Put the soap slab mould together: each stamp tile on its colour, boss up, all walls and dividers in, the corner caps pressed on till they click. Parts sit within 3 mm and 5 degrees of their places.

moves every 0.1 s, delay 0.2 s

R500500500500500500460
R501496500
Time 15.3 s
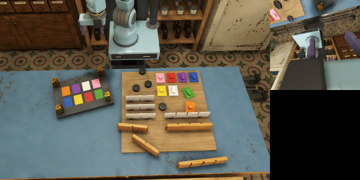C558 R464674437499600500400499498072e490610514

R502491500
R511491499
R525497498
R541509496
R553521495
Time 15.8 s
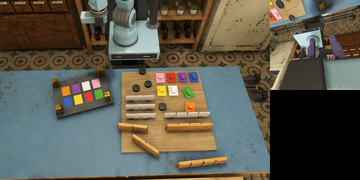C558 R467671437499600500400499498032e490610515

R561530495
R563535495
R562537495
R564538494
R563538494
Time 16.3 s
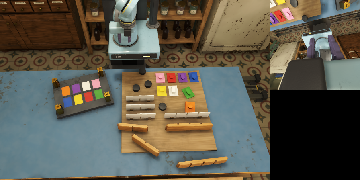C558 R498685434499600500400499498032e491610513

R562537494
R559537495501500499500
R555538495
R540537496
R524537498499500500500
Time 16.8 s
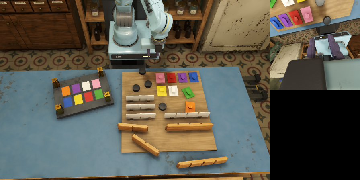C558 R531706430500600501400500497032e493613492

R510537499
R503537499
R500537499
R499536499
R499529500
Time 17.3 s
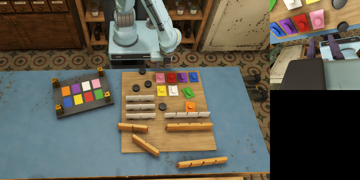C558 R541726429500600500400500497032e499619473

R500518500
R500509500
hold
hold
hold
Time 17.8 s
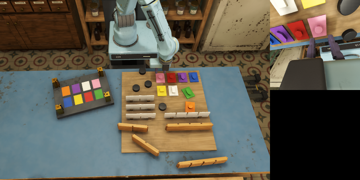C558 R541738429500600500400500497032e502624465

hold
R500504498
R500509495
R500513494
R500514496
R500513498500501500500
R500511499e502506491
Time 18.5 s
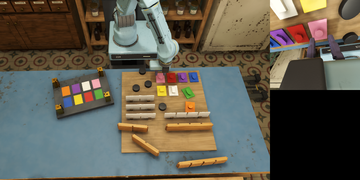C558 R541741428500600500400500497032e504626462

R500508500e501505493
R500505500
R500503500
hold
hold
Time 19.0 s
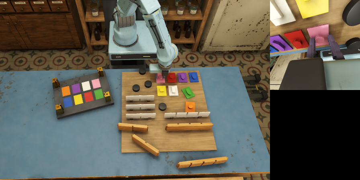C558 R541746427500600500400500498032e505628458

hold
hold
R500500500500500500468
hold
hold
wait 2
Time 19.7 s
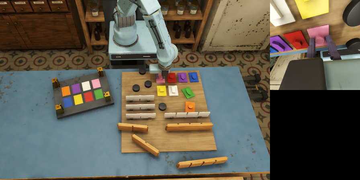C558 R541746427500600500400500498023e505629457

hold
R500497500
R500491500
R495479499500499500500
R486466498
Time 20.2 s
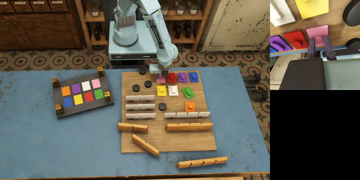C558 R541746427500600500400500498021e505628458

R472459496500498500500
R458458493500496500500
R448464492500495500500
R443475492500495500500
R443487491501495500500
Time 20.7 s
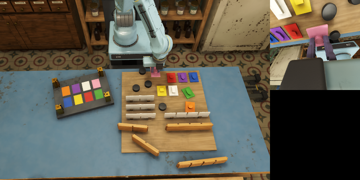C558 R529728425500600500400500494021e494620471

R441495490501495500500
R440499490500494500500
R442500491499494500500
R442500491499495500500
R442500491500495500500
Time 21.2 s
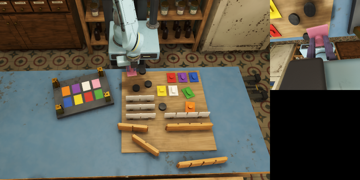C558 R497721421500600500401500484021e482616480

R442500491500495501500e475505496
R441500491500495501500
R446501492500495500500
R458502493500496500500
R471507495
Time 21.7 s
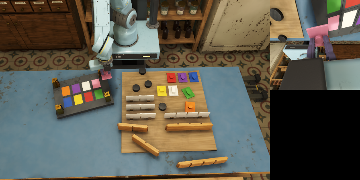C558 R468721417500600500403500476021e469618479

R486517497499499500500
R495526499
R499530500
R500527500
R500517500
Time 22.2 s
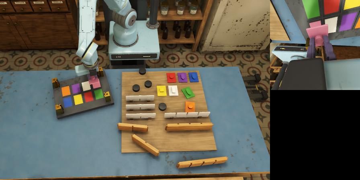C558 R451728414500600500404500471021e461622474

R500508501
hold
hold
hold
hold
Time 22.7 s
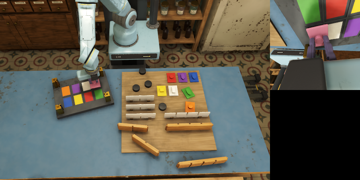C558 R451736414500600500404500471021e458625469

hold
R502504504500500501506
R504508508501501501500
R504510507
R502510504
R501508502
R500506501
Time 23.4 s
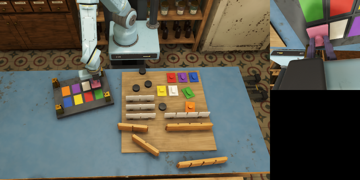C558 R452739417499600500404500472021e459626468

R500504500
R500502500
R500501500
hold
hold
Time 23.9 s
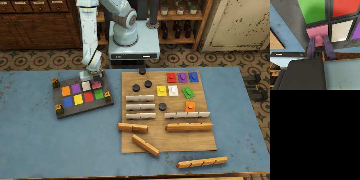C558 R452742417500600500404500472021e458627467

hold
hold
R500500500500500500510
hold
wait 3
R501498500
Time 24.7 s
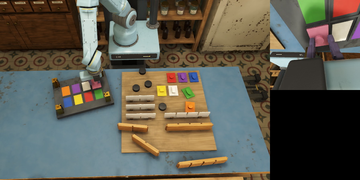C558 R452742417499600500404500471031e458627467

R501494500
R501489500
R503483500
R509478499
R521482498500502500500
R536491496500503500500
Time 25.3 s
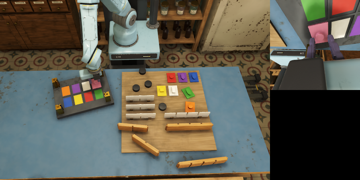C558 R453737417499600500404499471031e460624470

R548498495500504500500
R554500494500505500500
R557500493500505500500
R559501494500505500500
R559501494500505500500e522504488
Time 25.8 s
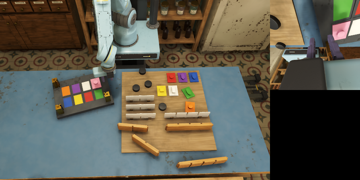C558 R474733415499600500403499478031e471622470

R557500493500505500500
R557500493500505500500
R557500494500505499500
R557501494500505499500
R557501494500505500500
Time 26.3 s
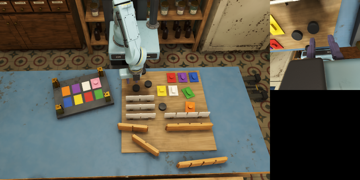C558 R502733411499600500401499486031e485623464

R556503494500504500500
R550507494500504500500
R537511496
R521512498500502499500
R509508499500501499500
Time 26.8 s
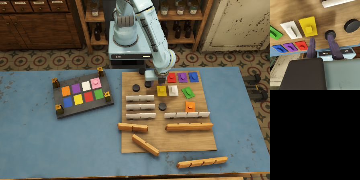C558 R536734407499600500400499496031e501629456

hold
hold
R500500500
hold
hold
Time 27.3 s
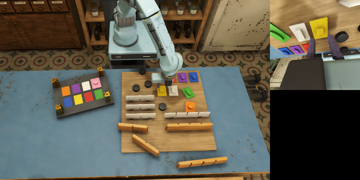C558 R542738406500600500400500498031e505632453

hold
R499504499
R498509499
R497513498
R498514498
R499513499
R500510500
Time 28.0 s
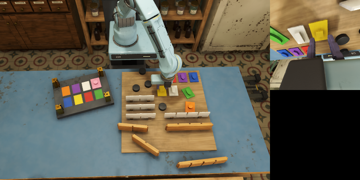C558 R541741406500600500400500498031e505633451

R499508500
R499506500
hold
hold
hold
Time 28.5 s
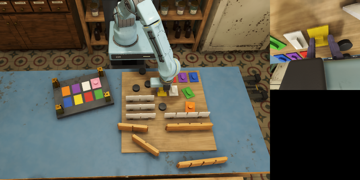C558 R541746405500600500400500498031e506636448

hold
hold
R500500500500500500468
hold
hold
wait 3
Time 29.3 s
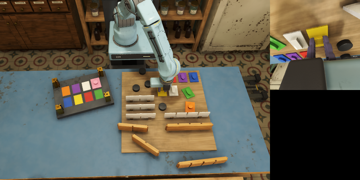C558 R541747406500600500400500498020e506636448

R500497500
R500491500
R495479499
R485466498500499500500
R470458497500498499500
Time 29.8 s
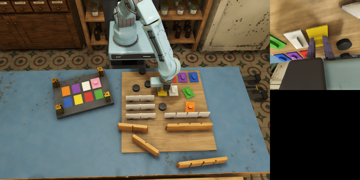C558 R541745406500600500400500498019e506635449

R455456494500497499500
R446464493500496500500
R443476492500496500500
R441488492500496500500
R441496492500495500500e472498505
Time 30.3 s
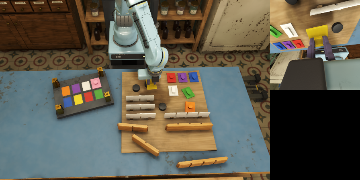C558 R522724403500600500400500493019e492624462

R439499492500495500500e471500502
R440500492500496500500e474502501
R440501492500496500500e475503501
R442501492500496501500e475504499
R440501492500496501500e474506498
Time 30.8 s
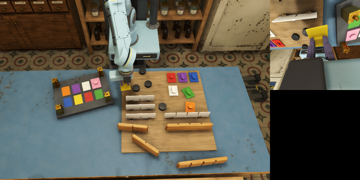C558 R489721400501600500401501485019e477623465

R440501492499496500500
R440507492499496500500
R440516492500496500500
R444525492500496500500
R449531493500496500500
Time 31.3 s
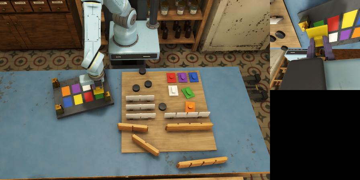C558 R459722396500600499403500478019e462627464

R462528495
R478519497499499501500
R491509499499499501500
R497503500
hold
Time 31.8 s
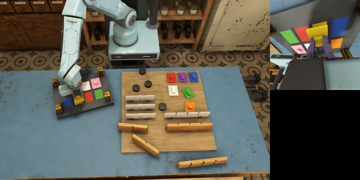C558 R432736393500600500404500471019e448637457

hold
hold
hold
R500504500500500500506
R499508500
R499509500501500501500
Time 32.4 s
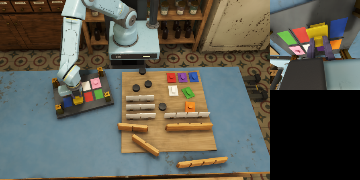C558 R431737393500600500404500471019e448638457

R499509500
R500508499
R500506500
R500503500
R500502500
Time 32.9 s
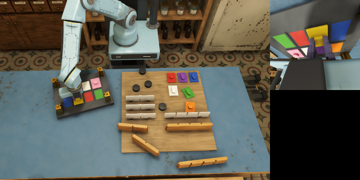C558 R431741393499600500404499471019e447640454

hold
hold
hold
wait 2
R500500500500500500512
hold
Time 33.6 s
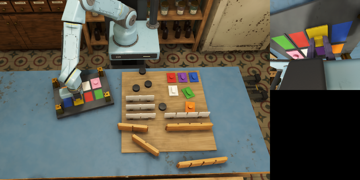C558 R431742393499600500404499471019e447640454

hold
hold
R500499500
R501498500
R502494500
R501489500
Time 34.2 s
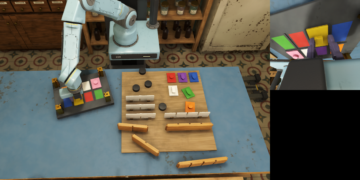C558 R431742393499600500404499471031e447640454

R504479501
R509468501
R522463502
R538467503
R551478505500499499500
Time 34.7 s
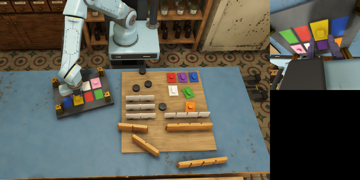C558 R433733393499600500404499471031e450636458

R556491505
R558498505500499500500e523491503
R559500505
R560500505500499500500
R559500505
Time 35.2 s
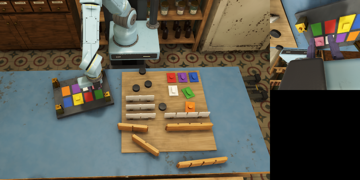C558 R460723395499600500405499470031e464627463

R560500505501499500500
R559499505
R560500505500498499500
R560500506
R560500505500499500500
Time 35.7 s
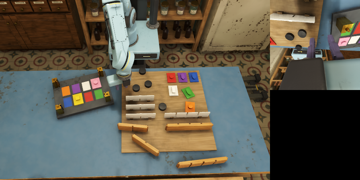C558 R493723397499600500405499468031e478625462

R560500505500499500500
R559500505
R559500505500499500500e524508490
R559500505
R559501505500499499500
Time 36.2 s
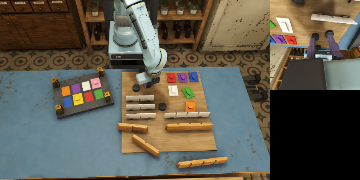C558 R523723400500600500406500466031e493626459

R561506505
R559515505500499500500
R556523505500498500500
R550529504
R539527503
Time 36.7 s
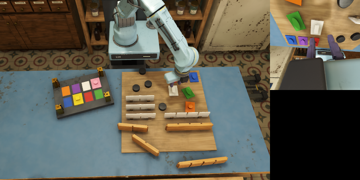C558 R559726402500600500407500464031e509634452

R523519502
R509509501
R502503500
hold
hold
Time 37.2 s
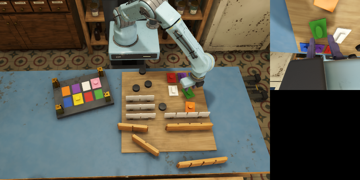C558 R576737403500600500407500463031e522643447

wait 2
R500504500500499500500
R499509501500498500500
R499513501500498500500
R499514500500498500500
R500514500
R500511500
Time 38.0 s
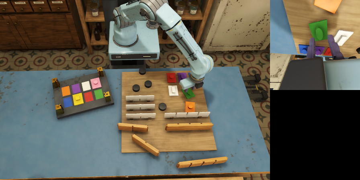C558 R576740404500600500408500462031e523644445

R500508500
R500506500
hold
hold
hold
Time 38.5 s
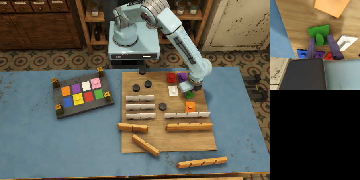C558 R576746404500600500408500460031e524647444

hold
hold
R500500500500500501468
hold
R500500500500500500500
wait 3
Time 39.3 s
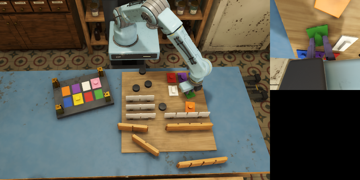C558 R576746404500600500408500460019e524647444

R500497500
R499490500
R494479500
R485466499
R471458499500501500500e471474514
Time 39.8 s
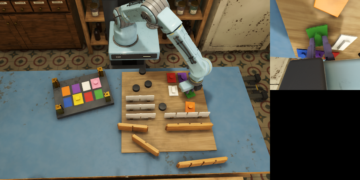C558 R576744404500600500408500460018e523646444

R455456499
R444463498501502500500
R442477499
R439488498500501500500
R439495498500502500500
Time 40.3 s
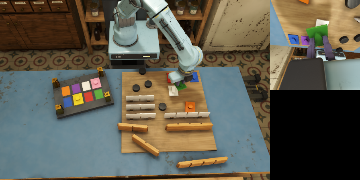C558 R557724403500600500407500462019e507632453

R438499498
R439500498500501501500
R440500498500502501500
R440500498500502500500
R440500498500502500500
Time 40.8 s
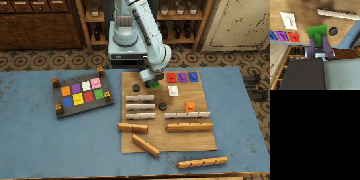C558 R527721403500600500407500464018e491624462

R439499498
R441499497500501500500
R440500498500502500500e474500505
R439500498
R439500498500502500500
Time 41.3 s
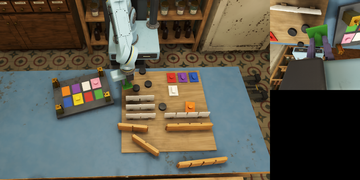C558 R490721402500600500406500467018e478622467

R446500498
R454500498
R467507499500501501500
R482517500
R494525500
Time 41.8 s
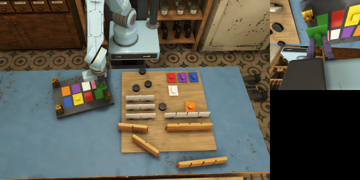C558 R460721402500600500405500470018e465623468

R498531500
R500528500
R501518500
R500509500
hold
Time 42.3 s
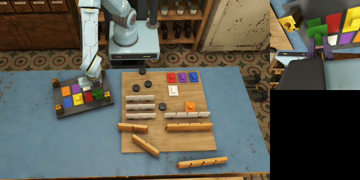C558 R455734402500600500404500470018e461628462

hold
hold
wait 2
R504504498500500500506
R506508497
R506510497
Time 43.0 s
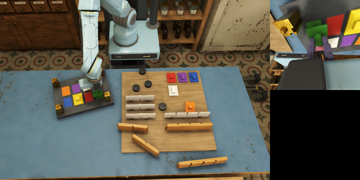C558 R455736402499600500404499470018e461629461

R503509499
R502508499
R501506499
R500504500
R499503500
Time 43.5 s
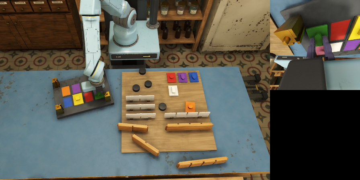C558 R457741400499600500404500470019e461632457

hold
R500500500
hold
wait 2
R500500500500500500513
hold
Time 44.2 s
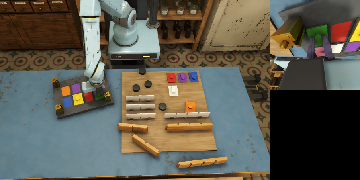C558 R457742400499600500404500470019e461632456

hold
hold
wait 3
R501498500
R502494501
R502488501
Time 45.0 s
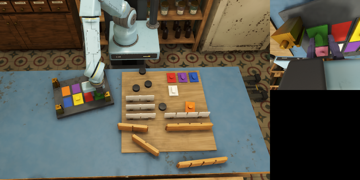C558 R457742400499600500404500470032e461632456

R507478501500501500500
R516465501500502500500
R531462502500503500500
R547470503500503500500
R557482503500504500500
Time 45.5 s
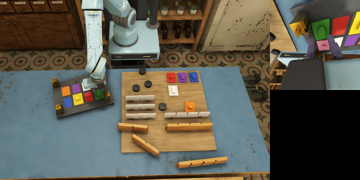C558 R461732401499600500404499472032e465627462

R562492504500505500500
R561499504501505499500e522499497
R561500504501505499500e521501495
R560500504500505500500e523502494
R563500504500505500500
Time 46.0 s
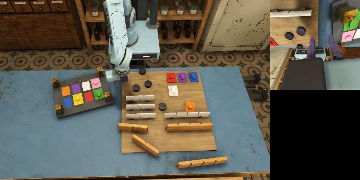C558 R491723402500600500402500480032e479622466

R562500504500505500500
R561500504500504500500
R561505504500504500500
R561514503500505499500
R558523503500505499500
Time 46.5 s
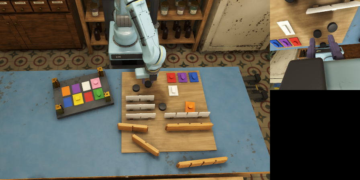C558 R525723404499600500401499489032e493624462

R553530504500504500500
R542529503500503500500
R524519501
R511509501500501499500
hold
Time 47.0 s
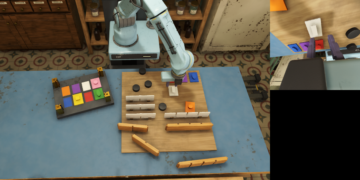C558 R555735406500600500400500497032e511634452

R500501500
hold
hold
hold
R499504500
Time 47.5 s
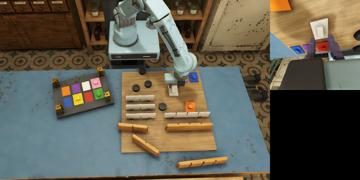C558 R557738406501600500400501498032e513635451

R498508500500500501500
R497512500
R497514501
R498514500
R500511500499499500500
R500507500
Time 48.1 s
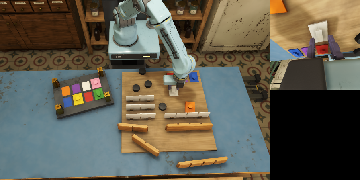C558 R556743406500600500400500498032e514637449

R500505500500500500500
hold
R500501500
hold
hold
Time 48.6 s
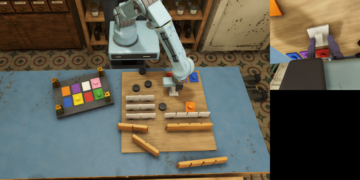C558 R556746406500600500400500497032e515639448

hold
R500500500500500500468
hold
hold
hold
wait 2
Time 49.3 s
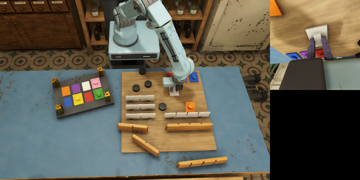C558 R556746406500600500400500498016e515639448

R500497500
R500491500
R495480500
R486468501500499500500
R472467502500498500500
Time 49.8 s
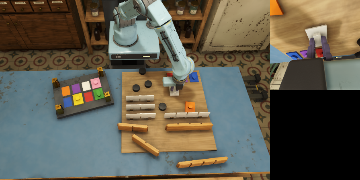C558 R556745406500600500400500498015e515638449

R457478502500497500500
R446489502500496500500e464484513
R442495503500496500500
R441499503501496500500
R442500503501497500500
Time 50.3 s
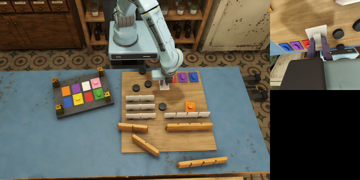C558 R538732407500600499400500493015e501628457

R440500503500497500500
R442500503500496500500
R441500503500496500500
R442500503500496500500
R440500503500496500500
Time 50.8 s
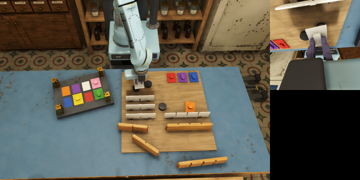C558 R506732409500600500401500486015e485623463

R440500503500496500500
R442500503500496500500
R441500503500496500500
R441501503500496500500
R441500503500496501500e471505506
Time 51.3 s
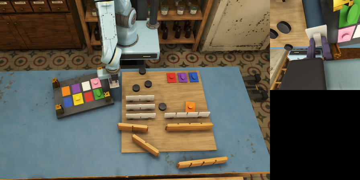C558 R473732411501600500402501478015e470623468

R447503503500497501500
R454508503500498500500
R469510501500498500500
R484511500
R495509500
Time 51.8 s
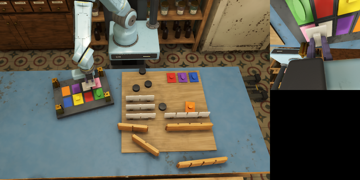C558 R443733413500600500404501472015e455626470

hold
hold
hold
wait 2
R499503500499500500506
R498507500
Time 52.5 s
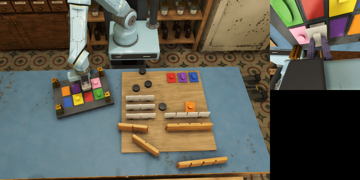C558 R439737413500600500404500471015e453628469

R498509500
R499509499
R500507500
R500505500499499501500
R500503500
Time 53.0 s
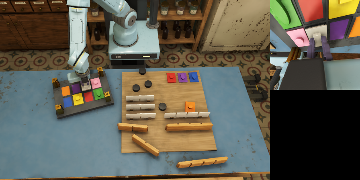C558 R438740413500600500404500471016e451629467

R500502500500500500500
R500501500
hold
hold
hold
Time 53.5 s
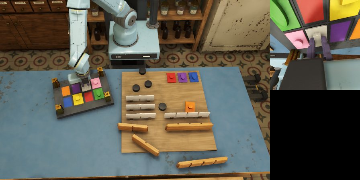C558 R438742413500600499405499470016e451630466

hold
R500500500500500500516
hold
hold
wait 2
R501498500
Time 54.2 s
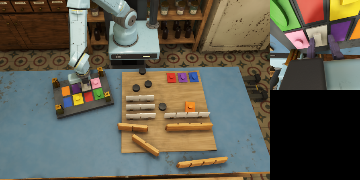C558 R438742413500600499405499470032e451630466

R502494500
R502489500
R505484501
R513480502500501500500
R527483504500502500500
R542492505500503500500
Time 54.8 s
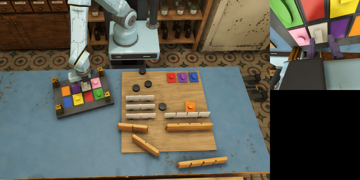C558 R439738413500600499404499470032e453628469

R552498506501503500500
R556500507501503500500
R557500508500504500500
R559500508500504500500
R558500507501504500500
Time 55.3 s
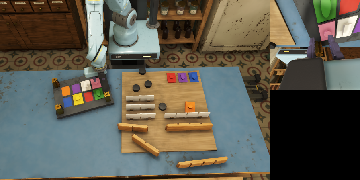C558 R463733416499600499403499475032e466622471

R557500507501504499500
R558500507500504499500
R558500508500504500500
R558500508500504500500e523501495
R557500507500503500500
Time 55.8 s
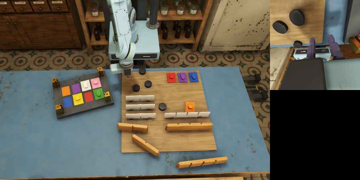C558 R495733420500600500401500483032e481620471

R558500507500503500500
R559500507501504499500
R558500507501504499500
R557500507500504500500
R555503507500504500500
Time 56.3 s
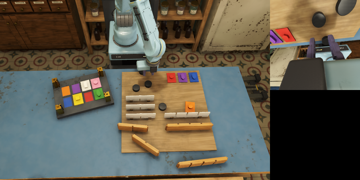C558 R527733423500600500400500490032e496621468

R548508506500503500500
R536511505500502500500
R522511504
R509508501500501499500
hold
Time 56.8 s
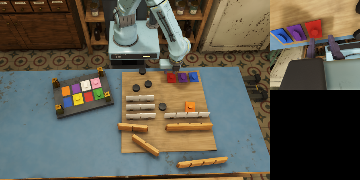C558 R554736427499600500400499497032e511626463

R501501500
R500500500
hold
hold
hold
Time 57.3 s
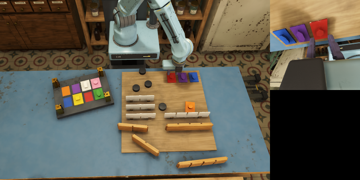C558 R557738427500600500400500498032e513628462

R499504500
R499508501
R498512501
R498514500
R499513500
R500510500
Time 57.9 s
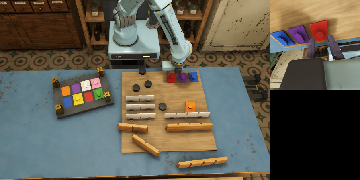C558 R556741427500600500400500498032e514629460

R500507500
R500506500
hold
hold
hold
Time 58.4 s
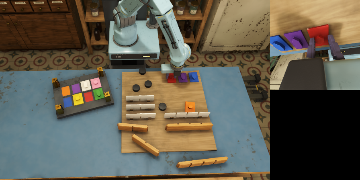C558 R556746427500600500400500497032e516631458

hold
hold
R500500500499500500468
hold
hold
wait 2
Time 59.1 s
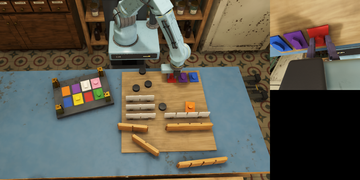C558 R556746427500600499400500497021e516631458

hold
R500497500
R500491500
R495480498
R487468496501499500500
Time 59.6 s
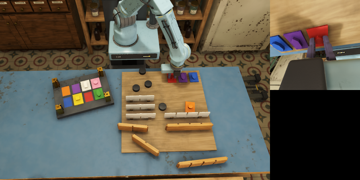C558 R556746427500600500400500497020e516631458

R474459492501498500500
R460456489500497500500
R450463486500496500500
R445474484500496500500
R443486484500496500500
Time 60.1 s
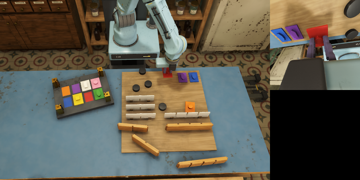C558 R548731425500600500400500496020e504622468

R444495484500496501500
R443498483500496501500e475499500
R444500483500496500500e475501499
R443500484500496500500
R444500484500496500500
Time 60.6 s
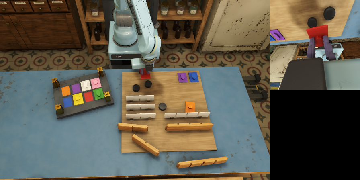C558 R514721416500600500401500487020e489618474

R443499483500496500500
R444500484499496500500
R445500484499496501500
R445499484500496501500
R444500484500497500500
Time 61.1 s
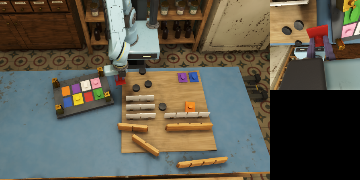C558 R483721407500600500402500479020e477620472

R444502484500497500500
R450508485500496500500
R459518488500497500500
R471526492
R485530495499499500500
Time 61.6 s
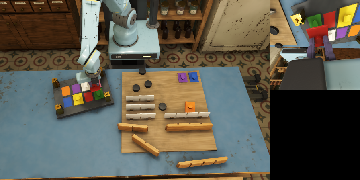C558 R453722399500600500404500472020e463626466

R495526498
R499517500
R501509500
hold
hold
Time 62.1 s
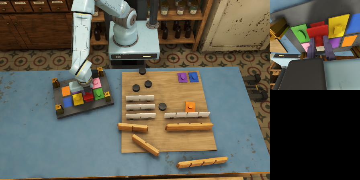C558 R444735397500600499405500470020e456632459

hold
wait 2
R499504500500500501506
R498508500
R499510500500501500500
R499510500
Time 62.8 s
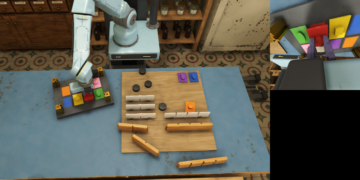C558 R444737397499600499405499470020e457633458

R500509500
R500506500e496503497
R500504500e496502498
R500503500e498502499
hold
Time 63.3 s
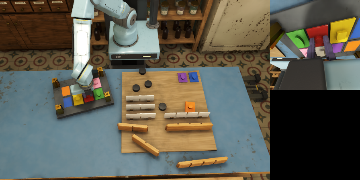C558 R444741397499600499404499471021e455635456

hold
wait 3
R500500500500500500511
hold
hold
hold
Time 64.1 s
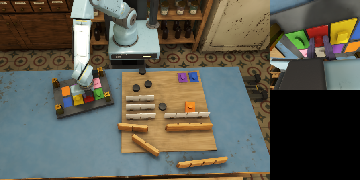C558 R444742397499600499404499471021e455635455

R500499500
R501498500
R501494500
R501489500
R503483501
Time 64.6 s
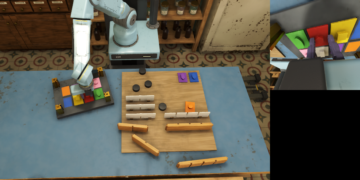C558 R444742397499600499404499471032e455635456

R509479503
R522482505500501500500
R537492509501502500500
R549499512501503500500
R555500514500504500500
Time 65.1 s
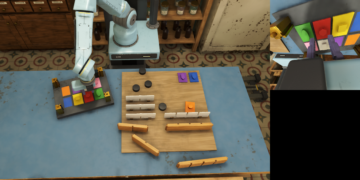C558 R449733398499600499404499472032e459630460

R557500515500504500500
R558500515500503500500
R557500515500503500500
R557500515501503500500
R557500515501504500500
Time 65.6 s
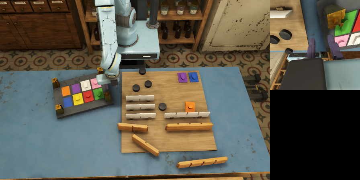C558 R479733405499600499402499478032e474625463

R558500515500504500500
R557500514500503500500
R558500515500503499500
R556500514500503499500
R557500515500503500500e525503498
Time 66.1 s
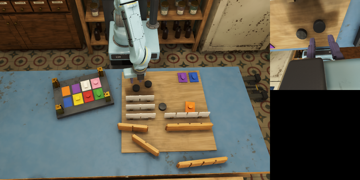C558 R511733413499600500401499484032e490623465

R557501514501503500500
R558501515500504500500
R558500515500504500500
R558500515500503499500
R553503513500503499500
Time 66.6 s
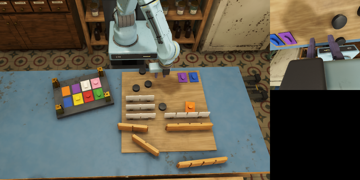C558 R542733420499600500400499491032e505624464

R548507512500503500500
R538511510
R522512505500501500500
R509509502
hold
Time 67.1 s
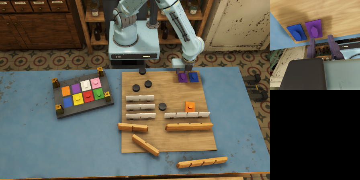C558 R568735427499600500400499496032e522630463

hold
hold
hold
hold
R500504500
R499508499
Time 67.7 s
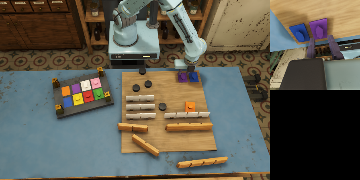C558 R572738428499600500400499497032e524632462

R499512499500501499500
R498513500
R499512500
R500510500
R500507500
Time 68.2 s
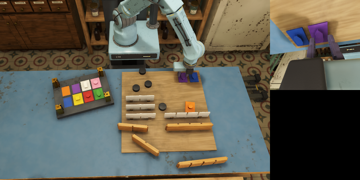C558 R572743427500600500400500498032e525633460

R500505500
R500503500
hold
hold
hold
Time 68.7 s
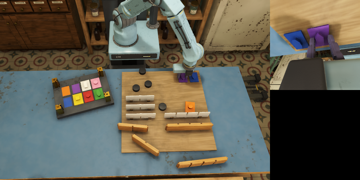C558 R572746427500600500400500498032e527635459

hold
R500500500500500500468
hold
hold
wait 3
R500496500
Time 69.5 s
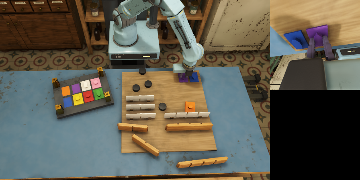C558 R572746427500600500400500498019e527635459

R499490500
R494479499500499500500
R484467497
R470466496500498500500
R455478494500497500500
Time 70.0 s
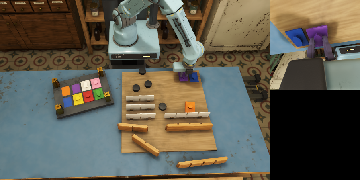C558 R571743427500600500400500498018e524633461

R445491492501497500500
R441497492501497500500
R440499492500497500500
R441500491500497500500
R439500491500497501500
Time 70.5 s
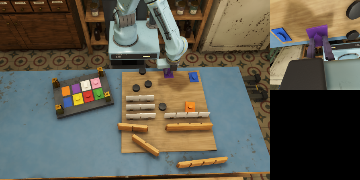C558 R549731424501600500400501493018e506623467

R439500492500497501500e469495504
R440499492500497500500e470497504
R439500491500497500500e472498504
R441500491500496500500
R439500492500496500500
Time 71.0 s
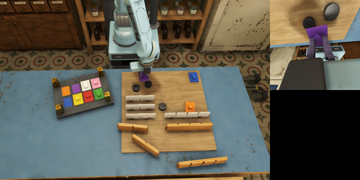C558 R516731420500600500401500487018e490620470

R438500492500497500500
R439500491499497501500
R439500491499497501500
R440500492500497500500
R440500491500497500500
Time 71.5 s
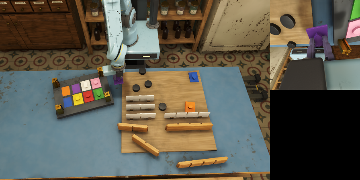C558 R479731416500600500402500480018e476621471

R440500491500497500500
R439500492500497500500
R441500492500497500500
R448502492499497501500
R459507494499497501500
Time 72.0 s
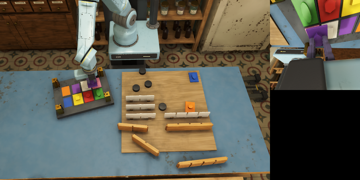C558 R446731412501600501403501474018e460625469

R472511496
R487512498
R496508500500500500500
R500504500
hold
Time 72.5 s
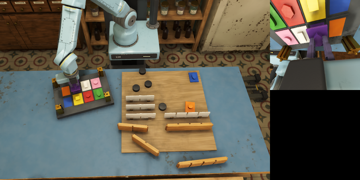C558 R426735409500600500405500470018e449631466

hold
hold
hold
R500504501500500500506
R500508502
R500510502500501501500
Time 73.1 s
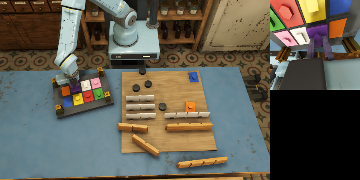C558 R426737409500600500405500470018e449631465

R500509501
R500508500
R499506500
R500504500
R500502500
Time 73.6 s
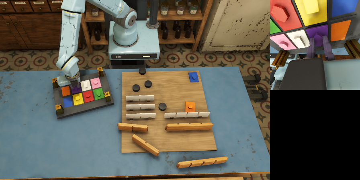C558 R426741410499600500404499471019e448633463

R500501500
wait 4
R500500500499500500513
hold
hold
hold
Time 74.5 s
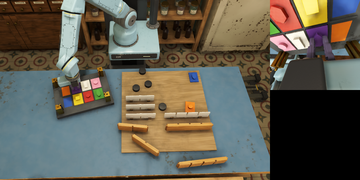C558 R426742410499600500404499471020e448633463

hold
R501498500
R501494500
R501488500
R506483501
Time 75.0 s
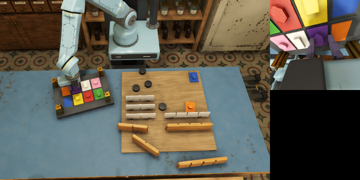C558 R426742410499600499404499471032e448633463

R515479502
R529483504500501500500
R544492506501502500500
R554498507501503500500e524489505
R558500507500503500500
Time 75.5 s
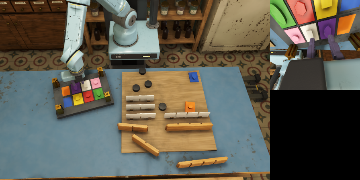C558 R436733411499600499404499472032e454628468

R560500508500503499500
R560500508500503499500
R558500508500503500500
R560500508500503500500
R560500507501503500500
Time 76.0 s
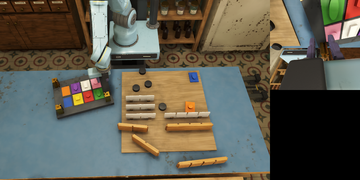C558 R468733415500600499403499478032e469622470

R559500507500502500500
R559500508500502500500
R559500508500503499500
R559500507500503499500
R560500507500503500500
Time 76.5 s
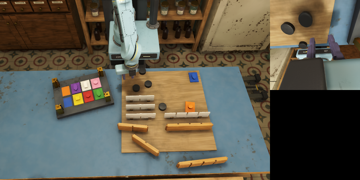C558 R501733418499600499401499483032e484620470

R560500508500503500500
R560500508
R559500508501502499500
R560500508500503500500
R559500507500503500500
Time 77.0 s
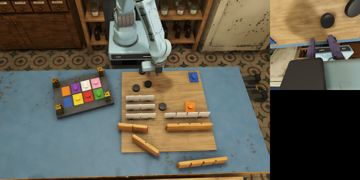C558 R534733422500600499401500488032e500622468

R560500508500503499500
R558501507500503499500
R559500508500503500500
R556503507500503500500e531516493
R552507507
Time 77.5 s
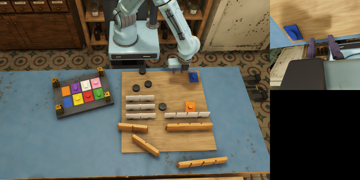C558 R566733426500600500400500494032e517627465

R538511505500501500500
R523512503500501499500
R510509500500501499500
hold
hold
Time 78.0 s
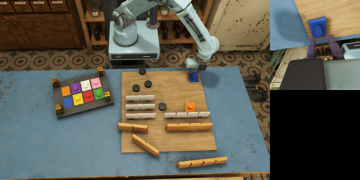C558 R587737428500600500400500497032e532636462

hold
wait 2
R499504500
R499509499
R499512499
R499513499
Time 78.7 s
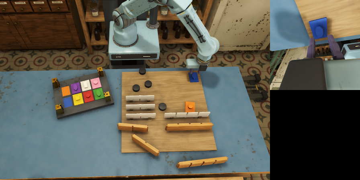C558 R587738428500600500400500497032e533637461

R500512499
R500511500
R500509500
R499505500
R499502500
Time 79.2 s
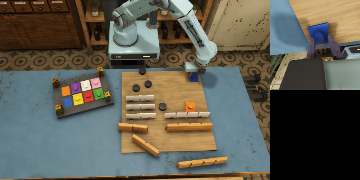C558 R587744428500600500400500497032e535640459

hold
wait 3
R501500500500500500468
hold
R500500500
hold
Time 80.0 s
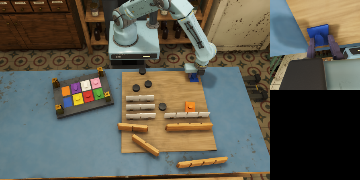C558 R587746428500600500400500497032e535640459

hold
hold
R500497500
R500491500
R494479499
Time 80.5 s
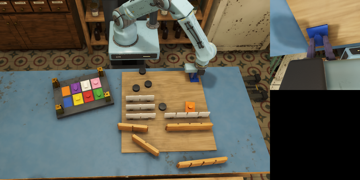C558 R587746428500600500400500498020e535640459

R485466496
R471457493501499500500
R457456490501497500500
R447463487500497500500
R442476487500497501500
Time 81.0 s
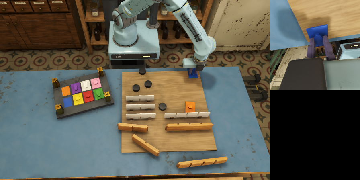C558 R580733426500600500400500497020e527632463

R441489486500497501500
R441496486500498500500
R440499486500498500500
R440500486500497500500
R441500486500497500500
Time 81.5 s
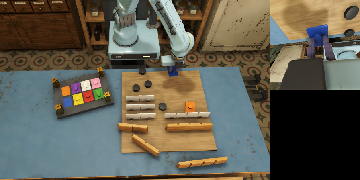C558 R550721419500600500400500492020e507622470

R442500486500497500500
R442500486500497501500
R442500486500498501500
R441500486500498500500
R440500486500497500500
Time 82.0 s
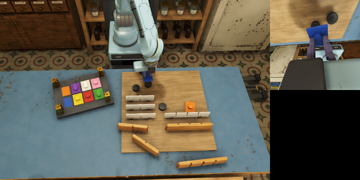C558 R517721412500600500401500486020e493619471

R441499486500497500500e474503495
R442499486500497500500
R441500486
R442500486500498500500
R442500486500497501500
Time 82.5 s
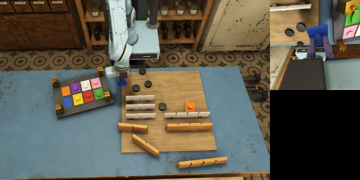C558 R488721406500600500402500481020e480620470

R441500486500497501500
R441500486500497500500
R441500487499497500500
R441506486499497500500
R443516486500498500500
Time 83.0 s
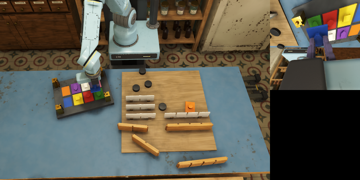C558 R452721398500600501403500475020e466625464

R449525488500498500500
R460531491
R474527494499499501500
R488520497
R497509499
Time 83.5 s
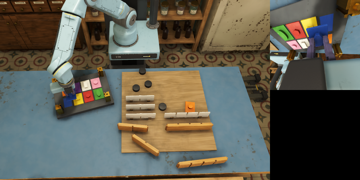C558 R425729392500600501404500471020e450637456

R500503500
hold
hold
hold
hold
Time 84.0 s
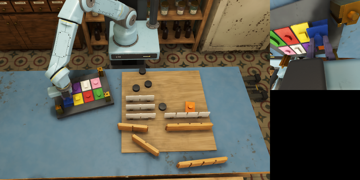C558 R420736391499600500404499471020e447640454

R498504497500500500506
R496508495
R496511495
R498509497
R499508499
R499506500
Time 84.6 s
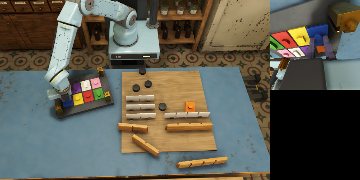C558 R418740389500600500404500471020e446643452

R500504500
R500502500
R500501500
hold
hold
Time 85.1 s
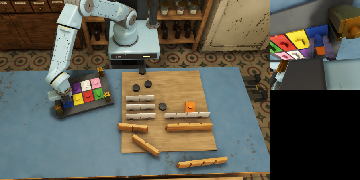C558 R418742389499600500404499471020e445644450

hold
hold
R500500500500500500512
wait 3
R500499500
R501498500
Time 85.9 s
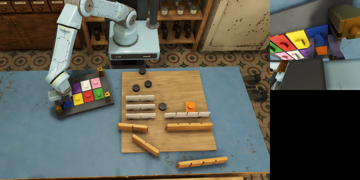C558 R418742389499600500404499471032e445644450

R501494500
R501490500
R506480500
R514468500500501500500
R528463499500502500500
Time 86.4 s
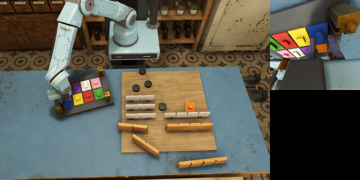C558 R419739389499600500404499471032e446643451

R543468498500503500500
R553479497501504500500
R558491498501505500500
R558499498500505499500
R558500498500505499500e523494500
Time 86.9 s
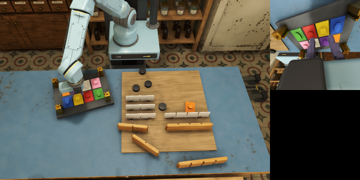C558 R440723388499600500403499476032e459633456

R557500498501505500500
R560500498501505500500
R560500498500504500500
R557500498500504500500
R557500497500505500500
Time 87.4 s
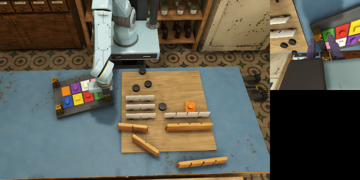C558 R472723387500600501401500486032e473630456

R560500497500505500500
R558500498500505500500
R559500498500505500500
R559500498500504499500
R559500497500504499500
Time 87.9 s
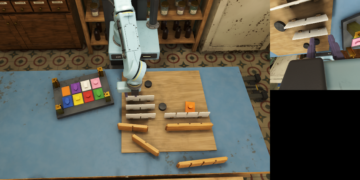C558 R504723385499600500400499495032e488630453

R559500497500505500500
R559500498500505500500
R558501498500505500500
R558501497500505500500
R560506498500504500500
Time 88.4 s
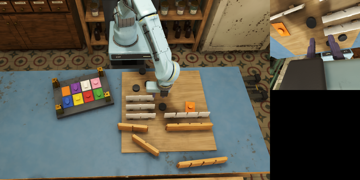C558 R534723383500600500400500503032e505635449

R559515498500504499500
R554523498500504499500
R549529498500504500500
R537527498500503500500
R522519499500502500500
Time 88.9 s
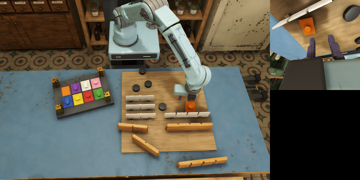C558 R568731381500600501401500512032e524647444

R509509499
R503503500
hold
hold
hold
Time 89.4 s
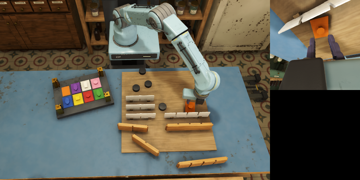C558 R577738381500600501401500515032e532655441

hold
R498504499e496501497
R497508498499500500500
R496512497
R497514498
R498514499
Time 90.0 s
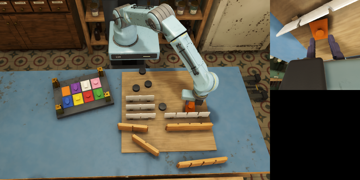C558 R576740380500600500401500515032e531656440

R499511500
R500507500
R500505499
R500503499
hold
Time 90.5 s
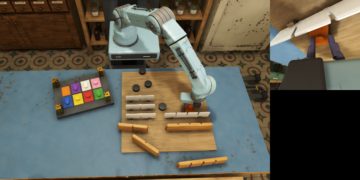C558 R575746380500600500401500515032e531658438

hold
hold
hold
R500500500500499500468
hold
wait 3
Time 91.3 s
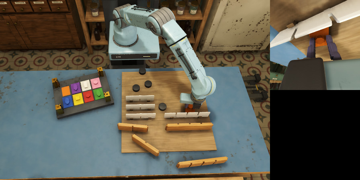C558 R575746380500600500401500514022e531659438

hold
R500496501
R500490501
R494478501
R483465502500499500500
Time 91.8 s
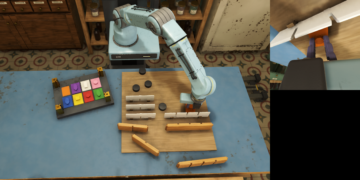C558 R575746380500600500401500514021e531658438

R468457504500498499500
R454456506500496499500
R444465508500495500500
R440478509500495501500
R440490509501495501500
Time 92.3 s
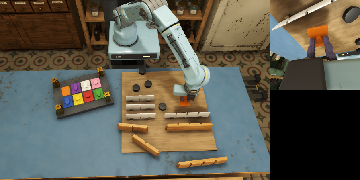C558 R562727382501600499401501511021e521644445

R438497509501495500500
R438499509500495500500
R439500508500495500500
R440500508500496500500
R440500508500496500500
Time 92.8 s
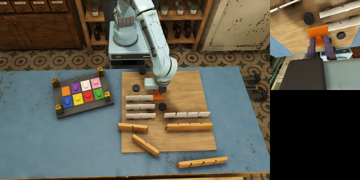C558 R532721387501600500400501502021e501631454

R438500509500495501500
R440500509500495501500
R440500509500495500500
R440500508500495500500
R438500508500496500500
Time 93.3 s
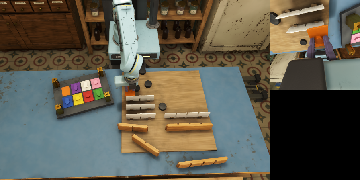C558 R495721392500600500400500492021e486625460

R438500509500496500500e471500508
R438500509500495500500e470501507
R440500508500495500500
R439500508500495501500
R438501508500495501500
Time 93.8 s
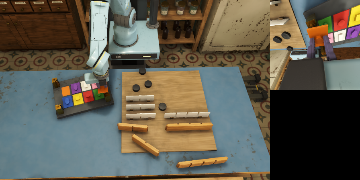C558 R465722397501600500401501484021e471625464

R440507508500495500500
R439516509500496500500
R446525508500496500500
R456531506499497500500
R472528504499498501500
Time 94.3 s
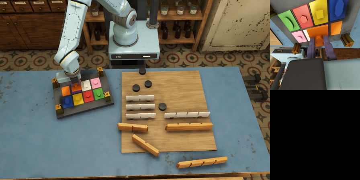C558 R428725403500600500403500474021e455629465

R487519502
R497510500
R500504500500500500500
hold
hold
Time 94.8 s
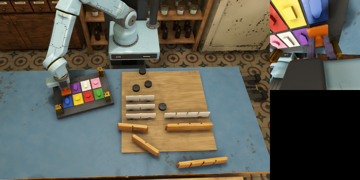C558 R415737405500600500404500471021e446636461

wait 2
R498503501500500500506
R495507503
R495509503
R497508502
R499506500
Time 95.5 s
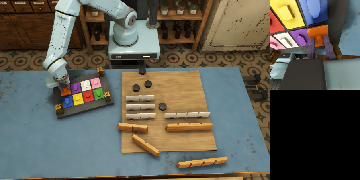C558 R414739406500600500405500470021e445636461

R500505500
R500503500
R500502500
R500501500
hold
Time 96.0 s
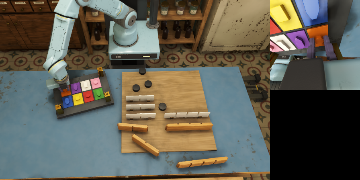C558 R413742406500600500405500470021e444638460

hold
hold
hold
R500500500500500500514
hold
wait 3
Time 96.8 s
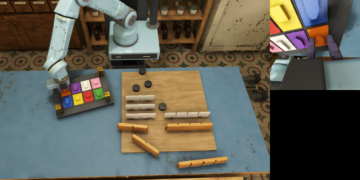C558 R413742406500600500405500470035e444638460

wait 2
R501498500
R502494500
R502490500
R504481497
R510469492500498500500
R522466485500495500500
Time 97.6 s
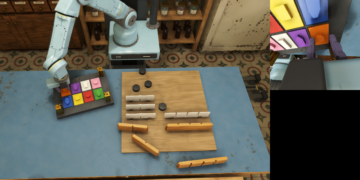C558 R414739406500600500405500470035e445636461

R535476477501493500500
R543487470501492500500
R546495468500491500500
R548499467500490500500
R548501467500491500500
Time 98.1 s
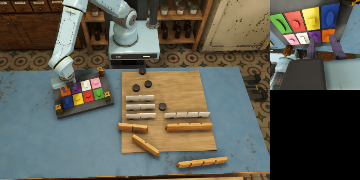C558 R428726396500600500408500462035e454632460

R549501466500491499500
R548500467500491499500
R547500467500490500500
R547501468500490500500
R548501467500491500500
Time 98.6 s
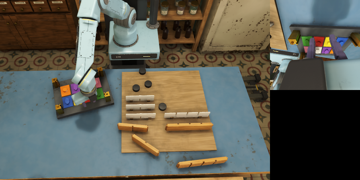C558 R454726377500600500416500446036e464637449

R548500466500491500500
R548500467500490500500
R548501467500491500500
R548501467499491500500
R548501467499490500500
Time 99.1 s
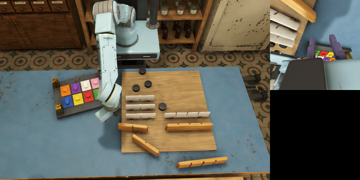C558 R480726359500600501427501431035e476648435

R546503469500491499500
R541508472500492499500
R530511479500494500500
R517512488500497500500
R507509494
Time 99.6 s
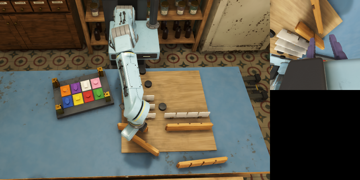C558 R505728341500600501440501420035e492669421

R502504498499499500500
hold
R499499500500500500500
R499500500
hold
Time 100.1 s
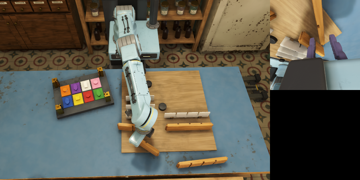C558 R510731338500600500443500418035e496676418

hold
hold
R498505498
R496510497
R496514497
R497515498499500500500
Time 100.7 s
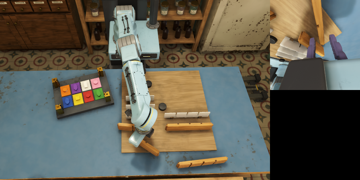C558 R509732338500600500443500418035e496678418

R498515498
R499512499
R500509499
R499506499
hold
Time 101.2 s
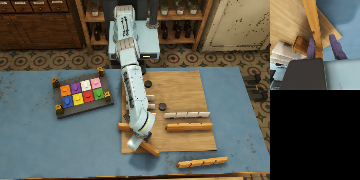C558 R508739336500600500443500418036e495680417

R500501499
hold
R500500500
hold
hold
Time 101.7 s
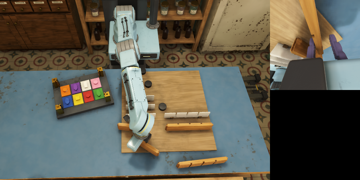C558 R507741336500600500443500418036e495682416

hold
R500500500500500500464
hold
hold
hold
hold
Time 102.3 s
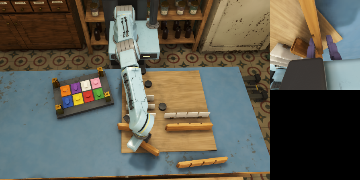C558 R507741336500600500443500418028e495681416

hold
R500497500
R500490500
R498478501500501500500
R495465503
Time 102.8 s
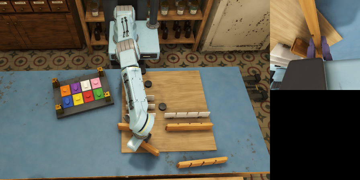C558 R507741336500600500443500418015e495681416

R485457510500503500500
R471456518500505500500
R460463525500507500500
R454476529501509500500e465453528
R452488531501509500500
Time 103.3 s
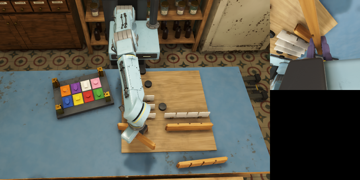C558 R500722340500600499439499421015e491668422

R450495531500509500500
R448498533500510500500
R447500533500510500500
R449500532500509500500
R449499532500509500500
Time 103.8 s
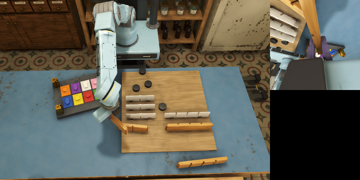C558 R474715358500600500426500433015e473646437

R448499533501510500500
R448499532501510500500
R448500532500509500500
R449500533500509500500
R449499532500509500500
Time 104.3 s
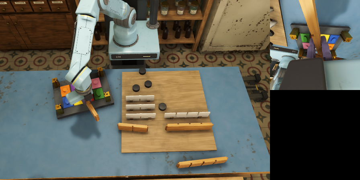C558 R446715376500600500415500447015e461636451

R448499532500510500500
R449500532500510500500
R454500529500509500500
R461502525500507500500
R473506517500504500500
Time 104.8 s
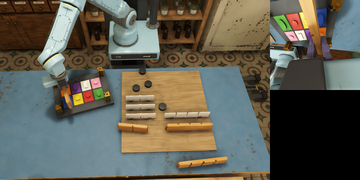C558 R420715392500600500408500462015e451633461

R486510509500502500500
R494512503
R499509501
R500504500500500501500
hold
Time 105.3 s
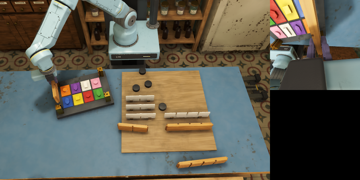C558 R405719402501600500404501471015e445634464

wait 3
R500500500
R499502500500501500500
R499505500
R500505500
R500505500499500500500
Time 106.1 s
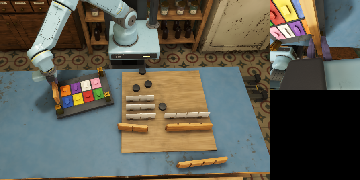C558 R405721403500600500404500471015e445634464

R500505500
R500506500
R500505499
R500505500
R500505500
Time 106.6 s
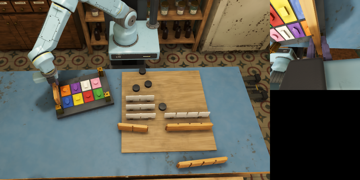C558 R405724403500600500404500471015e444635463

R500505500
R500505500
R500505500
R500506500
R500506500
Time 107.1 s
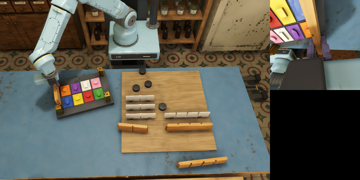C558 R405727402500600499404500471015e444636462

R500506500
R500505500
R500505500
R500505500
R500505500
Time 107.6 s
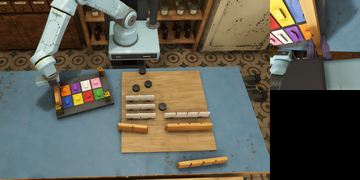C558 R405730402500600499404500471015e443637461

R500505500
R499505500
R499506500
R500506500
R500506500
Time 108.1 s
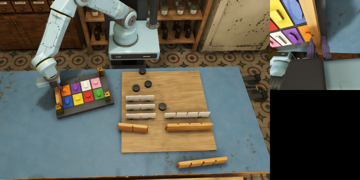C558 R405733402500600499404500471015e442638460

R500506500
R500505500
R500505500
R500505500
hold
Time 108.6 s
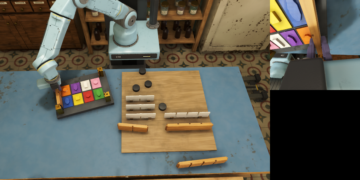C558 R405736402500600499404500471015e441640459

hold
R500500500500500500500
hold
hold
hold
R500500500500500500521
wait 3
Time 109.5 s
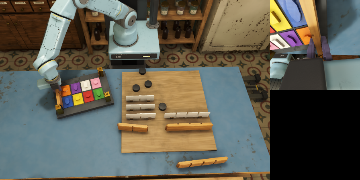C558 R405737402500600499404499471018e441640459

hold
hold
R501498500
R501492501
R501485501
R501478500
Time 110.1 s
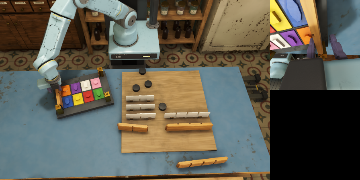C558 R405736402499600499404499471036e442639459

R503474498500499500500
R513481493500495500500
R525492487500491500500
R539499480501486500500
R548500475500481500500
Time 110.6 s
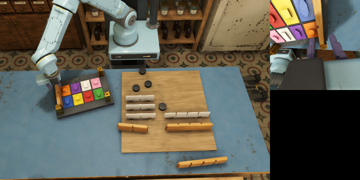C558 R409726401499600499406499467036e445635462

R552500473500480500500
R553500473500480499500
R553500473500480500500
R554500473500479500500
R555500472500479500500
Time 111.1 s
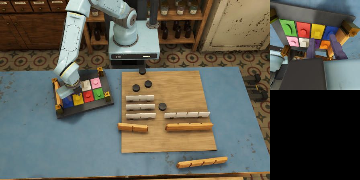C558 R433725388500600500421500439036e454635456

R554500472500479499500
R553500473500480499500
R554500473500480500500
R553500473500480500500
R552501473500480500500
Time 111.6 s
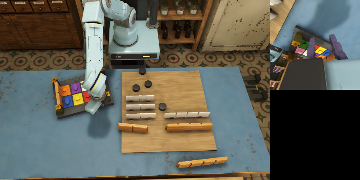C558 R466725371500600500454500411036e464640446

R550505474500481500500
R543510479500484500500
R527511486500490499500
R515511492500494499500
R505507497
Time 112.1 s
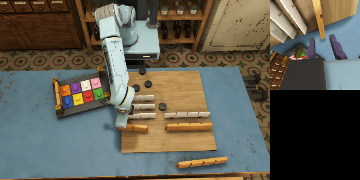C558 R491728357500600500487500401036e477650434

hold
hold
hold
hold
R506505499499500501500
R512511497
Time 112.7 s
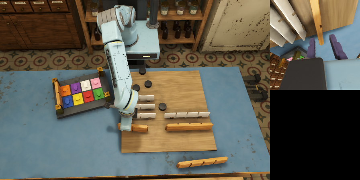C558 R493730356501600501490501401036e478653431

R513515496
R509516497
R506514498
R503513499
R501509499
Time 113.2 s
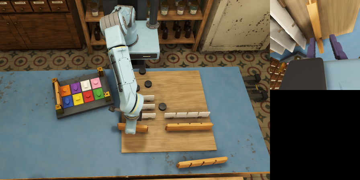C558 R498736354500600500490500401036e481656429

R500506498
R500503498
hold
hold
hold
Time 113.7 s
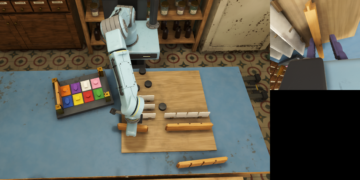C558 R499741354500600500490500401036e481658427

hold
R500500500500500500464
hold
hold
hold
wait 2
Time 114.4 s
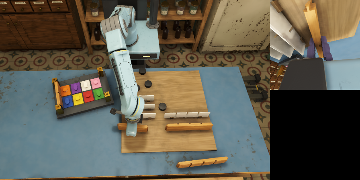C558 R499741354500600500490500401016e481658427

hold
hold
R500497500
R500491501
R498479503500502500500
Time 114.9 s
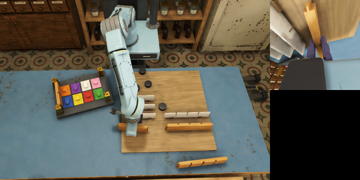C558 R499741354500600500490500401015e481658427

R494466508500505500500
R487458519500511500500
R479456532500518500500
R472462543500524500500
R468476549501528500500
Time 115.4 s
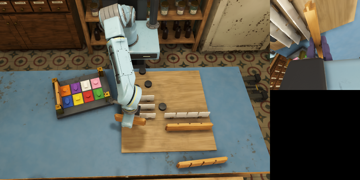C558 R495725360500600499477499403015e480649433

R467489550501529500500
R466495551501530500500
R467499550501529500500
R466501550501529500500
R468500549500528501500
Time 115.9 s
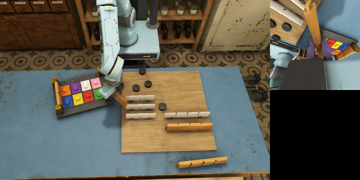C558 R480716384500600499435500424015e475628457

R470499546500527501500
R475502537501522500500
R483508524501514500500
R492512511501507500500
R497511505
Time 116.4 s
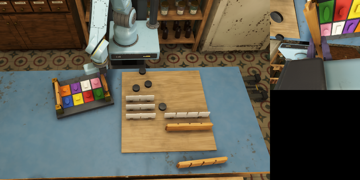C558 R463717410500600500406500467015e475619475

R499508501
R501504500
hold
R500500500
hold
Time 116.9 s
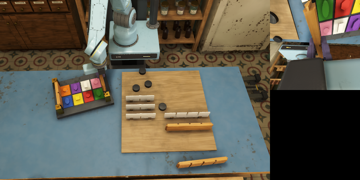C558 R461721412500600500404500471015e474619474

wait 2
R501500499499500501500
R501501497
R501502497499500501500
R500504499
R500505500
R500505500
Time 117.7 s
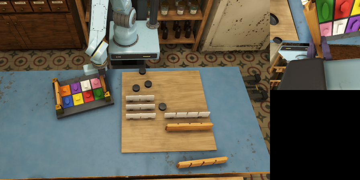C558 R462722411499600499404499471015e474619474

R500505500
R500505500
R500506500
R500505500
R500505500
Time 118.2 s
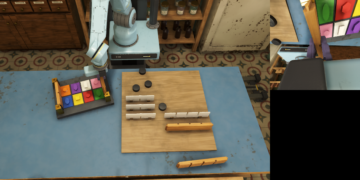C558 R462724411499600499404498471015e474620472

R500505500
R500506500
R500506500
R500506500
R500505500
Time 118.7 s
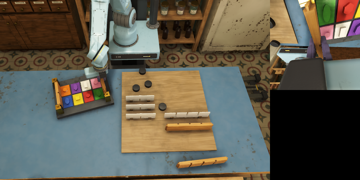C558 R462728411499600499404498471015e473621470

R500505500e495502497
R500505500
R499505500
R500505500
R500506500
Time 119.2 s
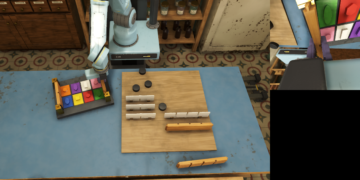C558 R462731411499600499404499471015e472622469

R500506500
R500505500
R499505500
R500505500
R500506500
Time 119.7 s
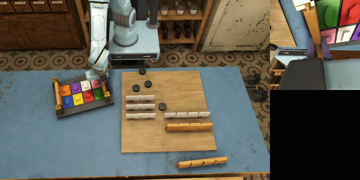C558 R462734411499600499404499471015e471623467

R499506500
R499505500
R499504500
hold
R500500500
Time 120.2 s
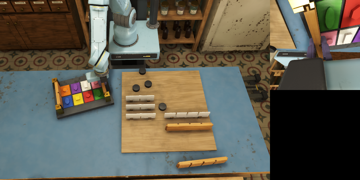C558 R462737411499600499404499471015e470624465

hold
hold
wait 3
R499500500500500500521
hold
hold
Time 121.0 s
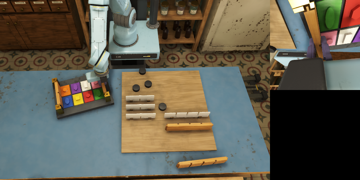C558 R462737411499600499404499471015e471624465

hold
hold
R500498500
R501495500
R501490500
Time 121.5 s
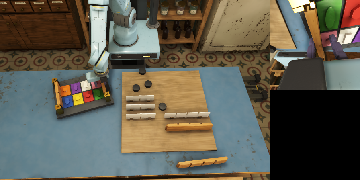C558 R462736411499600499404499471036e471624465

R501485500
R501477499500501500500
R505471497500502500500
R516478490500508500500
R529489482501515500500
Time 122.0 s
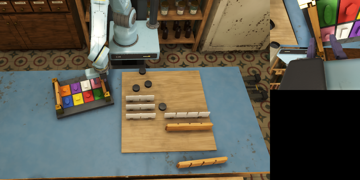C558 R462728411499600499404498472036e472621469

R541498474501522500500
R547500471500525500500
R552500468500527500500
R551501468500527500500
R551501468500528500500
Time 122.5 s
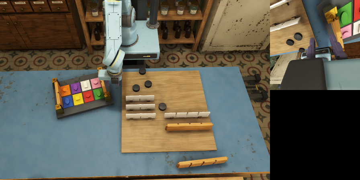C558 R482723399499600500400499507036e481622465

R552501469500528500500
R553500468500528500500
R551500468500527499500
R551501468500527499500
R553501468499528500500
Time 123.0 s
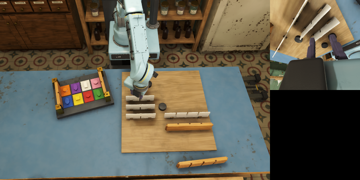C558 R508723382498600500415498552036e498631452

R552500469499527500500
R551500469500527500500
R546502471500525500500
R541502475499522499500
R536502477499519499500
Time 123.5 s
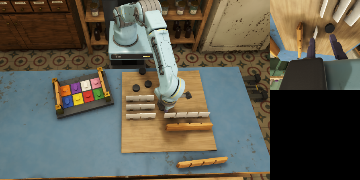C558 R539723363499600501457499590036e517648440

R530508480500516500500
R526513482500514500500
R523513484499512500500
R517513489499509500500
R511512493499506499500
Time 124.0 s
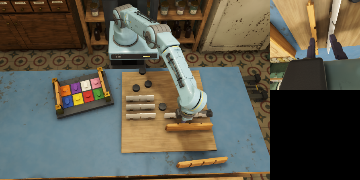C558 R556727352499600501489499599036e528671429

R505507496500503499500
R501503498500501500500
hold
hold
hold
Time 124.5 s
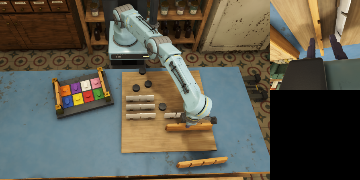C558 R560731349500600500497500600036e531684425

R496504499
R493509499500501499500
R492514500
R494515500
R496514500
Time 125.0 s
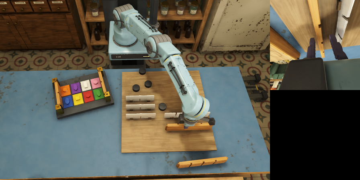C558 R558734349500600500498500600036e530682425

R498512500
R500508501
R500506502
R500503502
hold
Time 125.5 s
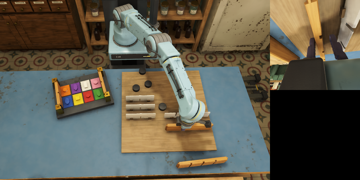C558 R557741349500600500498500600036e530680426

hold
hold
hold
R500500500500501500464
hold
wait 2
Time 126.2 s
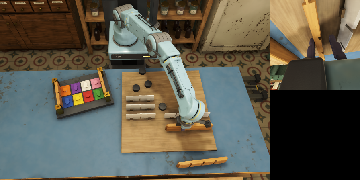C558 R557741350501600500499500600031e530680426

hold
hold
hold
hold
R499496500
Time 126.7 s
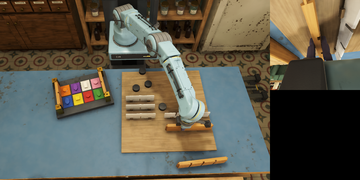C558 R557741350501600500499500600015e530680426

R499490500
R494478501500499500500
R484465503
R470456507500498500500
R455454511500497500500
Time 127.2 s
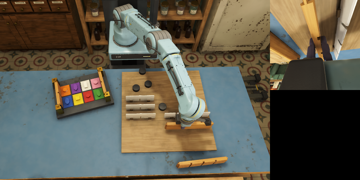C558 R555734350500600500498500600015e529677427

R444462513500497500500
R440476514500497500500
R441489513501496500500
R440495513501496500500
R440498514500497500500
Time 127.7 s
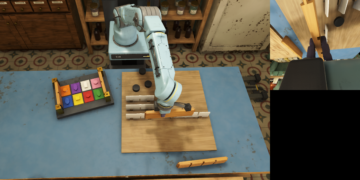C558 R528716357500600500492501600015e516653435

R440500514500497500500e467479511
R440499514500496500500
R440499513500496500500
R441499514500496500500
R439500514501496501500
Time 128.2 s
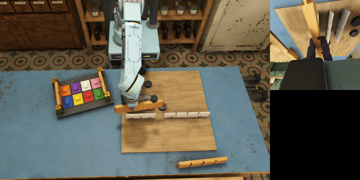C558 R495715364501600500485500599015e499640442

R440500514500497501500
R440499514500497500500
R440499514500496500500
R441500513500496500500
R442499513500497500500
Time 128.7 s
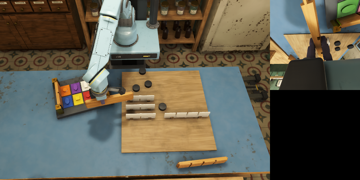C558 R462715373500600500477500597015e484635446

R445499513500497500500
R455502511500497500500
R469507507500498500500
R485510503
R495511501
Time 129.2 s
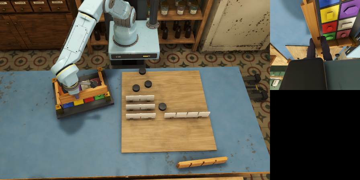C558 R434716380500600500471500596015e469636448

R499509501
hold
hold
hold
hold
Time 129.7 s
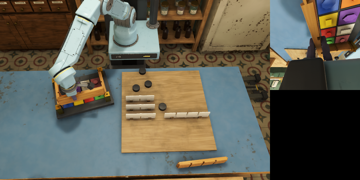C558 R431720380500600500471500596015e467638447

hold
R500501500
R499503501
R498504501
R498505501
R500505501
R500505500
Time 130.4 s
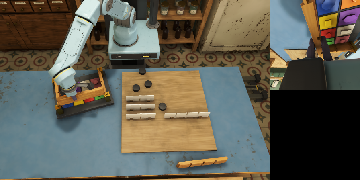C558 R431721380500600500471500596015e467638447

R500505500
R500506500
R500505500
R500506500
R500506500
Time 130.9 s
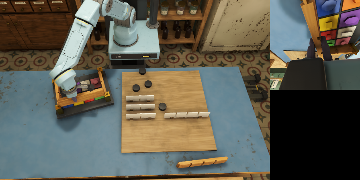C558 R431724381500600500471500596015e466639446

R500505500
R500504500
R500505500
R500505500
R500505500
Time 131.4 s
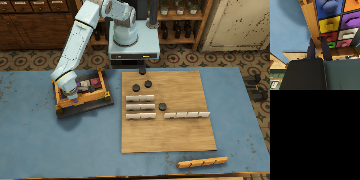C558 R431728381500600500471500596015e466640445

R500505500
R500506500
R500506500
R500506500
R500505500
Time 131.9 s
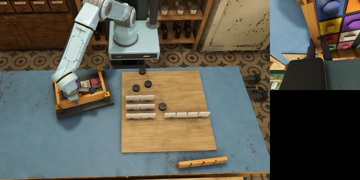C558 R431731381500600500471500596015e465641444

R500505500
R500505500
R500505500
R500505500
R500505500
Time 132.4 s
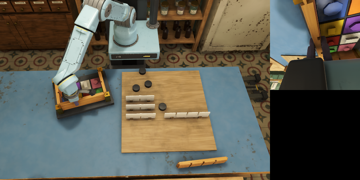C558 R431734381500600500471500596015e465642443

R500505500
R500505500
R500506500
hold
hold
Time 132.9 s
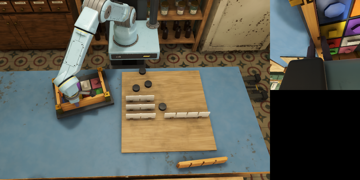C558 R431737381500600500471500596015e465643442

R500500500
hold
hold
hold
R500500500500500500515
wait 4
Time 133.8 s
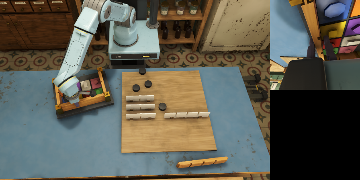C558 R431737381500600500471500596027e465643442

R500500499
R501498499
R501493499
R500486500
R500474500
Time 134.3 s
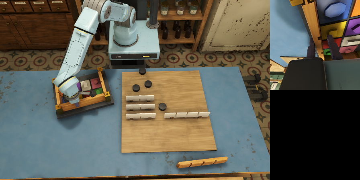C558 R431736380500600500471500596030e465643442

R500466500
R500472500
R500485499
R500494499
R500498500
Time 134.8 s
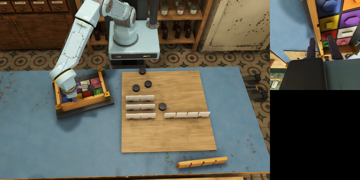C558 R431723380500600500471500596030e466639446

hold
hold
B500501500
B500506500
B500516500
B500528500
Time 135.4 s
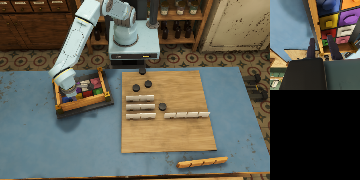C558 R431722380500600500471500596030e467638446

B500538500
B500547500
B500553500
B500558500
B500562500
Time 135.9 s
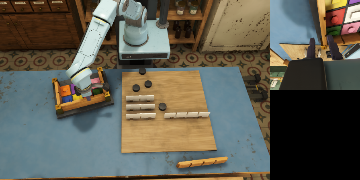C558 R450722381500600500471500596030e483638446

B500563500
B500562499
B500560499
B500557500
B500551500
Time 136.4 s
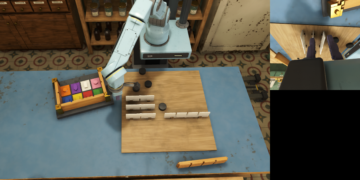C558 R484722381500600500471500596030e517638447

B500544500
B500533500
B500524500
B500513500
hold
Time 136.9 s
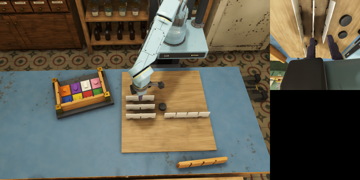C558 R509722382500600500471500596030e543638448

hold
hold
hold
hold
R501494500500499500506
R503489498500497500500
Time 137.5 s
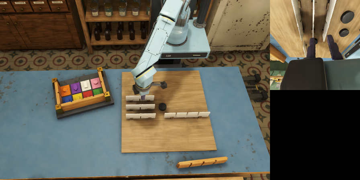C558 R510722382500600500471500596030e546638448

R509491492502488501500
R517497485503477501500
R526500477504466502500
R532500473505459503500
R534500470504457504500
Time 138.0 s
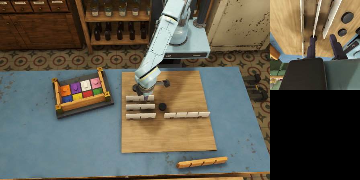C558 R515719378499600502454497589036e547639447

R533501470503456505500
R534500469503455506500
R535500468502455506500
R534500468500455506500
R533500468499456506500
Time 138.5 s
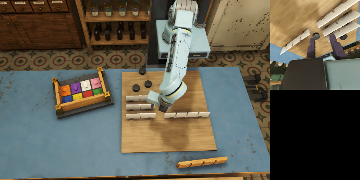C558 R532719362487599505405486526036e554648437

R534500468498456506500
R534500467497455506500
R534502467496456505500
R536504466495455505500
R537514467494455504500
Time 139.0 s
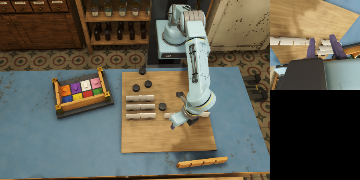C558 R551718344477597488420474446036e563655430

R537524467493455502500
R534531469493459501500
R531531472494463500500
R521523481496475500500
R510514490497487499500
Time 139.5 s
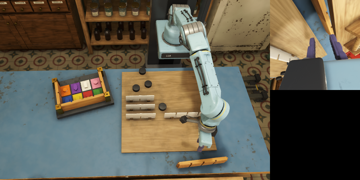C558 R569726328489593466480464409036e565666424

R504506497498494499500
hold
R500499500
hold
hold
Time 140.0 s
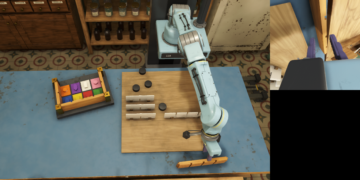C558 R577735321501591459511460409036e563674420

hold
R505504496
R510508492
R511512491
R508512491
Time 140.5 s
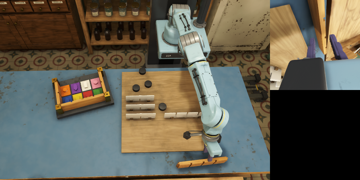C558 R578735319501591459510459409036e564675420

R505512492
R503511494
R500507495
R500505496
hold
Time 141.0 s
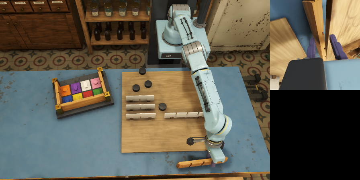C558 R581741316501591459511460409036e569686416

R500500499
hold
hold
hold
R500500500500500500464
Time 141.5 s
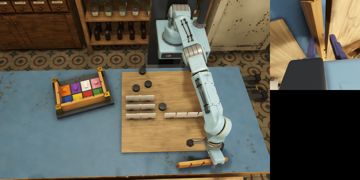C558 R581742314501591459511460409036e570689416

hold
hold
hold
hold
hold
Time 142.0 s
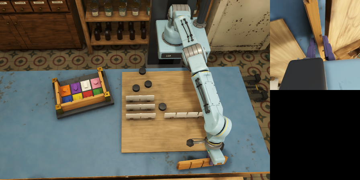C558 R581742314501591459511459409016e570689416

hold
hold
R500497500
R500493501
R500482502
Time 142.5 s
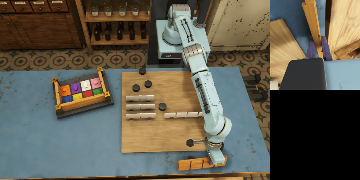C558 R581742314501591459511460409015e570689416

R500470504
R500461505
R500459505
R500460505
R500461506
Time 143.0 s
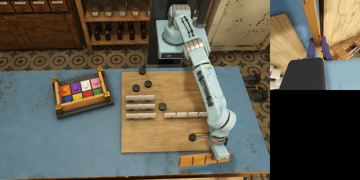C558 R581728316501591459510459409015e570682417

R499466505
R499478503
R500489501
hold
R500499500
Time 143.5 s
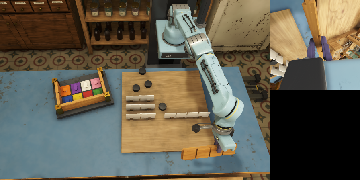C558 R581712318501591459510460409015e572677419

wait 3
B500499500
B500494500
B500484500
B500473500
B500463500
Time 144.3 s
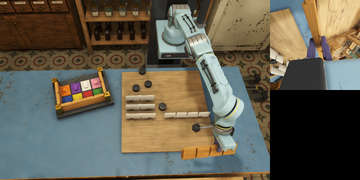C558 R580711318501591460510460409015e572677419

B500455501
B500447501
B500442501
B500437500
B500436500
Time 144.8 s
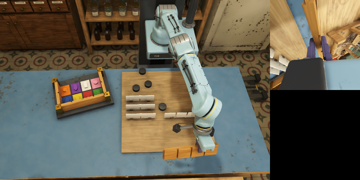C558 R560711318501591459511460409015e551677419

B500436501
B500439501
B500444500
B500448500
B500456501
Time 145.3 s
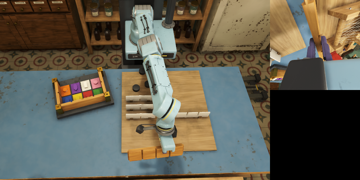C558 R525711317501591459511460409015e517677418

B500466501
B500477500
B500488500
hold
hold
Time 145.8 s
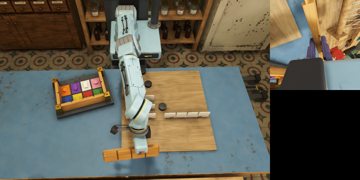C558 R504711317501591459511460409015e495677418

hold
hold
hold
hold
R500493500
R499487502
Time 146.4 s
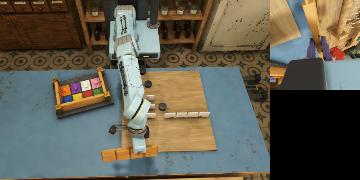C558 R503711317501591460511460409015e494677418

R496488507501500500500
R491491512
R488494517502499500500
R484497524503499501500
R482499528503499501500
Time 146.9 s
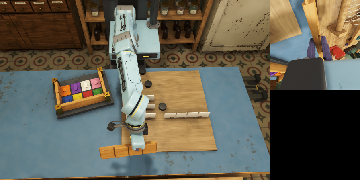C558 R501707319501592460511460409015e492671420

R480499530503498500500
R476499536504498501500
R472500543505498501500
R469499548505498501500
R467500549505498501500
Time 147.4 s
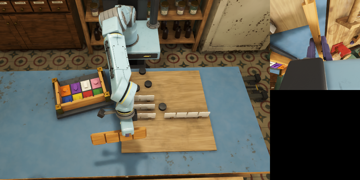C558 R493706333501594465514465407015e479650433

R466500551506498501500
R466499551506498501500
R466500550506497501500
R466500552506497501500
R465499551506498501500
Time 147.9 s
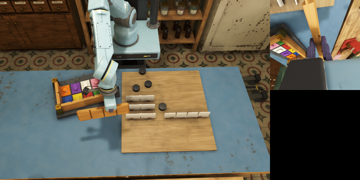C558 R474706362501597475519475405015e468633453

R466499551506498501500
R466500550506497501500
R465500551506497502500
R465500551506498502500
R466500551505498502500
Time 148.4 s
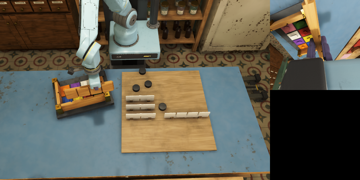C558 R458706388500599484523484404015e463622472

R466505549505498501500
R467513547505498501500
R474522536505498501500
R482528526503498501500
R490524513502499501500
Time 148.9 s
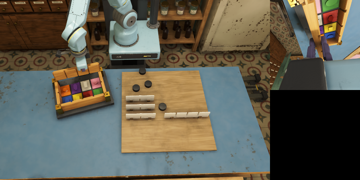C558 R439708416498600494527494404015e463617487

R496515505
R500507500
hold
R500500500
hold
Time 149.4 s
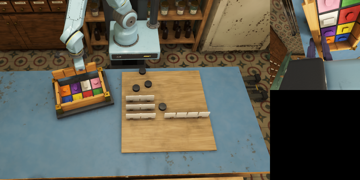C558 R433720426497600498529499404015e459618486

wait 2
R502500499
R504501498
R504502498501500500500
R502504499
R500505500
R500505501
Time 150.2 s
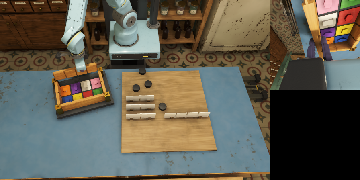C558 R434720425497600499529500404015e459619485

R500505500
R500505500
R500505500
R500505500
R500505500
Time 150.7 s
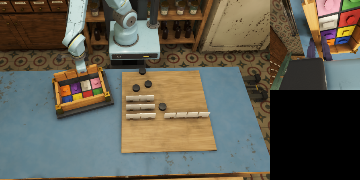C558 R434723425497600499529500404015e458619484

R500505500
R500505500
R500506500
R500505500
R500505500
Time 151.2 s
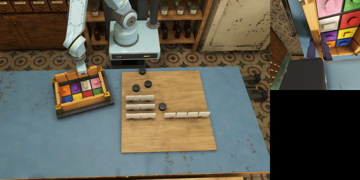C558 R434727425497600499529500404015e456620482

R500505500
R500506500
R500505500
R500505500e495502499
R500505500
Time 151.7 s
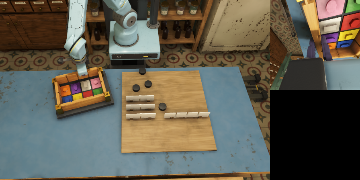C558 R434730425497600499529500404015e455622481

R499506500
R500505500
R500505500
R500505500
R500505500
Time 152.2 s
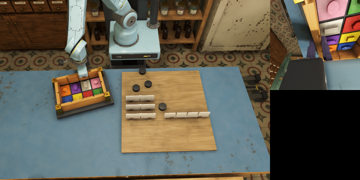C558 R434733425497600499529500404015e453623479

R499506500
R499506500
R499504500500500501500
hold
R500500500500500500500
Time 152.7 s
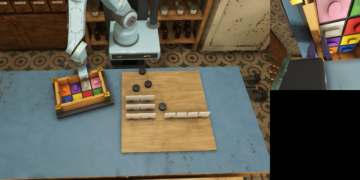C558 R434735425497600499529500404015e452624478

hold
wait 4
R500500500500500500511
hold
hold
hold
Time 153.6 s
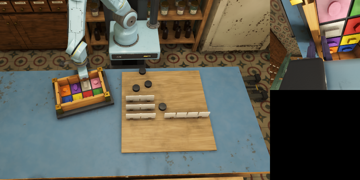C558 R434735425497600499530500404018e452624478

R500499500
R500497501
R500493501
R500487501
R501482500
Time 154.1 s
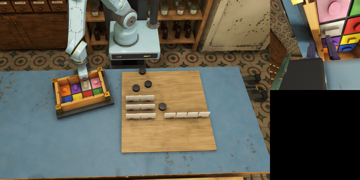C558 R434734425497600499529500404026e452623478

R504480499
R512483495500501500500
R527492488500502500500
R541499482501503500500
R551501479501503500500
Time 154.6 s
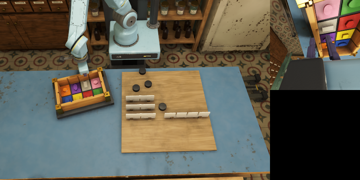C558 R438726424497600499528500404026e457620482

R557501476500503500500
R558500476500504499500
R559500476500504499500
R557500476500504500500
R558501476500504500500
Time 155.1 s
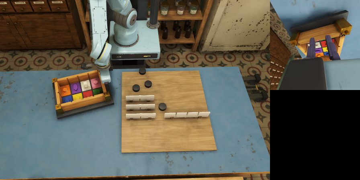C558 R467726411497600500522500402026e466621474

R557501476500503499500
R556500476500503499500
R557500476500504499500
R558500476500504500500
R559500476500503500500
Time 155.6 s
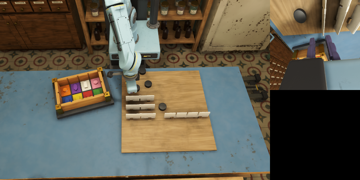C558 R496726399498600500516500401026e478625460

R559501475500503499500
R557500476500504499500
R557500476500504499500
R558501476499504499500
R556504476499503500500
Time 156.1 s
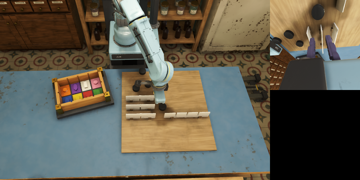C558 R531726384499600501508501400026e493635446

R552508478500503500500
R541513483
R525514490500501499500
R511510495499501499500
hold
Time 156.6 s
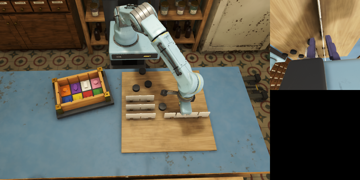C558 R557730372499600501503501400026e512651435

R500501499
R500500500500500500500
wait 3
R500505497
R501509494
R502513493
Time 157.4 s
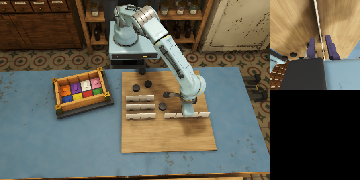C558 R559732372500600500502500400026e514653434

R502514495
R501514497
R501511498
R501508498
R500506498
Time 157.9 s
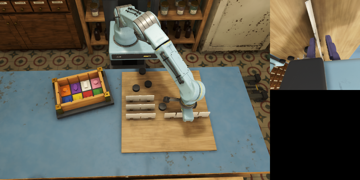C558 R559738369500600500502500400026e515658431

R500503499
hold
hold
hold
hold
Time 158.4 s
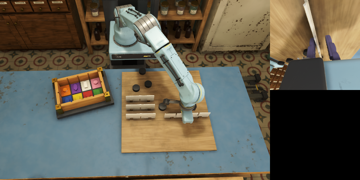C558 R560741368500600500502500400026e516660430

R500500500500500500474
hold
hold
hold
hold
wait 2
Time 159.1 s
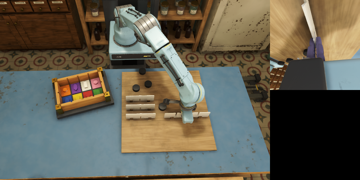C558 R560741368500600500502500400003e516660430

hold
R500496500
R500490500
R498479501500501500500
R494466502500503500500
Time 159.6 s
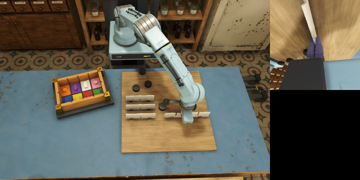C558 R560741368500600500502500400002e516660430

R483458504500511500500
R468456508500522500500
R455464512501530500500
R445476515501536500500
R442489516501539500500
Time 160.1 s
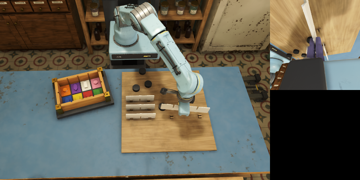C558 R552723370500600500484500401002e511648437

R441496517500540501500
R441499517500540501500
R441500516501540500500
R441500516501540500500
R442500516500539501500
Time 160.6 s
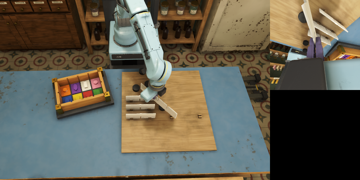C558 R521716379500600500423500436002e497632450

R442500516500539501500
R442500516501539500500
R442500516501540500500
R443499515500539500500
R443500515500539500500
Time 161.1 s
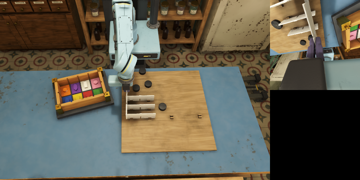C558 R489716389500600500400500508002e488625460

R441500516500539501500
R442500516501539501500
R443500516501538500500
R449503514500534500500
R459507511500527500500
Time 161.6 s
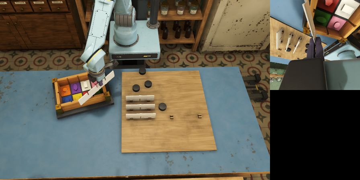C558 R457716398500600500432500574002e481623464

R474510507500517501500e488504495
R488511503500508501500
R497509501500503500500
hold
hold
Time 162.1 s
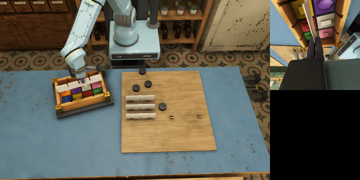C558 R439720403500600500470500595002e475625462

hold
R500500500
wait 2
R499501501
R498502502500501501500
R497502503
R499503502
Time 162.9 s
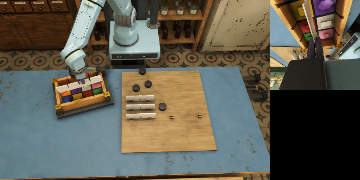C558 R438721403500600500470500595002e474625461

R499505501
R500506500
R499506500
R499506499
R499506499
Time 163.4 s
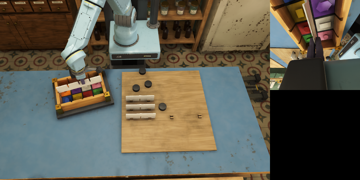C558 R438723404499600500471500596002e474625461

R499508500
R499508500
R500508500
R500508500
R500509500
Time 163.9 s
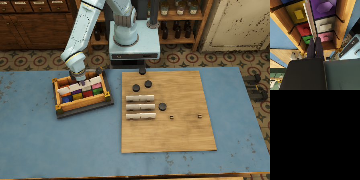C558 R438726404501600500471500596003e473627459

R499509500
R499509500
R500499500500500500500
R499499500500500501500
hold
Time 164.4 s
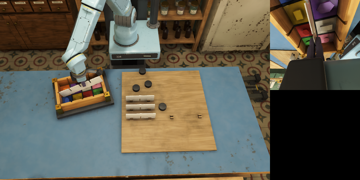C558 R438728404500600500471500596002e473627458

hold
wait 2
R499497500
R498493500
R498487500499501501500
R499484500
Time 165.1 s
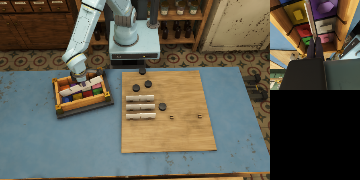C558 R438728404500600500471500596002e473627459

R500486500
R500491499
R500496499
hold
hold
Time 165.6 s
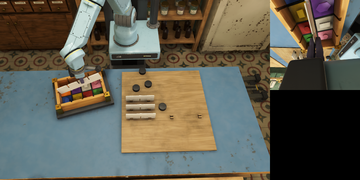C558 R437721404499600499472500596002e474625462

hold
hold
R500501500498500506500
R500502500496500516500
R500502501495500519500
R500503500496500512500
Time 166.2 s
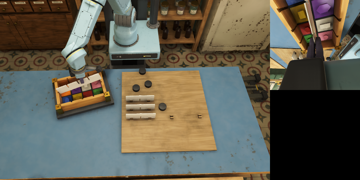C558 R437721404492600497472500596002e476624462

R500505500
R500505500500500501500
R500505500
R500506500
R500506500
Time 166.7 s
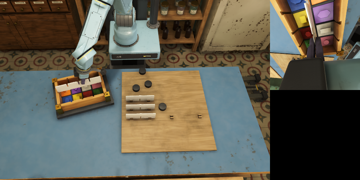C558 R437723404477597493471500596002e483623463

R500505501
R500505501
R499506500
R499506500
R500506500
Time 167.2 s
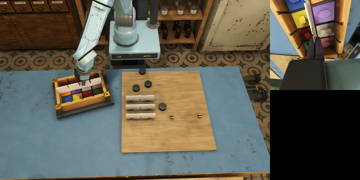C558 R437726404478597493471500596002e482624461

R500505500
R500505500
R500505500
R500506500
R500506501
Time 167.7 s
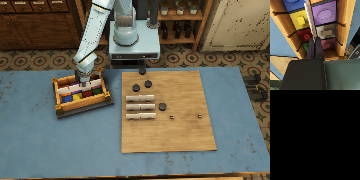C558 R437730404478597493471500596002e482626459

R500506501
R500506500
R500506500
R500505500
R500505500
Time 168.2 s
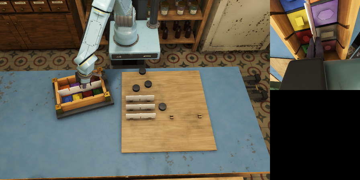C558 R437733404478597493471500596002e481627457

R500505500
R500505500
R500506500
R500506500
hold
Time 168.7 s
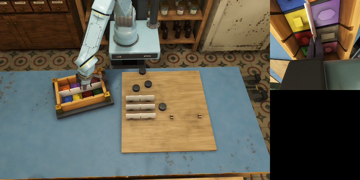C558 R437736404477597493471500596002e481628456

R500500500
hold
hold
hold
hold
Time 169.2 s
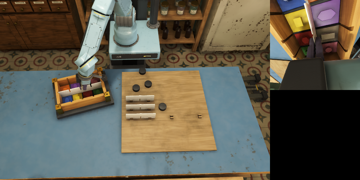C558 R437736404477597493471500596002e481628455

hold
R500500500500500500520
hold
hold
hold
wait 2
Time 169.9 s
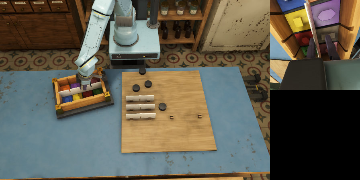C558 R437736404477597493471500596026e481628455

R501499500
R501497500
R501492500
R501487499
R503481499
R506473499500501499500
R517475497501502498500
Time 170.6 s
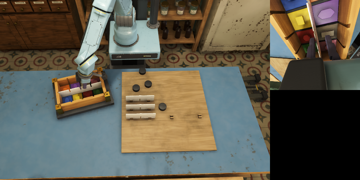C558 R438732404477597493471500596026e482627457

R534486494501503497500
R548496490501504496500
R556499490502506495500
R560500489502506495500
R561501488501506495500
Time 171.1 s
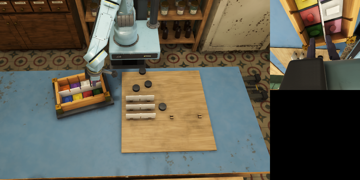C558 R454723400482598495477500597026e489623463

R561500489501506495500
R561500489501506494500
R561501489501506494500
R561502488501505495500
R558508489500505495500
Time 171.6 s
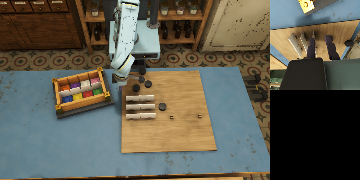C558 R488723394492600499489500599026e501625461

R551518490500505495500
R539520492500504496500
R523516495
R509509499500501499500
R503504499
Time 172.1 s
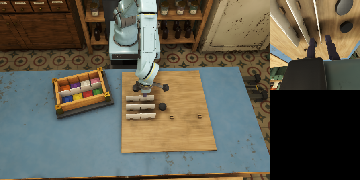C558 R515730388499600500497499600026e512631455

hold
hold
hold
hold
R497505504
R493510507
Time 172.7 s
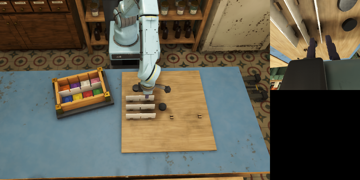C558 R516731388500600501498499600026e514632454

R493513506499499499500
R495515505
R497514503500500500500
R498512502
R499508502
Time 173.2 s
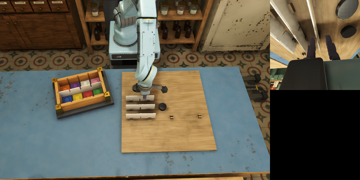C558 R514737391501600500497501600026e512633453

R499506502
hold
hold
hold
hold
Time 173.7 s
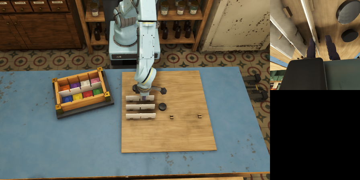C558 R513741391500600500497500600026e513634451

hold
R500500500500500500474
hold
hold
hold
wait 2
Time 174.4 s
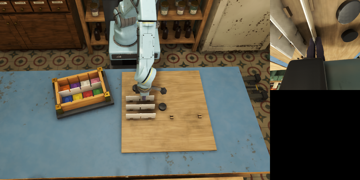C558 R513741391500600500497500600003e513634451

hold
hold
R500497500
R500491500
R498479501500498500500
R495466502500496500500
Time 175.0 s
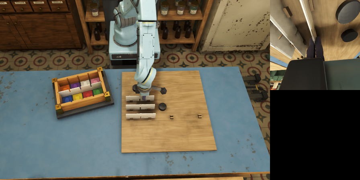C558 R513741392500600500497500600002e513634452

R484458504500488500500
R469456509500476500500
R456463513500467500500
R450477515500463500500
R448489514500460500500
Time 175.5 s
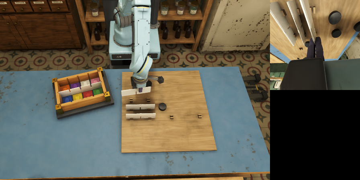C558 R508725393500600500483500599002e505625462

R448495515500460500500
R449499515500461500500
R450500514500461500500
R451500514500462501500
R450500515499461501500
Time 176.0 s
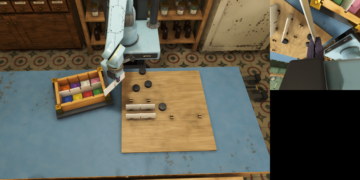C558 R478716402501600500418500557002e488620470

R452500514499462500500
R454502513500465500500
R462507511500471500500
R474511508500479500500
R487511504499490500500
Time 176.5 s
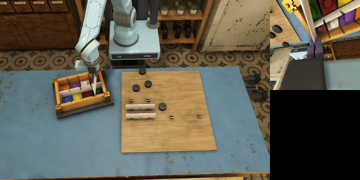C558 R451716410500600500400500490002e476619473

R496509501
R499505500500499501500
hold
R500499500500500500500
hold
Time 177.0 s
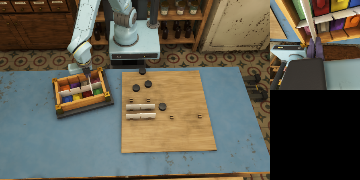C558 R444721413500600500404500471002e471620472

R500500500
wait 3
R500501499
R501502498
R501503497
R501504498
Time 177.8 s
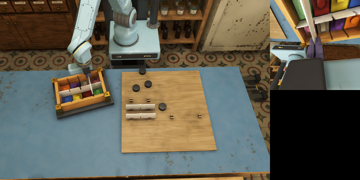C558 R444721413500600500404500471002e471620472

R500505499
R500505500
R500506500
R500506500501500500500
R500506500
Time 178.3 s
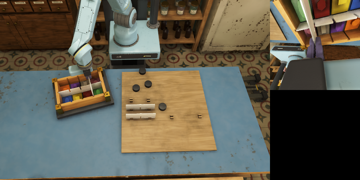C558 R444723412500600500404500470002e471621470

R500505500
R500505500
R500506500
R500506500
R500505500
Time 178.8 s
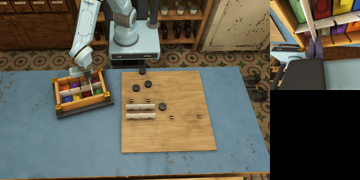C558 R444726412500600501404500470002e470622468

R500505500
R500506500
R500506500
R500505500
R500505500
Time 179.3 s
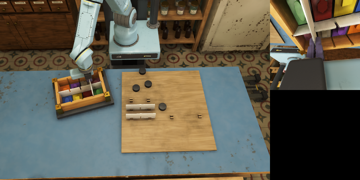C558 R444730412500600501404500470002e469623466

R500506500
R500506500
R500505500
R500505500
R500506500
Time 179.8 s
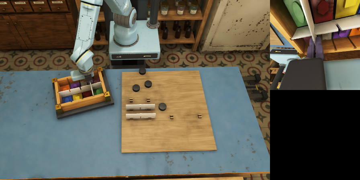C558 R444733412500600501404500470002e468625464

R500506500
R500505500
R500505500
R500505500
hold
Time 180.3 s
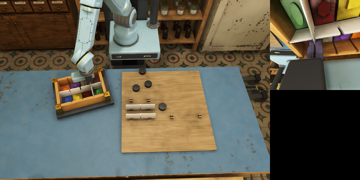C558 R444736412500600501404500470002e468626463

R500500500
hold
hold
hold
hold
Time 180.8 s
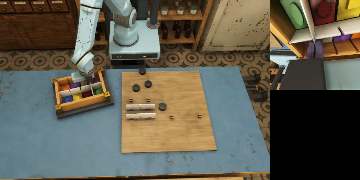C558 R444736412500600501404500470002e468626463

hold
R500500500500500500520
hold
hold
hold
hold
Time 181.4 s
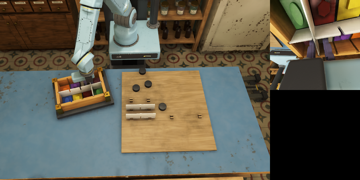C558 R444736412500600501404500470025e468626463

R500498500
R501495500
R501490500
R501485500
R502477500500499500500
R506472498500496500500
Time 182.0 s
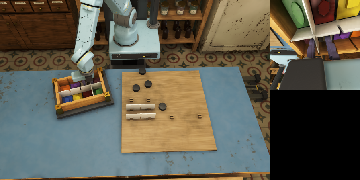C558 R445734412500600501404500470026e468625464

R518479491500488500500
R531492484500480500500
R543499478500472500500
R550500475500466500500
R554501473500464500500
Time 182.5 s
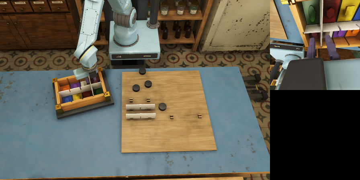C558 R452723408500600500411500455026e473622468

R553501473500464500500
R554501473500464499500
R553504474500465499500
R548512476499468500500
R542519479499472500500
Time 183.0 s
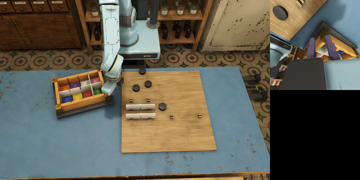C558 R481724393499600500459500409026e479626459

R529519485500481499500
R514513493500491499500
R504506498500497500500
hold
R500500500
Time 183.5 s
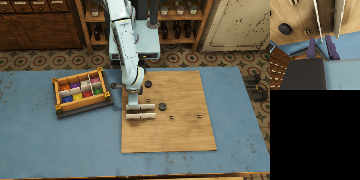C558 R499731383499600500501500400026e483634448

hold
hold
R503505497
R506510494500500499500
R507513493
R505514495
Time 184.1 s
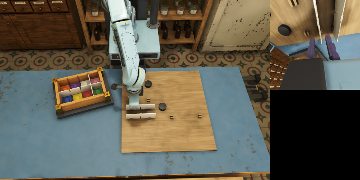C558 R501732383499600500502500400026e484634447

R504514497
R502512498
R500508498
R500506498
R500503499
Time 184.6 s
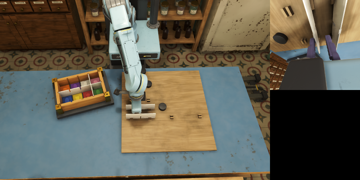C558 R503740380500600500502500400026e485639442

hold
hold
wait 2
R500500500499499500474
hold
R500500500500500500500
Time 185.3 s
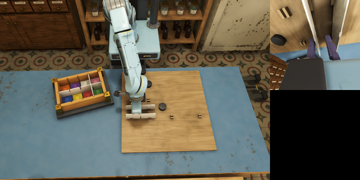C558 R503741380500600500502500400026e485640441

hold
hold
hold
hold
hold
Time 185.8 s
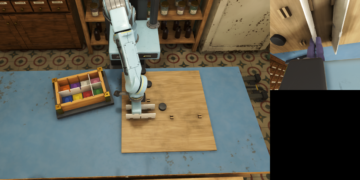C558 R503741380500600500503500400003e485640441

R500496500
R500490500
R498478501500501500500
R494465502500503500500
R483457507500509500500
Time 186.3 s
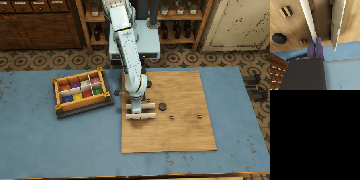C558 R503738380500600500502500400002e485639442

R468456512500517500500
R454464517501523499500
R447478520501527499500
R443489521501530500500
R442496521500530501500
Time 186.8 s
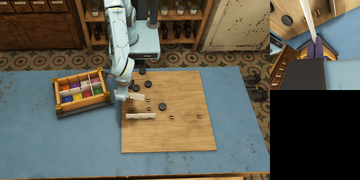C558 R490719385500600499479499402002e481628456

R442500521500529500500
R442500522500529500500
R442500522501530500500
R442500521501530500500
R447503519500527500500
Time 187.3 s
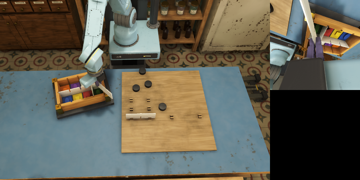C558 R455716398500600499426500433002e473623466

R455507517500523501500
R467511513500517501500
R483512506500509500500
R494509502
hold
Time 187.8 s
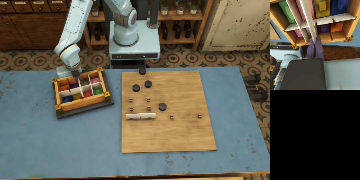C558 R432719407500600499405500469002e465623468

hold
R500500500
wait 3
R500501501500501500500
R501502501501501501500
R501503501
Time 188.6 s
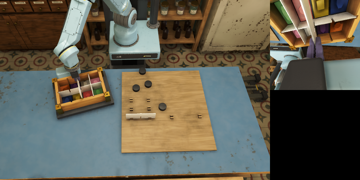C558 R431721408500600499405500470002e464624467

R500505501
R500505501
R500505500
R500506500
R500506500
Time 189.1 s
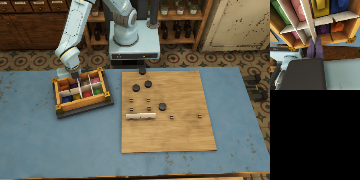C558 R431723408499600500404499471002e464625466

R500506500
R500505500
R500505500
R500505500
R500506500
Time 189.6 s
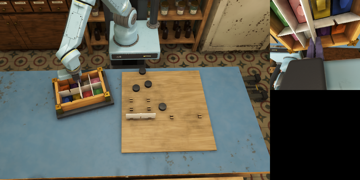C558 R431727408499600500404500471002e463626465

R500506500
R500506500
R500505500
R500505500
R500506500
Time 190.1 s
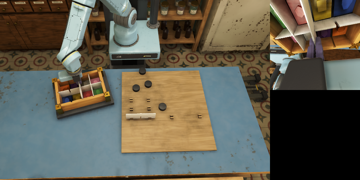C558 R431730408500600500404500471002e463627463

R500506500
R500505500
R500505500
R500506500
R500506500
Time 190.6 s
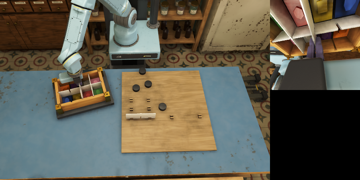C558 R431733408499600500404500471002e462628462

R500506500
R500505500
R500505500
R500505500
R500505500
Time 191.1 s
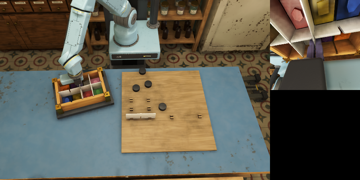C558 R431736408500600500404500471002e461629460

hold
R500500500500500500500
hold
hold
hold
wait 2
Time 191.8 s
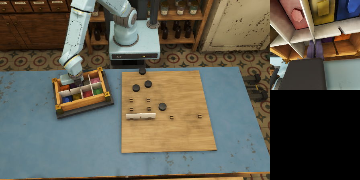C558 R431736408499600500404499471002e461629460

R500500500500500500520
hold
hold
hold
hold
R500499501
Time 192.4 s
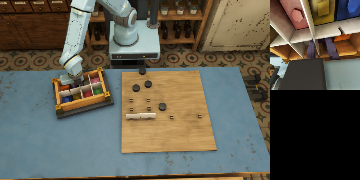C558 R431736408499600500404499471026e461629460

R501496501
R501491500
R500486500
R501478499
R504471498501498500500
R516477492501492500500
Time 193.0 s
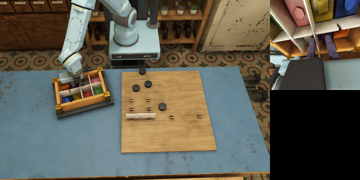C558 R432731408499600500404499471026e462628462

R529489484500484500500
R542498477500478500500
R550500473500473500500
R555501470500471499500
R555500471500471499500
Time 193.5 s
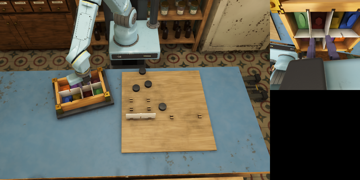C558 R443723402499600500413499451026e468625464

R555500470500470500500
R555501470500470500500
R555502471500471499500
R554502471500471499500
R552508472500472500500
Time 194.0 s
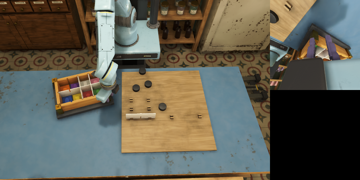C558 R476724384500600500457500410026e475630454

R546518475500475500500
R533520482500482500500
R519516490500490500500
R507508496
R502503499499499499500
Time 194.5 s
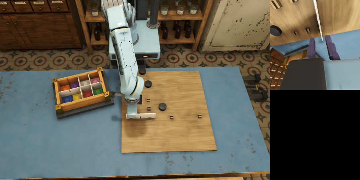C558 R499731371499600501500501400026e483640441

hold
hold
hold
R503505498
R506510495
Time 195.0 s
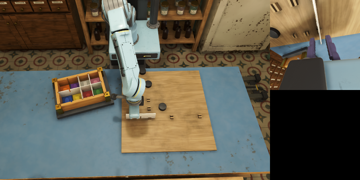C558 R500732370500600500502500400026e484642439

R507514495
R506515496
R503514498
R501512499
R500508498
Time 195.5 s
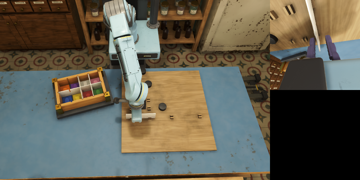C558 R503738368500600500502500400026e485645436

R500505497
R500503499
hold
hold
hold
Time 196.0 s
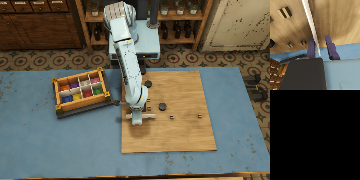C558 R503741367500600500502500400026e485648434

hold
R500500500500500500474
hold
hold
hold
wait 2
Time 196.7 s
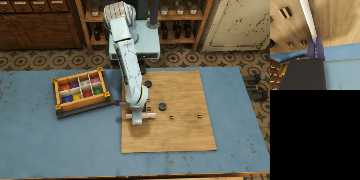C558 R503741367500600500502500400004e485647434

hold
hold
R500496500
R500490500
R498478501500501500500
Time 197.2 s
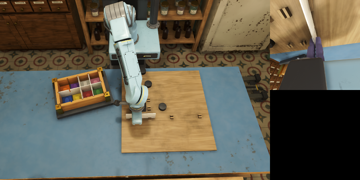C558 R503741367500600500502500400002e485647434

R493464502500503500500
R482456507500508500500
R467456514500514500500
R453463519500520500500
R447478522500523500500
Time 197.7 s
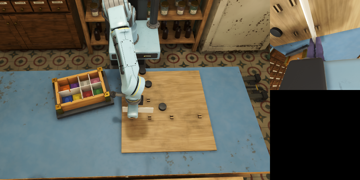C558 R500727369500600500496500400002e484641440

R444490523501524500500
R443496524501525500500
R443499524500525500500
R443500524500525500500
R442500524500525501500
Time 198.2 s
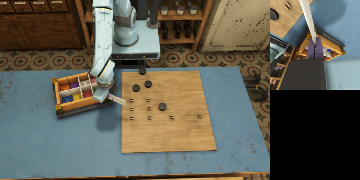C558 R468716383500600500450500413002e474630455

R442500523500524501500
R442500524500525500500
R442500524500525500500
R447502522501523500500
R454506519501520500500
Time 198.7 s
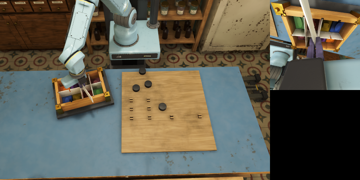C558 R437716396500600500416500446002e465627462

R466510513500514500500
R481512507500508501500
R494510503500503501500
hold
hold
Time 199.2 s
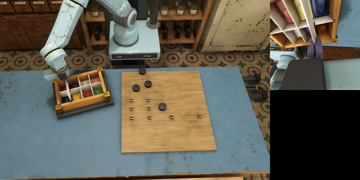C558 R418720404500600500405500470002e458629463

hold
R500500500
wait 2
R500501500
R500503500
R500504501
R500504501
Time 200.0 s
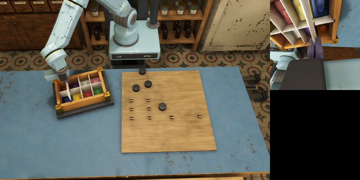C558 R418721404500600500405500470002e457629463

R500505500
R500506500
R500506500
R500505500
R500506500
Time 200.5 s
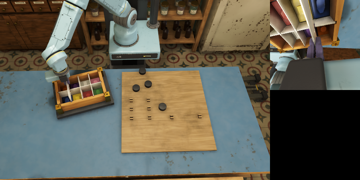C558 R418724404500600500405500470002e457630462

R500506500
R500505500
R500505500
R500506500
R500506500
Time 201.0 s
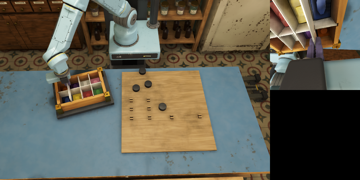C558 R418727404500600500405500470002e456631461

R500505500
R500505500
R500506500
R500506500
R500506500
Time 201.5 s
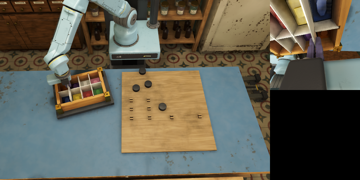C558 R418730404500600500405500470002e455632460

R500505500
R500505500
R500506500
R500506500
R500505500
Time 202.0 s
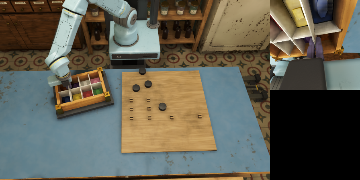C558 R418733404500600500405500470002e455633459

R500505500
R499506500
R499506500
R500504500
hold
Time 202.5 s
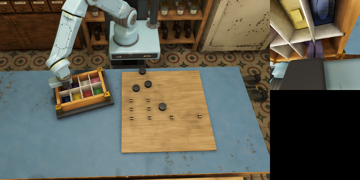C558 R418736404500600500405500470002e454634457

hold
R500500500
hold
hold
hold
R500500500500500500524
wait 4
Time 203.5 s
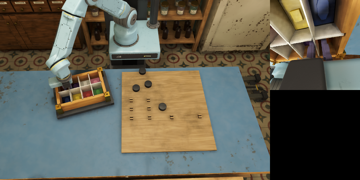C558 R418737404500600500405500470022e454634457

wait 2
R500499500
R501496501
R501489501
R501482500
R502476499
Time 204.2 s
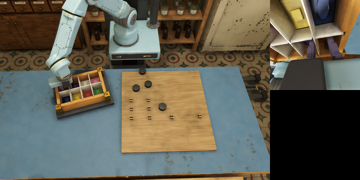C558 R419735404500600500405500470030e454634458

R508477501
R521486502
R537495503
R551499504
R559500506
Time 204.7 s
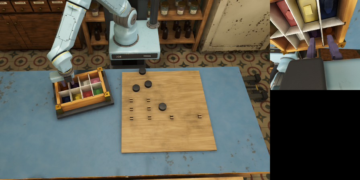C558 R425726405499600500404499470030e459629462

R561500506
R562500506
R564500506
R563500506
R562500506
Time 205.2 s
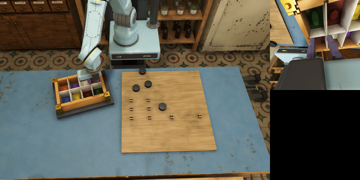C558 R458726407499600499405499470030e474622467

R563501506
R562505506501500499500
R560512505
R555522505
R546527504
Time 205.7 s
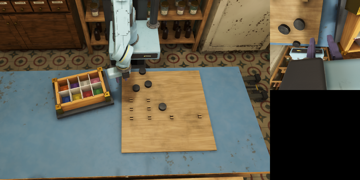C558 R492727410500600500404500470030e488620470

R528521503
R514511501
R505504500
R501501500
hold
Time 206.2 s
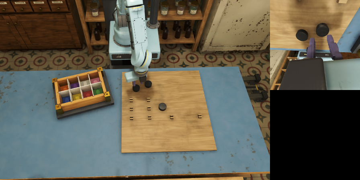C558 R510737412500600500405500470030e497623463

R500500500
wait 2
R499505500500500500524
R498510500500501501500
R498515499
R499516500
R498515500
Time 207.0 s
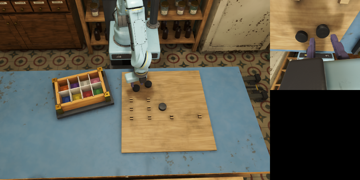C558 R509739411500600500404500471045e497625461

R499513500
R499510500
R500506500
R500503500
hold
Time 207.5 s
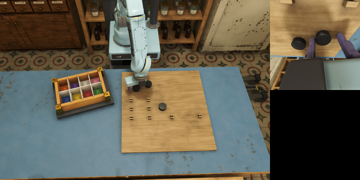C558 R509747411500600500404500471054e498628456

hold
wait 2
R500500500500500500460
R500500500500500500460
R500500500500500500460
R500500500500500500460
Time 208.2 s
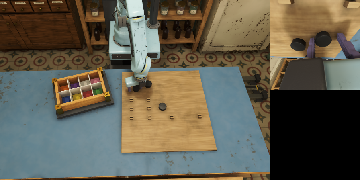C558 R509748411500600500404500471054e499628455

R500500500500500500490
R500500500500500500490
R500500500500500500490
hold
R500496500
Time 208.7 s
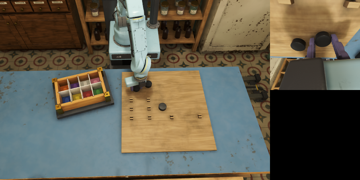C558 R509748411500600500404500471039e499628455

R500491500
R495480497
R488467493
R477459486
R465458477
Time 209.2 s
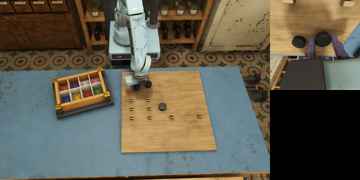C558 R508743411500600500404500471038e498626458

R455462472500499500500
R451469470
R454481471
R457494472
R467503479
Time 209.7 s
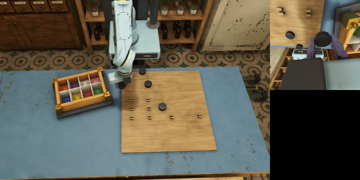C558 R488722399500600500404500470038e487622464

R481508488
R493507495499500500500
R498504498
hold
hold
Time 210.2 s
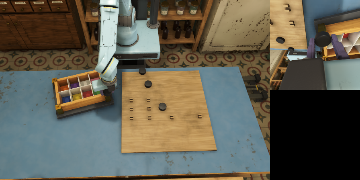C558 R473722390500600500404500470038e481627458

hold
hold
R498502504
R497504507
R497506507501500499500
R498507505
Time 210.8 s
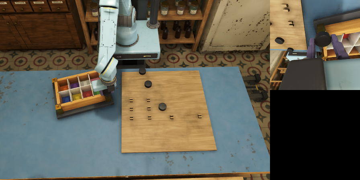C558 R473724391500600499404499470038e481626458

R499507503
R500506501
R500507500
R500508500
R500507500
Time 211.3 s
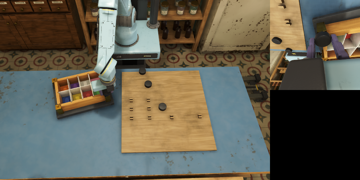C558 R472727393501600500404501470038e480627457

R500506500
R500506500
R500507500
R500507500
R500506500
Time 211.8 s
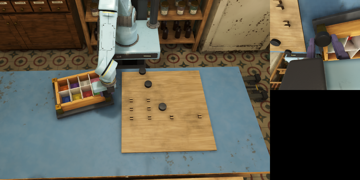C558 R472730393500600500404500470038e480628456

R500502500
R500499500
R500498500
hold
hold
R500500500500500500500
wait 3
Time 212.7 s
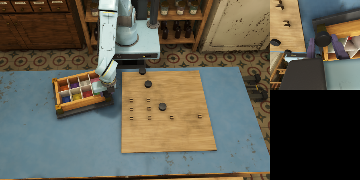C558 R472730393500600500404500470038e480628456

R500500500500500500515
hold
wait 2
R500499500
R500497500
R500493501
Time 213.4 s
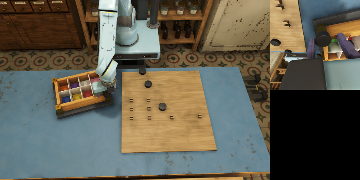C558 R472730393500600500404500470054e480628456

R501487500
R504483501
R510485505
R521489511
R537495518
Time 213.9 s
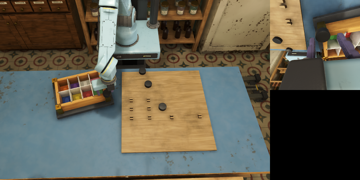C558 R472725393500600500404500470054e481626459

R550499523
R556500527
R557504527
R557513528
R555523526
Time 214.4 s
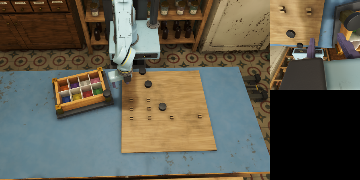C558 R494722403500600500404500470054e490621467

R551530525
R542530520
R527522513
R514513507
hold
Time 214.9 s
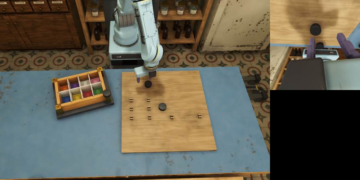C558 R523734416500600500404500470054e502622467

hold
hold
R500500500
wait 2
R499505500
R498511500
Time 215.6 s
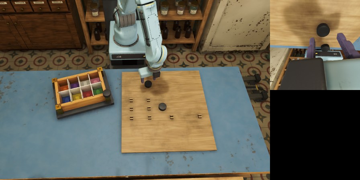C558 R526737418500600500404500470054e505623465

R497515499
R498516499
R499515500
R500512500
R500509500
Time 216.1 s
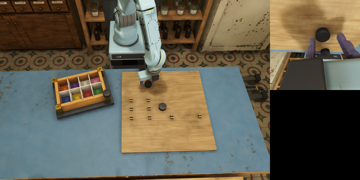C558 R525744418500600500405500470054e506626461

R500506500
R500503500
hold
hold
hold
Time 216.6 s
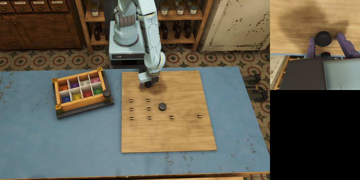C558 R525748418500600500405500470054e507628458

hold
R500500500501501500460
R500500500501501500460
R500500500500500500460
R500500500500499500460
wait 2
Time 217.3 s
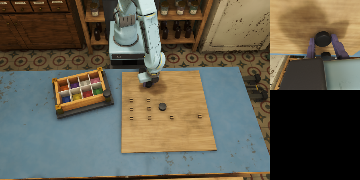C558 R525748418500600501404500471039e507628458

R500497500
R499491500
R495481501
R488469502
R475460504
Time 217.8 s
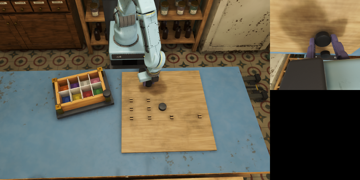C558 R525745418500600501405500470038e506627459

R460457506
R450459507
R446464508
R445474508500501500500
R443487509
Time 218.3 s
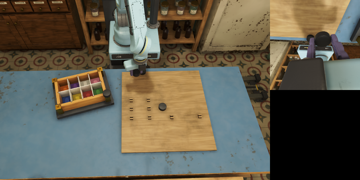C558 R506723421500600500404500470038e494617476

R443497508
R443499508
R446501508
R452506507
R464509505
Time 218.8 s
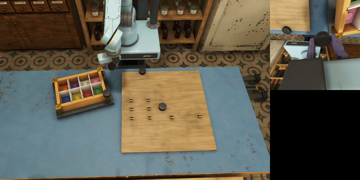C558 R478718425500600500404501471038e485613486

R479510503
R492508502
hold
hold
R500500500
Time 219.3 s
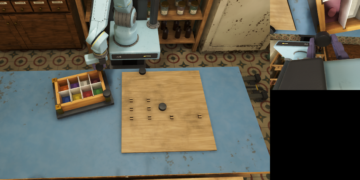C558 R461722428500600501404500471038e480615483

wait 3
R499502504
R497504508
R497507508499500500500
R498508507
R499508504
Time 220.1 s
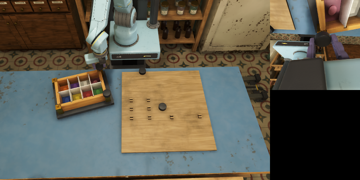C558 R461723430500600501404500471038e480614484

R500507501
R500508500
R500508500
R499507500
R500507500
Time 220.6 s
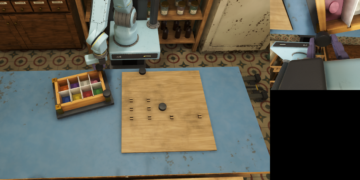C558 R460728432500600500404500471038e479615482

R499506500
R499507500
R499507500500500500500
hold
R499503500
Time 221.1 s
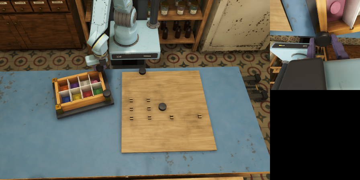C558 R460730432500600500404499471038e479616480

R499499500
R499498500
hold
hold
R500500500500500500500
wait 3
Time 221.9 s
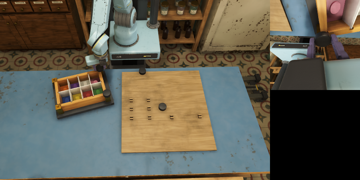C558 R460730432499600500404499471038e479616481

R500500500500500500516
hold
hold
hold
R499499500
R500497500
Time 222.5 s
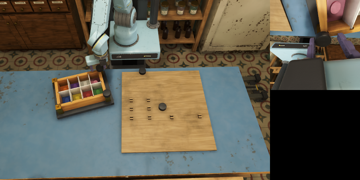C558 R460730432499600500404499471054e479616481

R500493500
R500487500
R503484500
R511485501
R523489502
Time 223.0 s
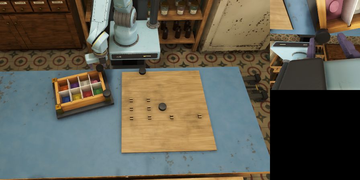C558 R461726432499600500404499471054e480615483

R540495504
R554499506
R561501508
R561505509
R562513510501500499500
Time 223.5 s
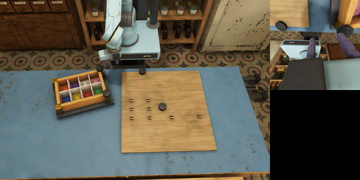C558 R481722434499600499404499471054e486612490

R561522511
R555531510
R546531509500500500500
R529523506
R514513503
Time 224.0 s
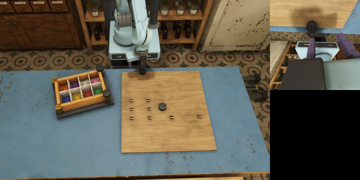C558 R513733439499600500404500471054e495614484

R505505501
R501501500
hold
hold
hold
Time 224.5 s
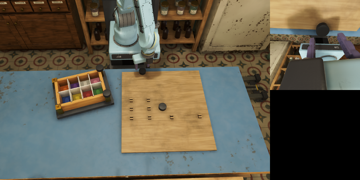C558 R519737440500600500404500471054e500617478

R499505499
R499510499
R499514499
R499516499
R499515499
R499512500
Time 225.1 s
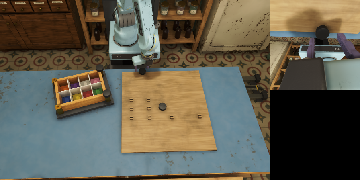C558 R518741440500600500404500471054e501618474

R499509501
R500506500
hold
R500501500
hold
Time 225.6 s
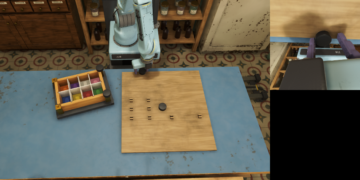C558 R518747440500600500404500471054e504621468

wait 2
R500500500500500500460
R500500500500500500460
R500500500500500500460
R500500500500500500460
R500500500500500500490
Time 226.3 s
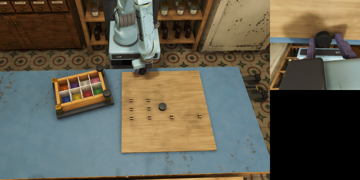C558 R518748440500600500404500471043e504621468

R500500500500500500490
R500496500500500500490
R500489500
R493477498500499499500
R482464496500496499500
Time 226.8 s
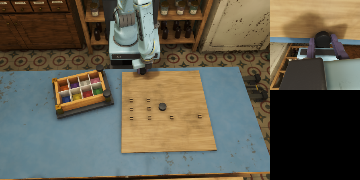C558 R518748440500600500404500471038e503621469

R467455493500493500500
R453454490500491500500
R443459487500489500500
R440467486500488500500
R439478486500487500500
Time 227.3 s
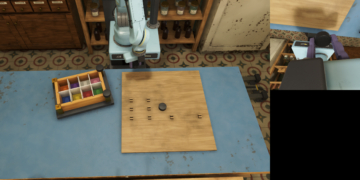C558 R504727437500600500407500462038e491613487

R437491486500487500500
R437499486500488500500
R438501486500488500500
R438500486499487501500
R438500486499487501500
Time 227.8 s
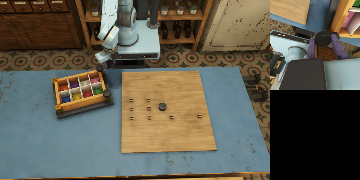C558 R474718430501600500417501444038e483613490

R438501486500488500500
R438501486500488500500
R438501486499488500500
R438500487499487501500
R441503487500488501500
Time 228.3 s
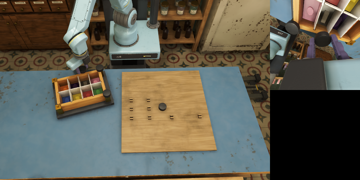C558 R436718422501600500434501425038e469618479

R445507487500489500500
R458510490499492500500
R476511495499495500500
R490509497
R497505498500499501500
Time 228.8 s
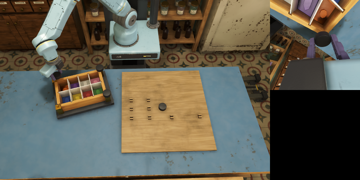C558 R406720416501600500451500413038e451627470

R500501500
hold
hold
hold
R497502503
R493504506
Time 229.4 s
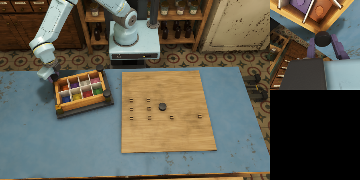C558 R404723416500600500453500412038e449629469

R492506507
R494507505
R497507502
R499506501
R500507500
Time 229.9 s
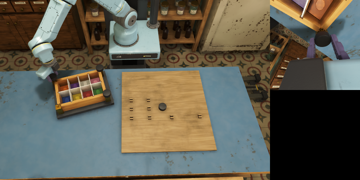C558 R401726418500600500453500412038e447630469

R500508500
R500508500
R500507500
R500506500
R500507500
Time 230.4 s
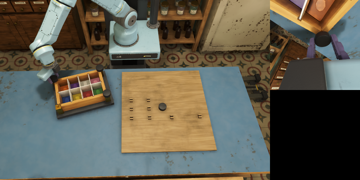C558 R401729418500600500453500412038e445631468

hold
R500506501501500499500
R500502501
R500498501
hold
hold
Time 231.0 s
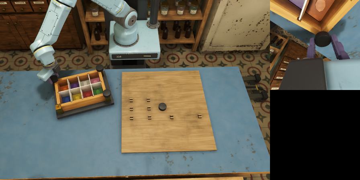C558 R401730418500600499453499412038e445631468

R500500500500500500500
hold
hold
hold
R500500500500500500516
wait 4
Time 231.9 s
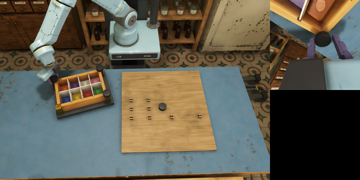C558 R401730418500600499453499412043e445631468

R500498501
R500495501501500500500
R500490501
R501487500
R505485500
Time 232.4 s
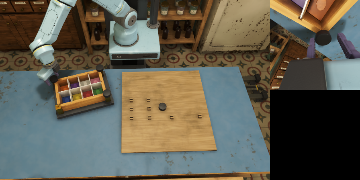C558 R401729419500600500453500412054e446631468

R511486498
R526490494
R541496491
R551499489
R555500488
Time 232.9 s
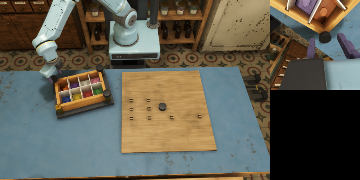C558 R409722417500600500453500412054e451627471

R557500488
R558500488
R558499488
R558500488
R558500488
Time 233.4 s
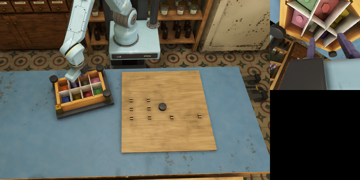C558 R439721410500600500453500412054e465622470

R557500487
R557500487
R559500488
R558500488
R557500488
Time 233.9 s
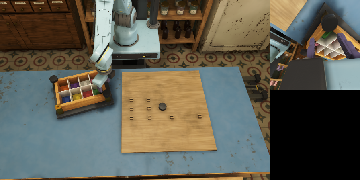C558 R468721403500600500453500412054e477621468

R557500487
R558500487
R558501488
R557503488
R558511488
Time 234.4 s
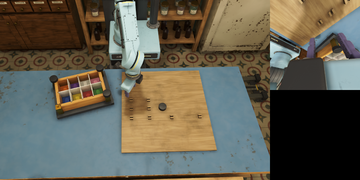C558 R500721396500600500453500412054e489623462

R557521488
R553529488
R546531490
R532524493
R517515496500500500500
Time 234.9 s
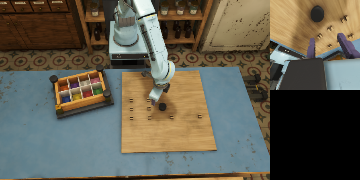C558 R533731389500600500453500412054e504632451

R506507499
hold
hold
hold
hold
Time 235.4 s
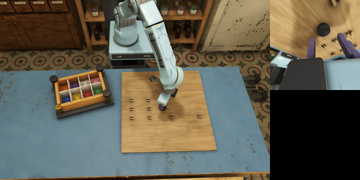C558 R540737387500600500453500412054e510638446

R499505498
R499510497
R499514497
R499515498
R499515499
R500513500
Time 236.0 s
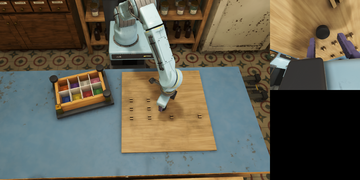C558 R540741386500600500453500411054e510640444

R500509500
R500507500
hold
hold
hold
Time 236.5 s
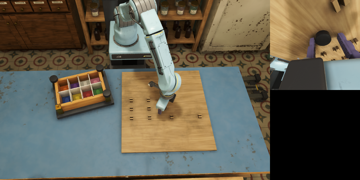C558 R540747386500600500453500412054e511643441

hold
hold
R500500500500501500460
R500500500500501500460
R500500500500500500460
R500500500500500500460
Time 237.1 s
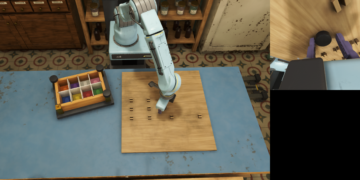C558 R540747386500600500453500412051e511643441

hold
hold
R500496500
R499490500
R493478499500502500500
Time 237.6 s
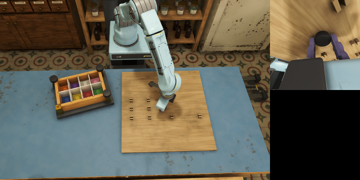C558 R540747386500600500453500412038e511643441

R484465497500505500500
R469456495500511500500
R453453493500517500500
R444458492500520500500
R439465491500521500500
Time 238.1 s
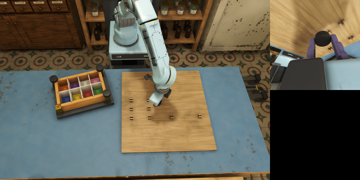C558 R529730385500600500442500418038e506636447

R440479491501521500500
R439491491501522500500
R439498491500522500500
R437500491500522500500
R439500491500522500500
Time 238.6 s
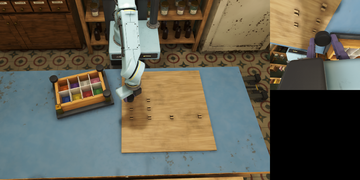C558 R496717380500600500414500448038e493629453

R439501491500522501500
R439500491500521501500
R439500491500522500500
R439500491500522500500
R439500491500521500500
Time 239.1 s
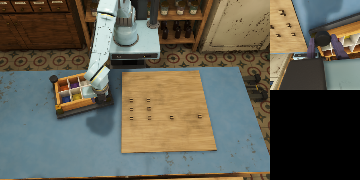C558 R462717376500600500401500488038e481633449

R440500491500521500500
R440501491500522500500
R441503491500521501500
R446507492500519500500
R459510494500515500500
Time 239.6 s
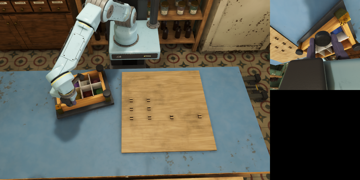C558 R429718372500600500404500529038e467643442

R475512496499509500500
R490509498499504501500
R496504500
hold
hold
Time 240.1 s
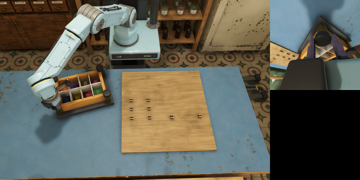C558 R413722370500600500412500547038e457653436

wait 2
R501502503
R502504507
R502506508501500499500
R502507506
R501507503
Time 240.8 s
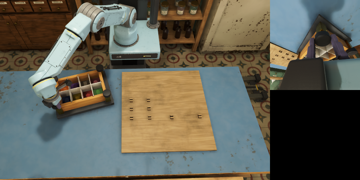C558 R413724371500600500412500547038e457652437

R500505501e504501498
R500507500
R500508500
R500508500
R500507500
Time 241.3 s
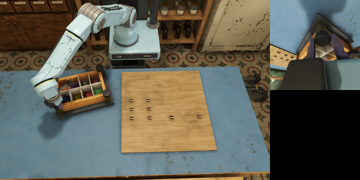C558 R414728373500600500412500547038e458652437

R500506500
R500507500500500500500
hold
hold
R500502501
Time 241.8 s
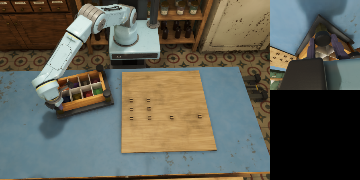C558 R414729372500600500412500547038e458653436

R500498501
R500497501
hold
hold
R500500500500500500500
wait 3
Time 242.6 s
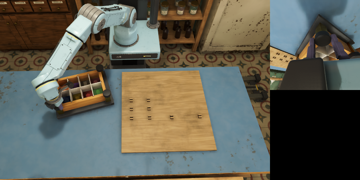C558 R414729372500600500412500547038e458653436

R500500500500500500534
hold
hold
hold
hold
hold
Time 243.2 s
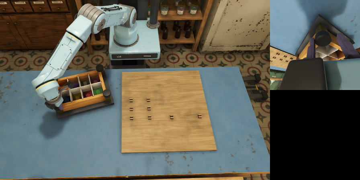C558 R414729372500600500412500547060e458653436

R500499501
R500496500
R501493500
R501490500
R501483502
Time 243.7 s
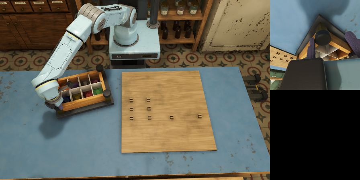C558 R414729372500600500412500547072e458652436

R503471505
R507461513
R515458526
R520459538
R524458545
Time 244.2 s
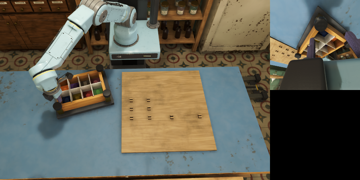C558 R416714377500600500412500547072e461646441

R524459544
R520462537
R515468527
R508479515
R503491505
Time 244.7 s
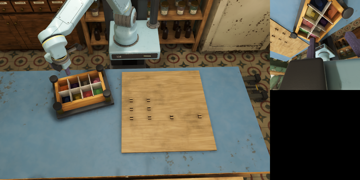C558 R428692398500600499412500547072e472625463

hold
hold
hold
R500500500
hold
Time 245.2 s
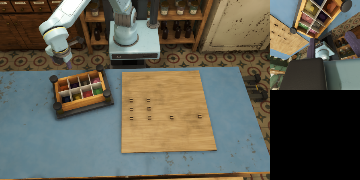C558 R430688401500600500412500547072e474622468

hold
hold
hold
hold
hold
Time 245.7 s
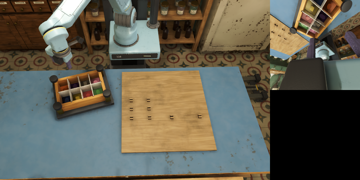C558 R430688401500600500412500547072e474622468

hold
hold
hold
hold
hold
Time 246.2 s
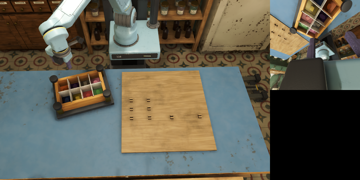C558 R430688401500600500412500547072e474622468

done
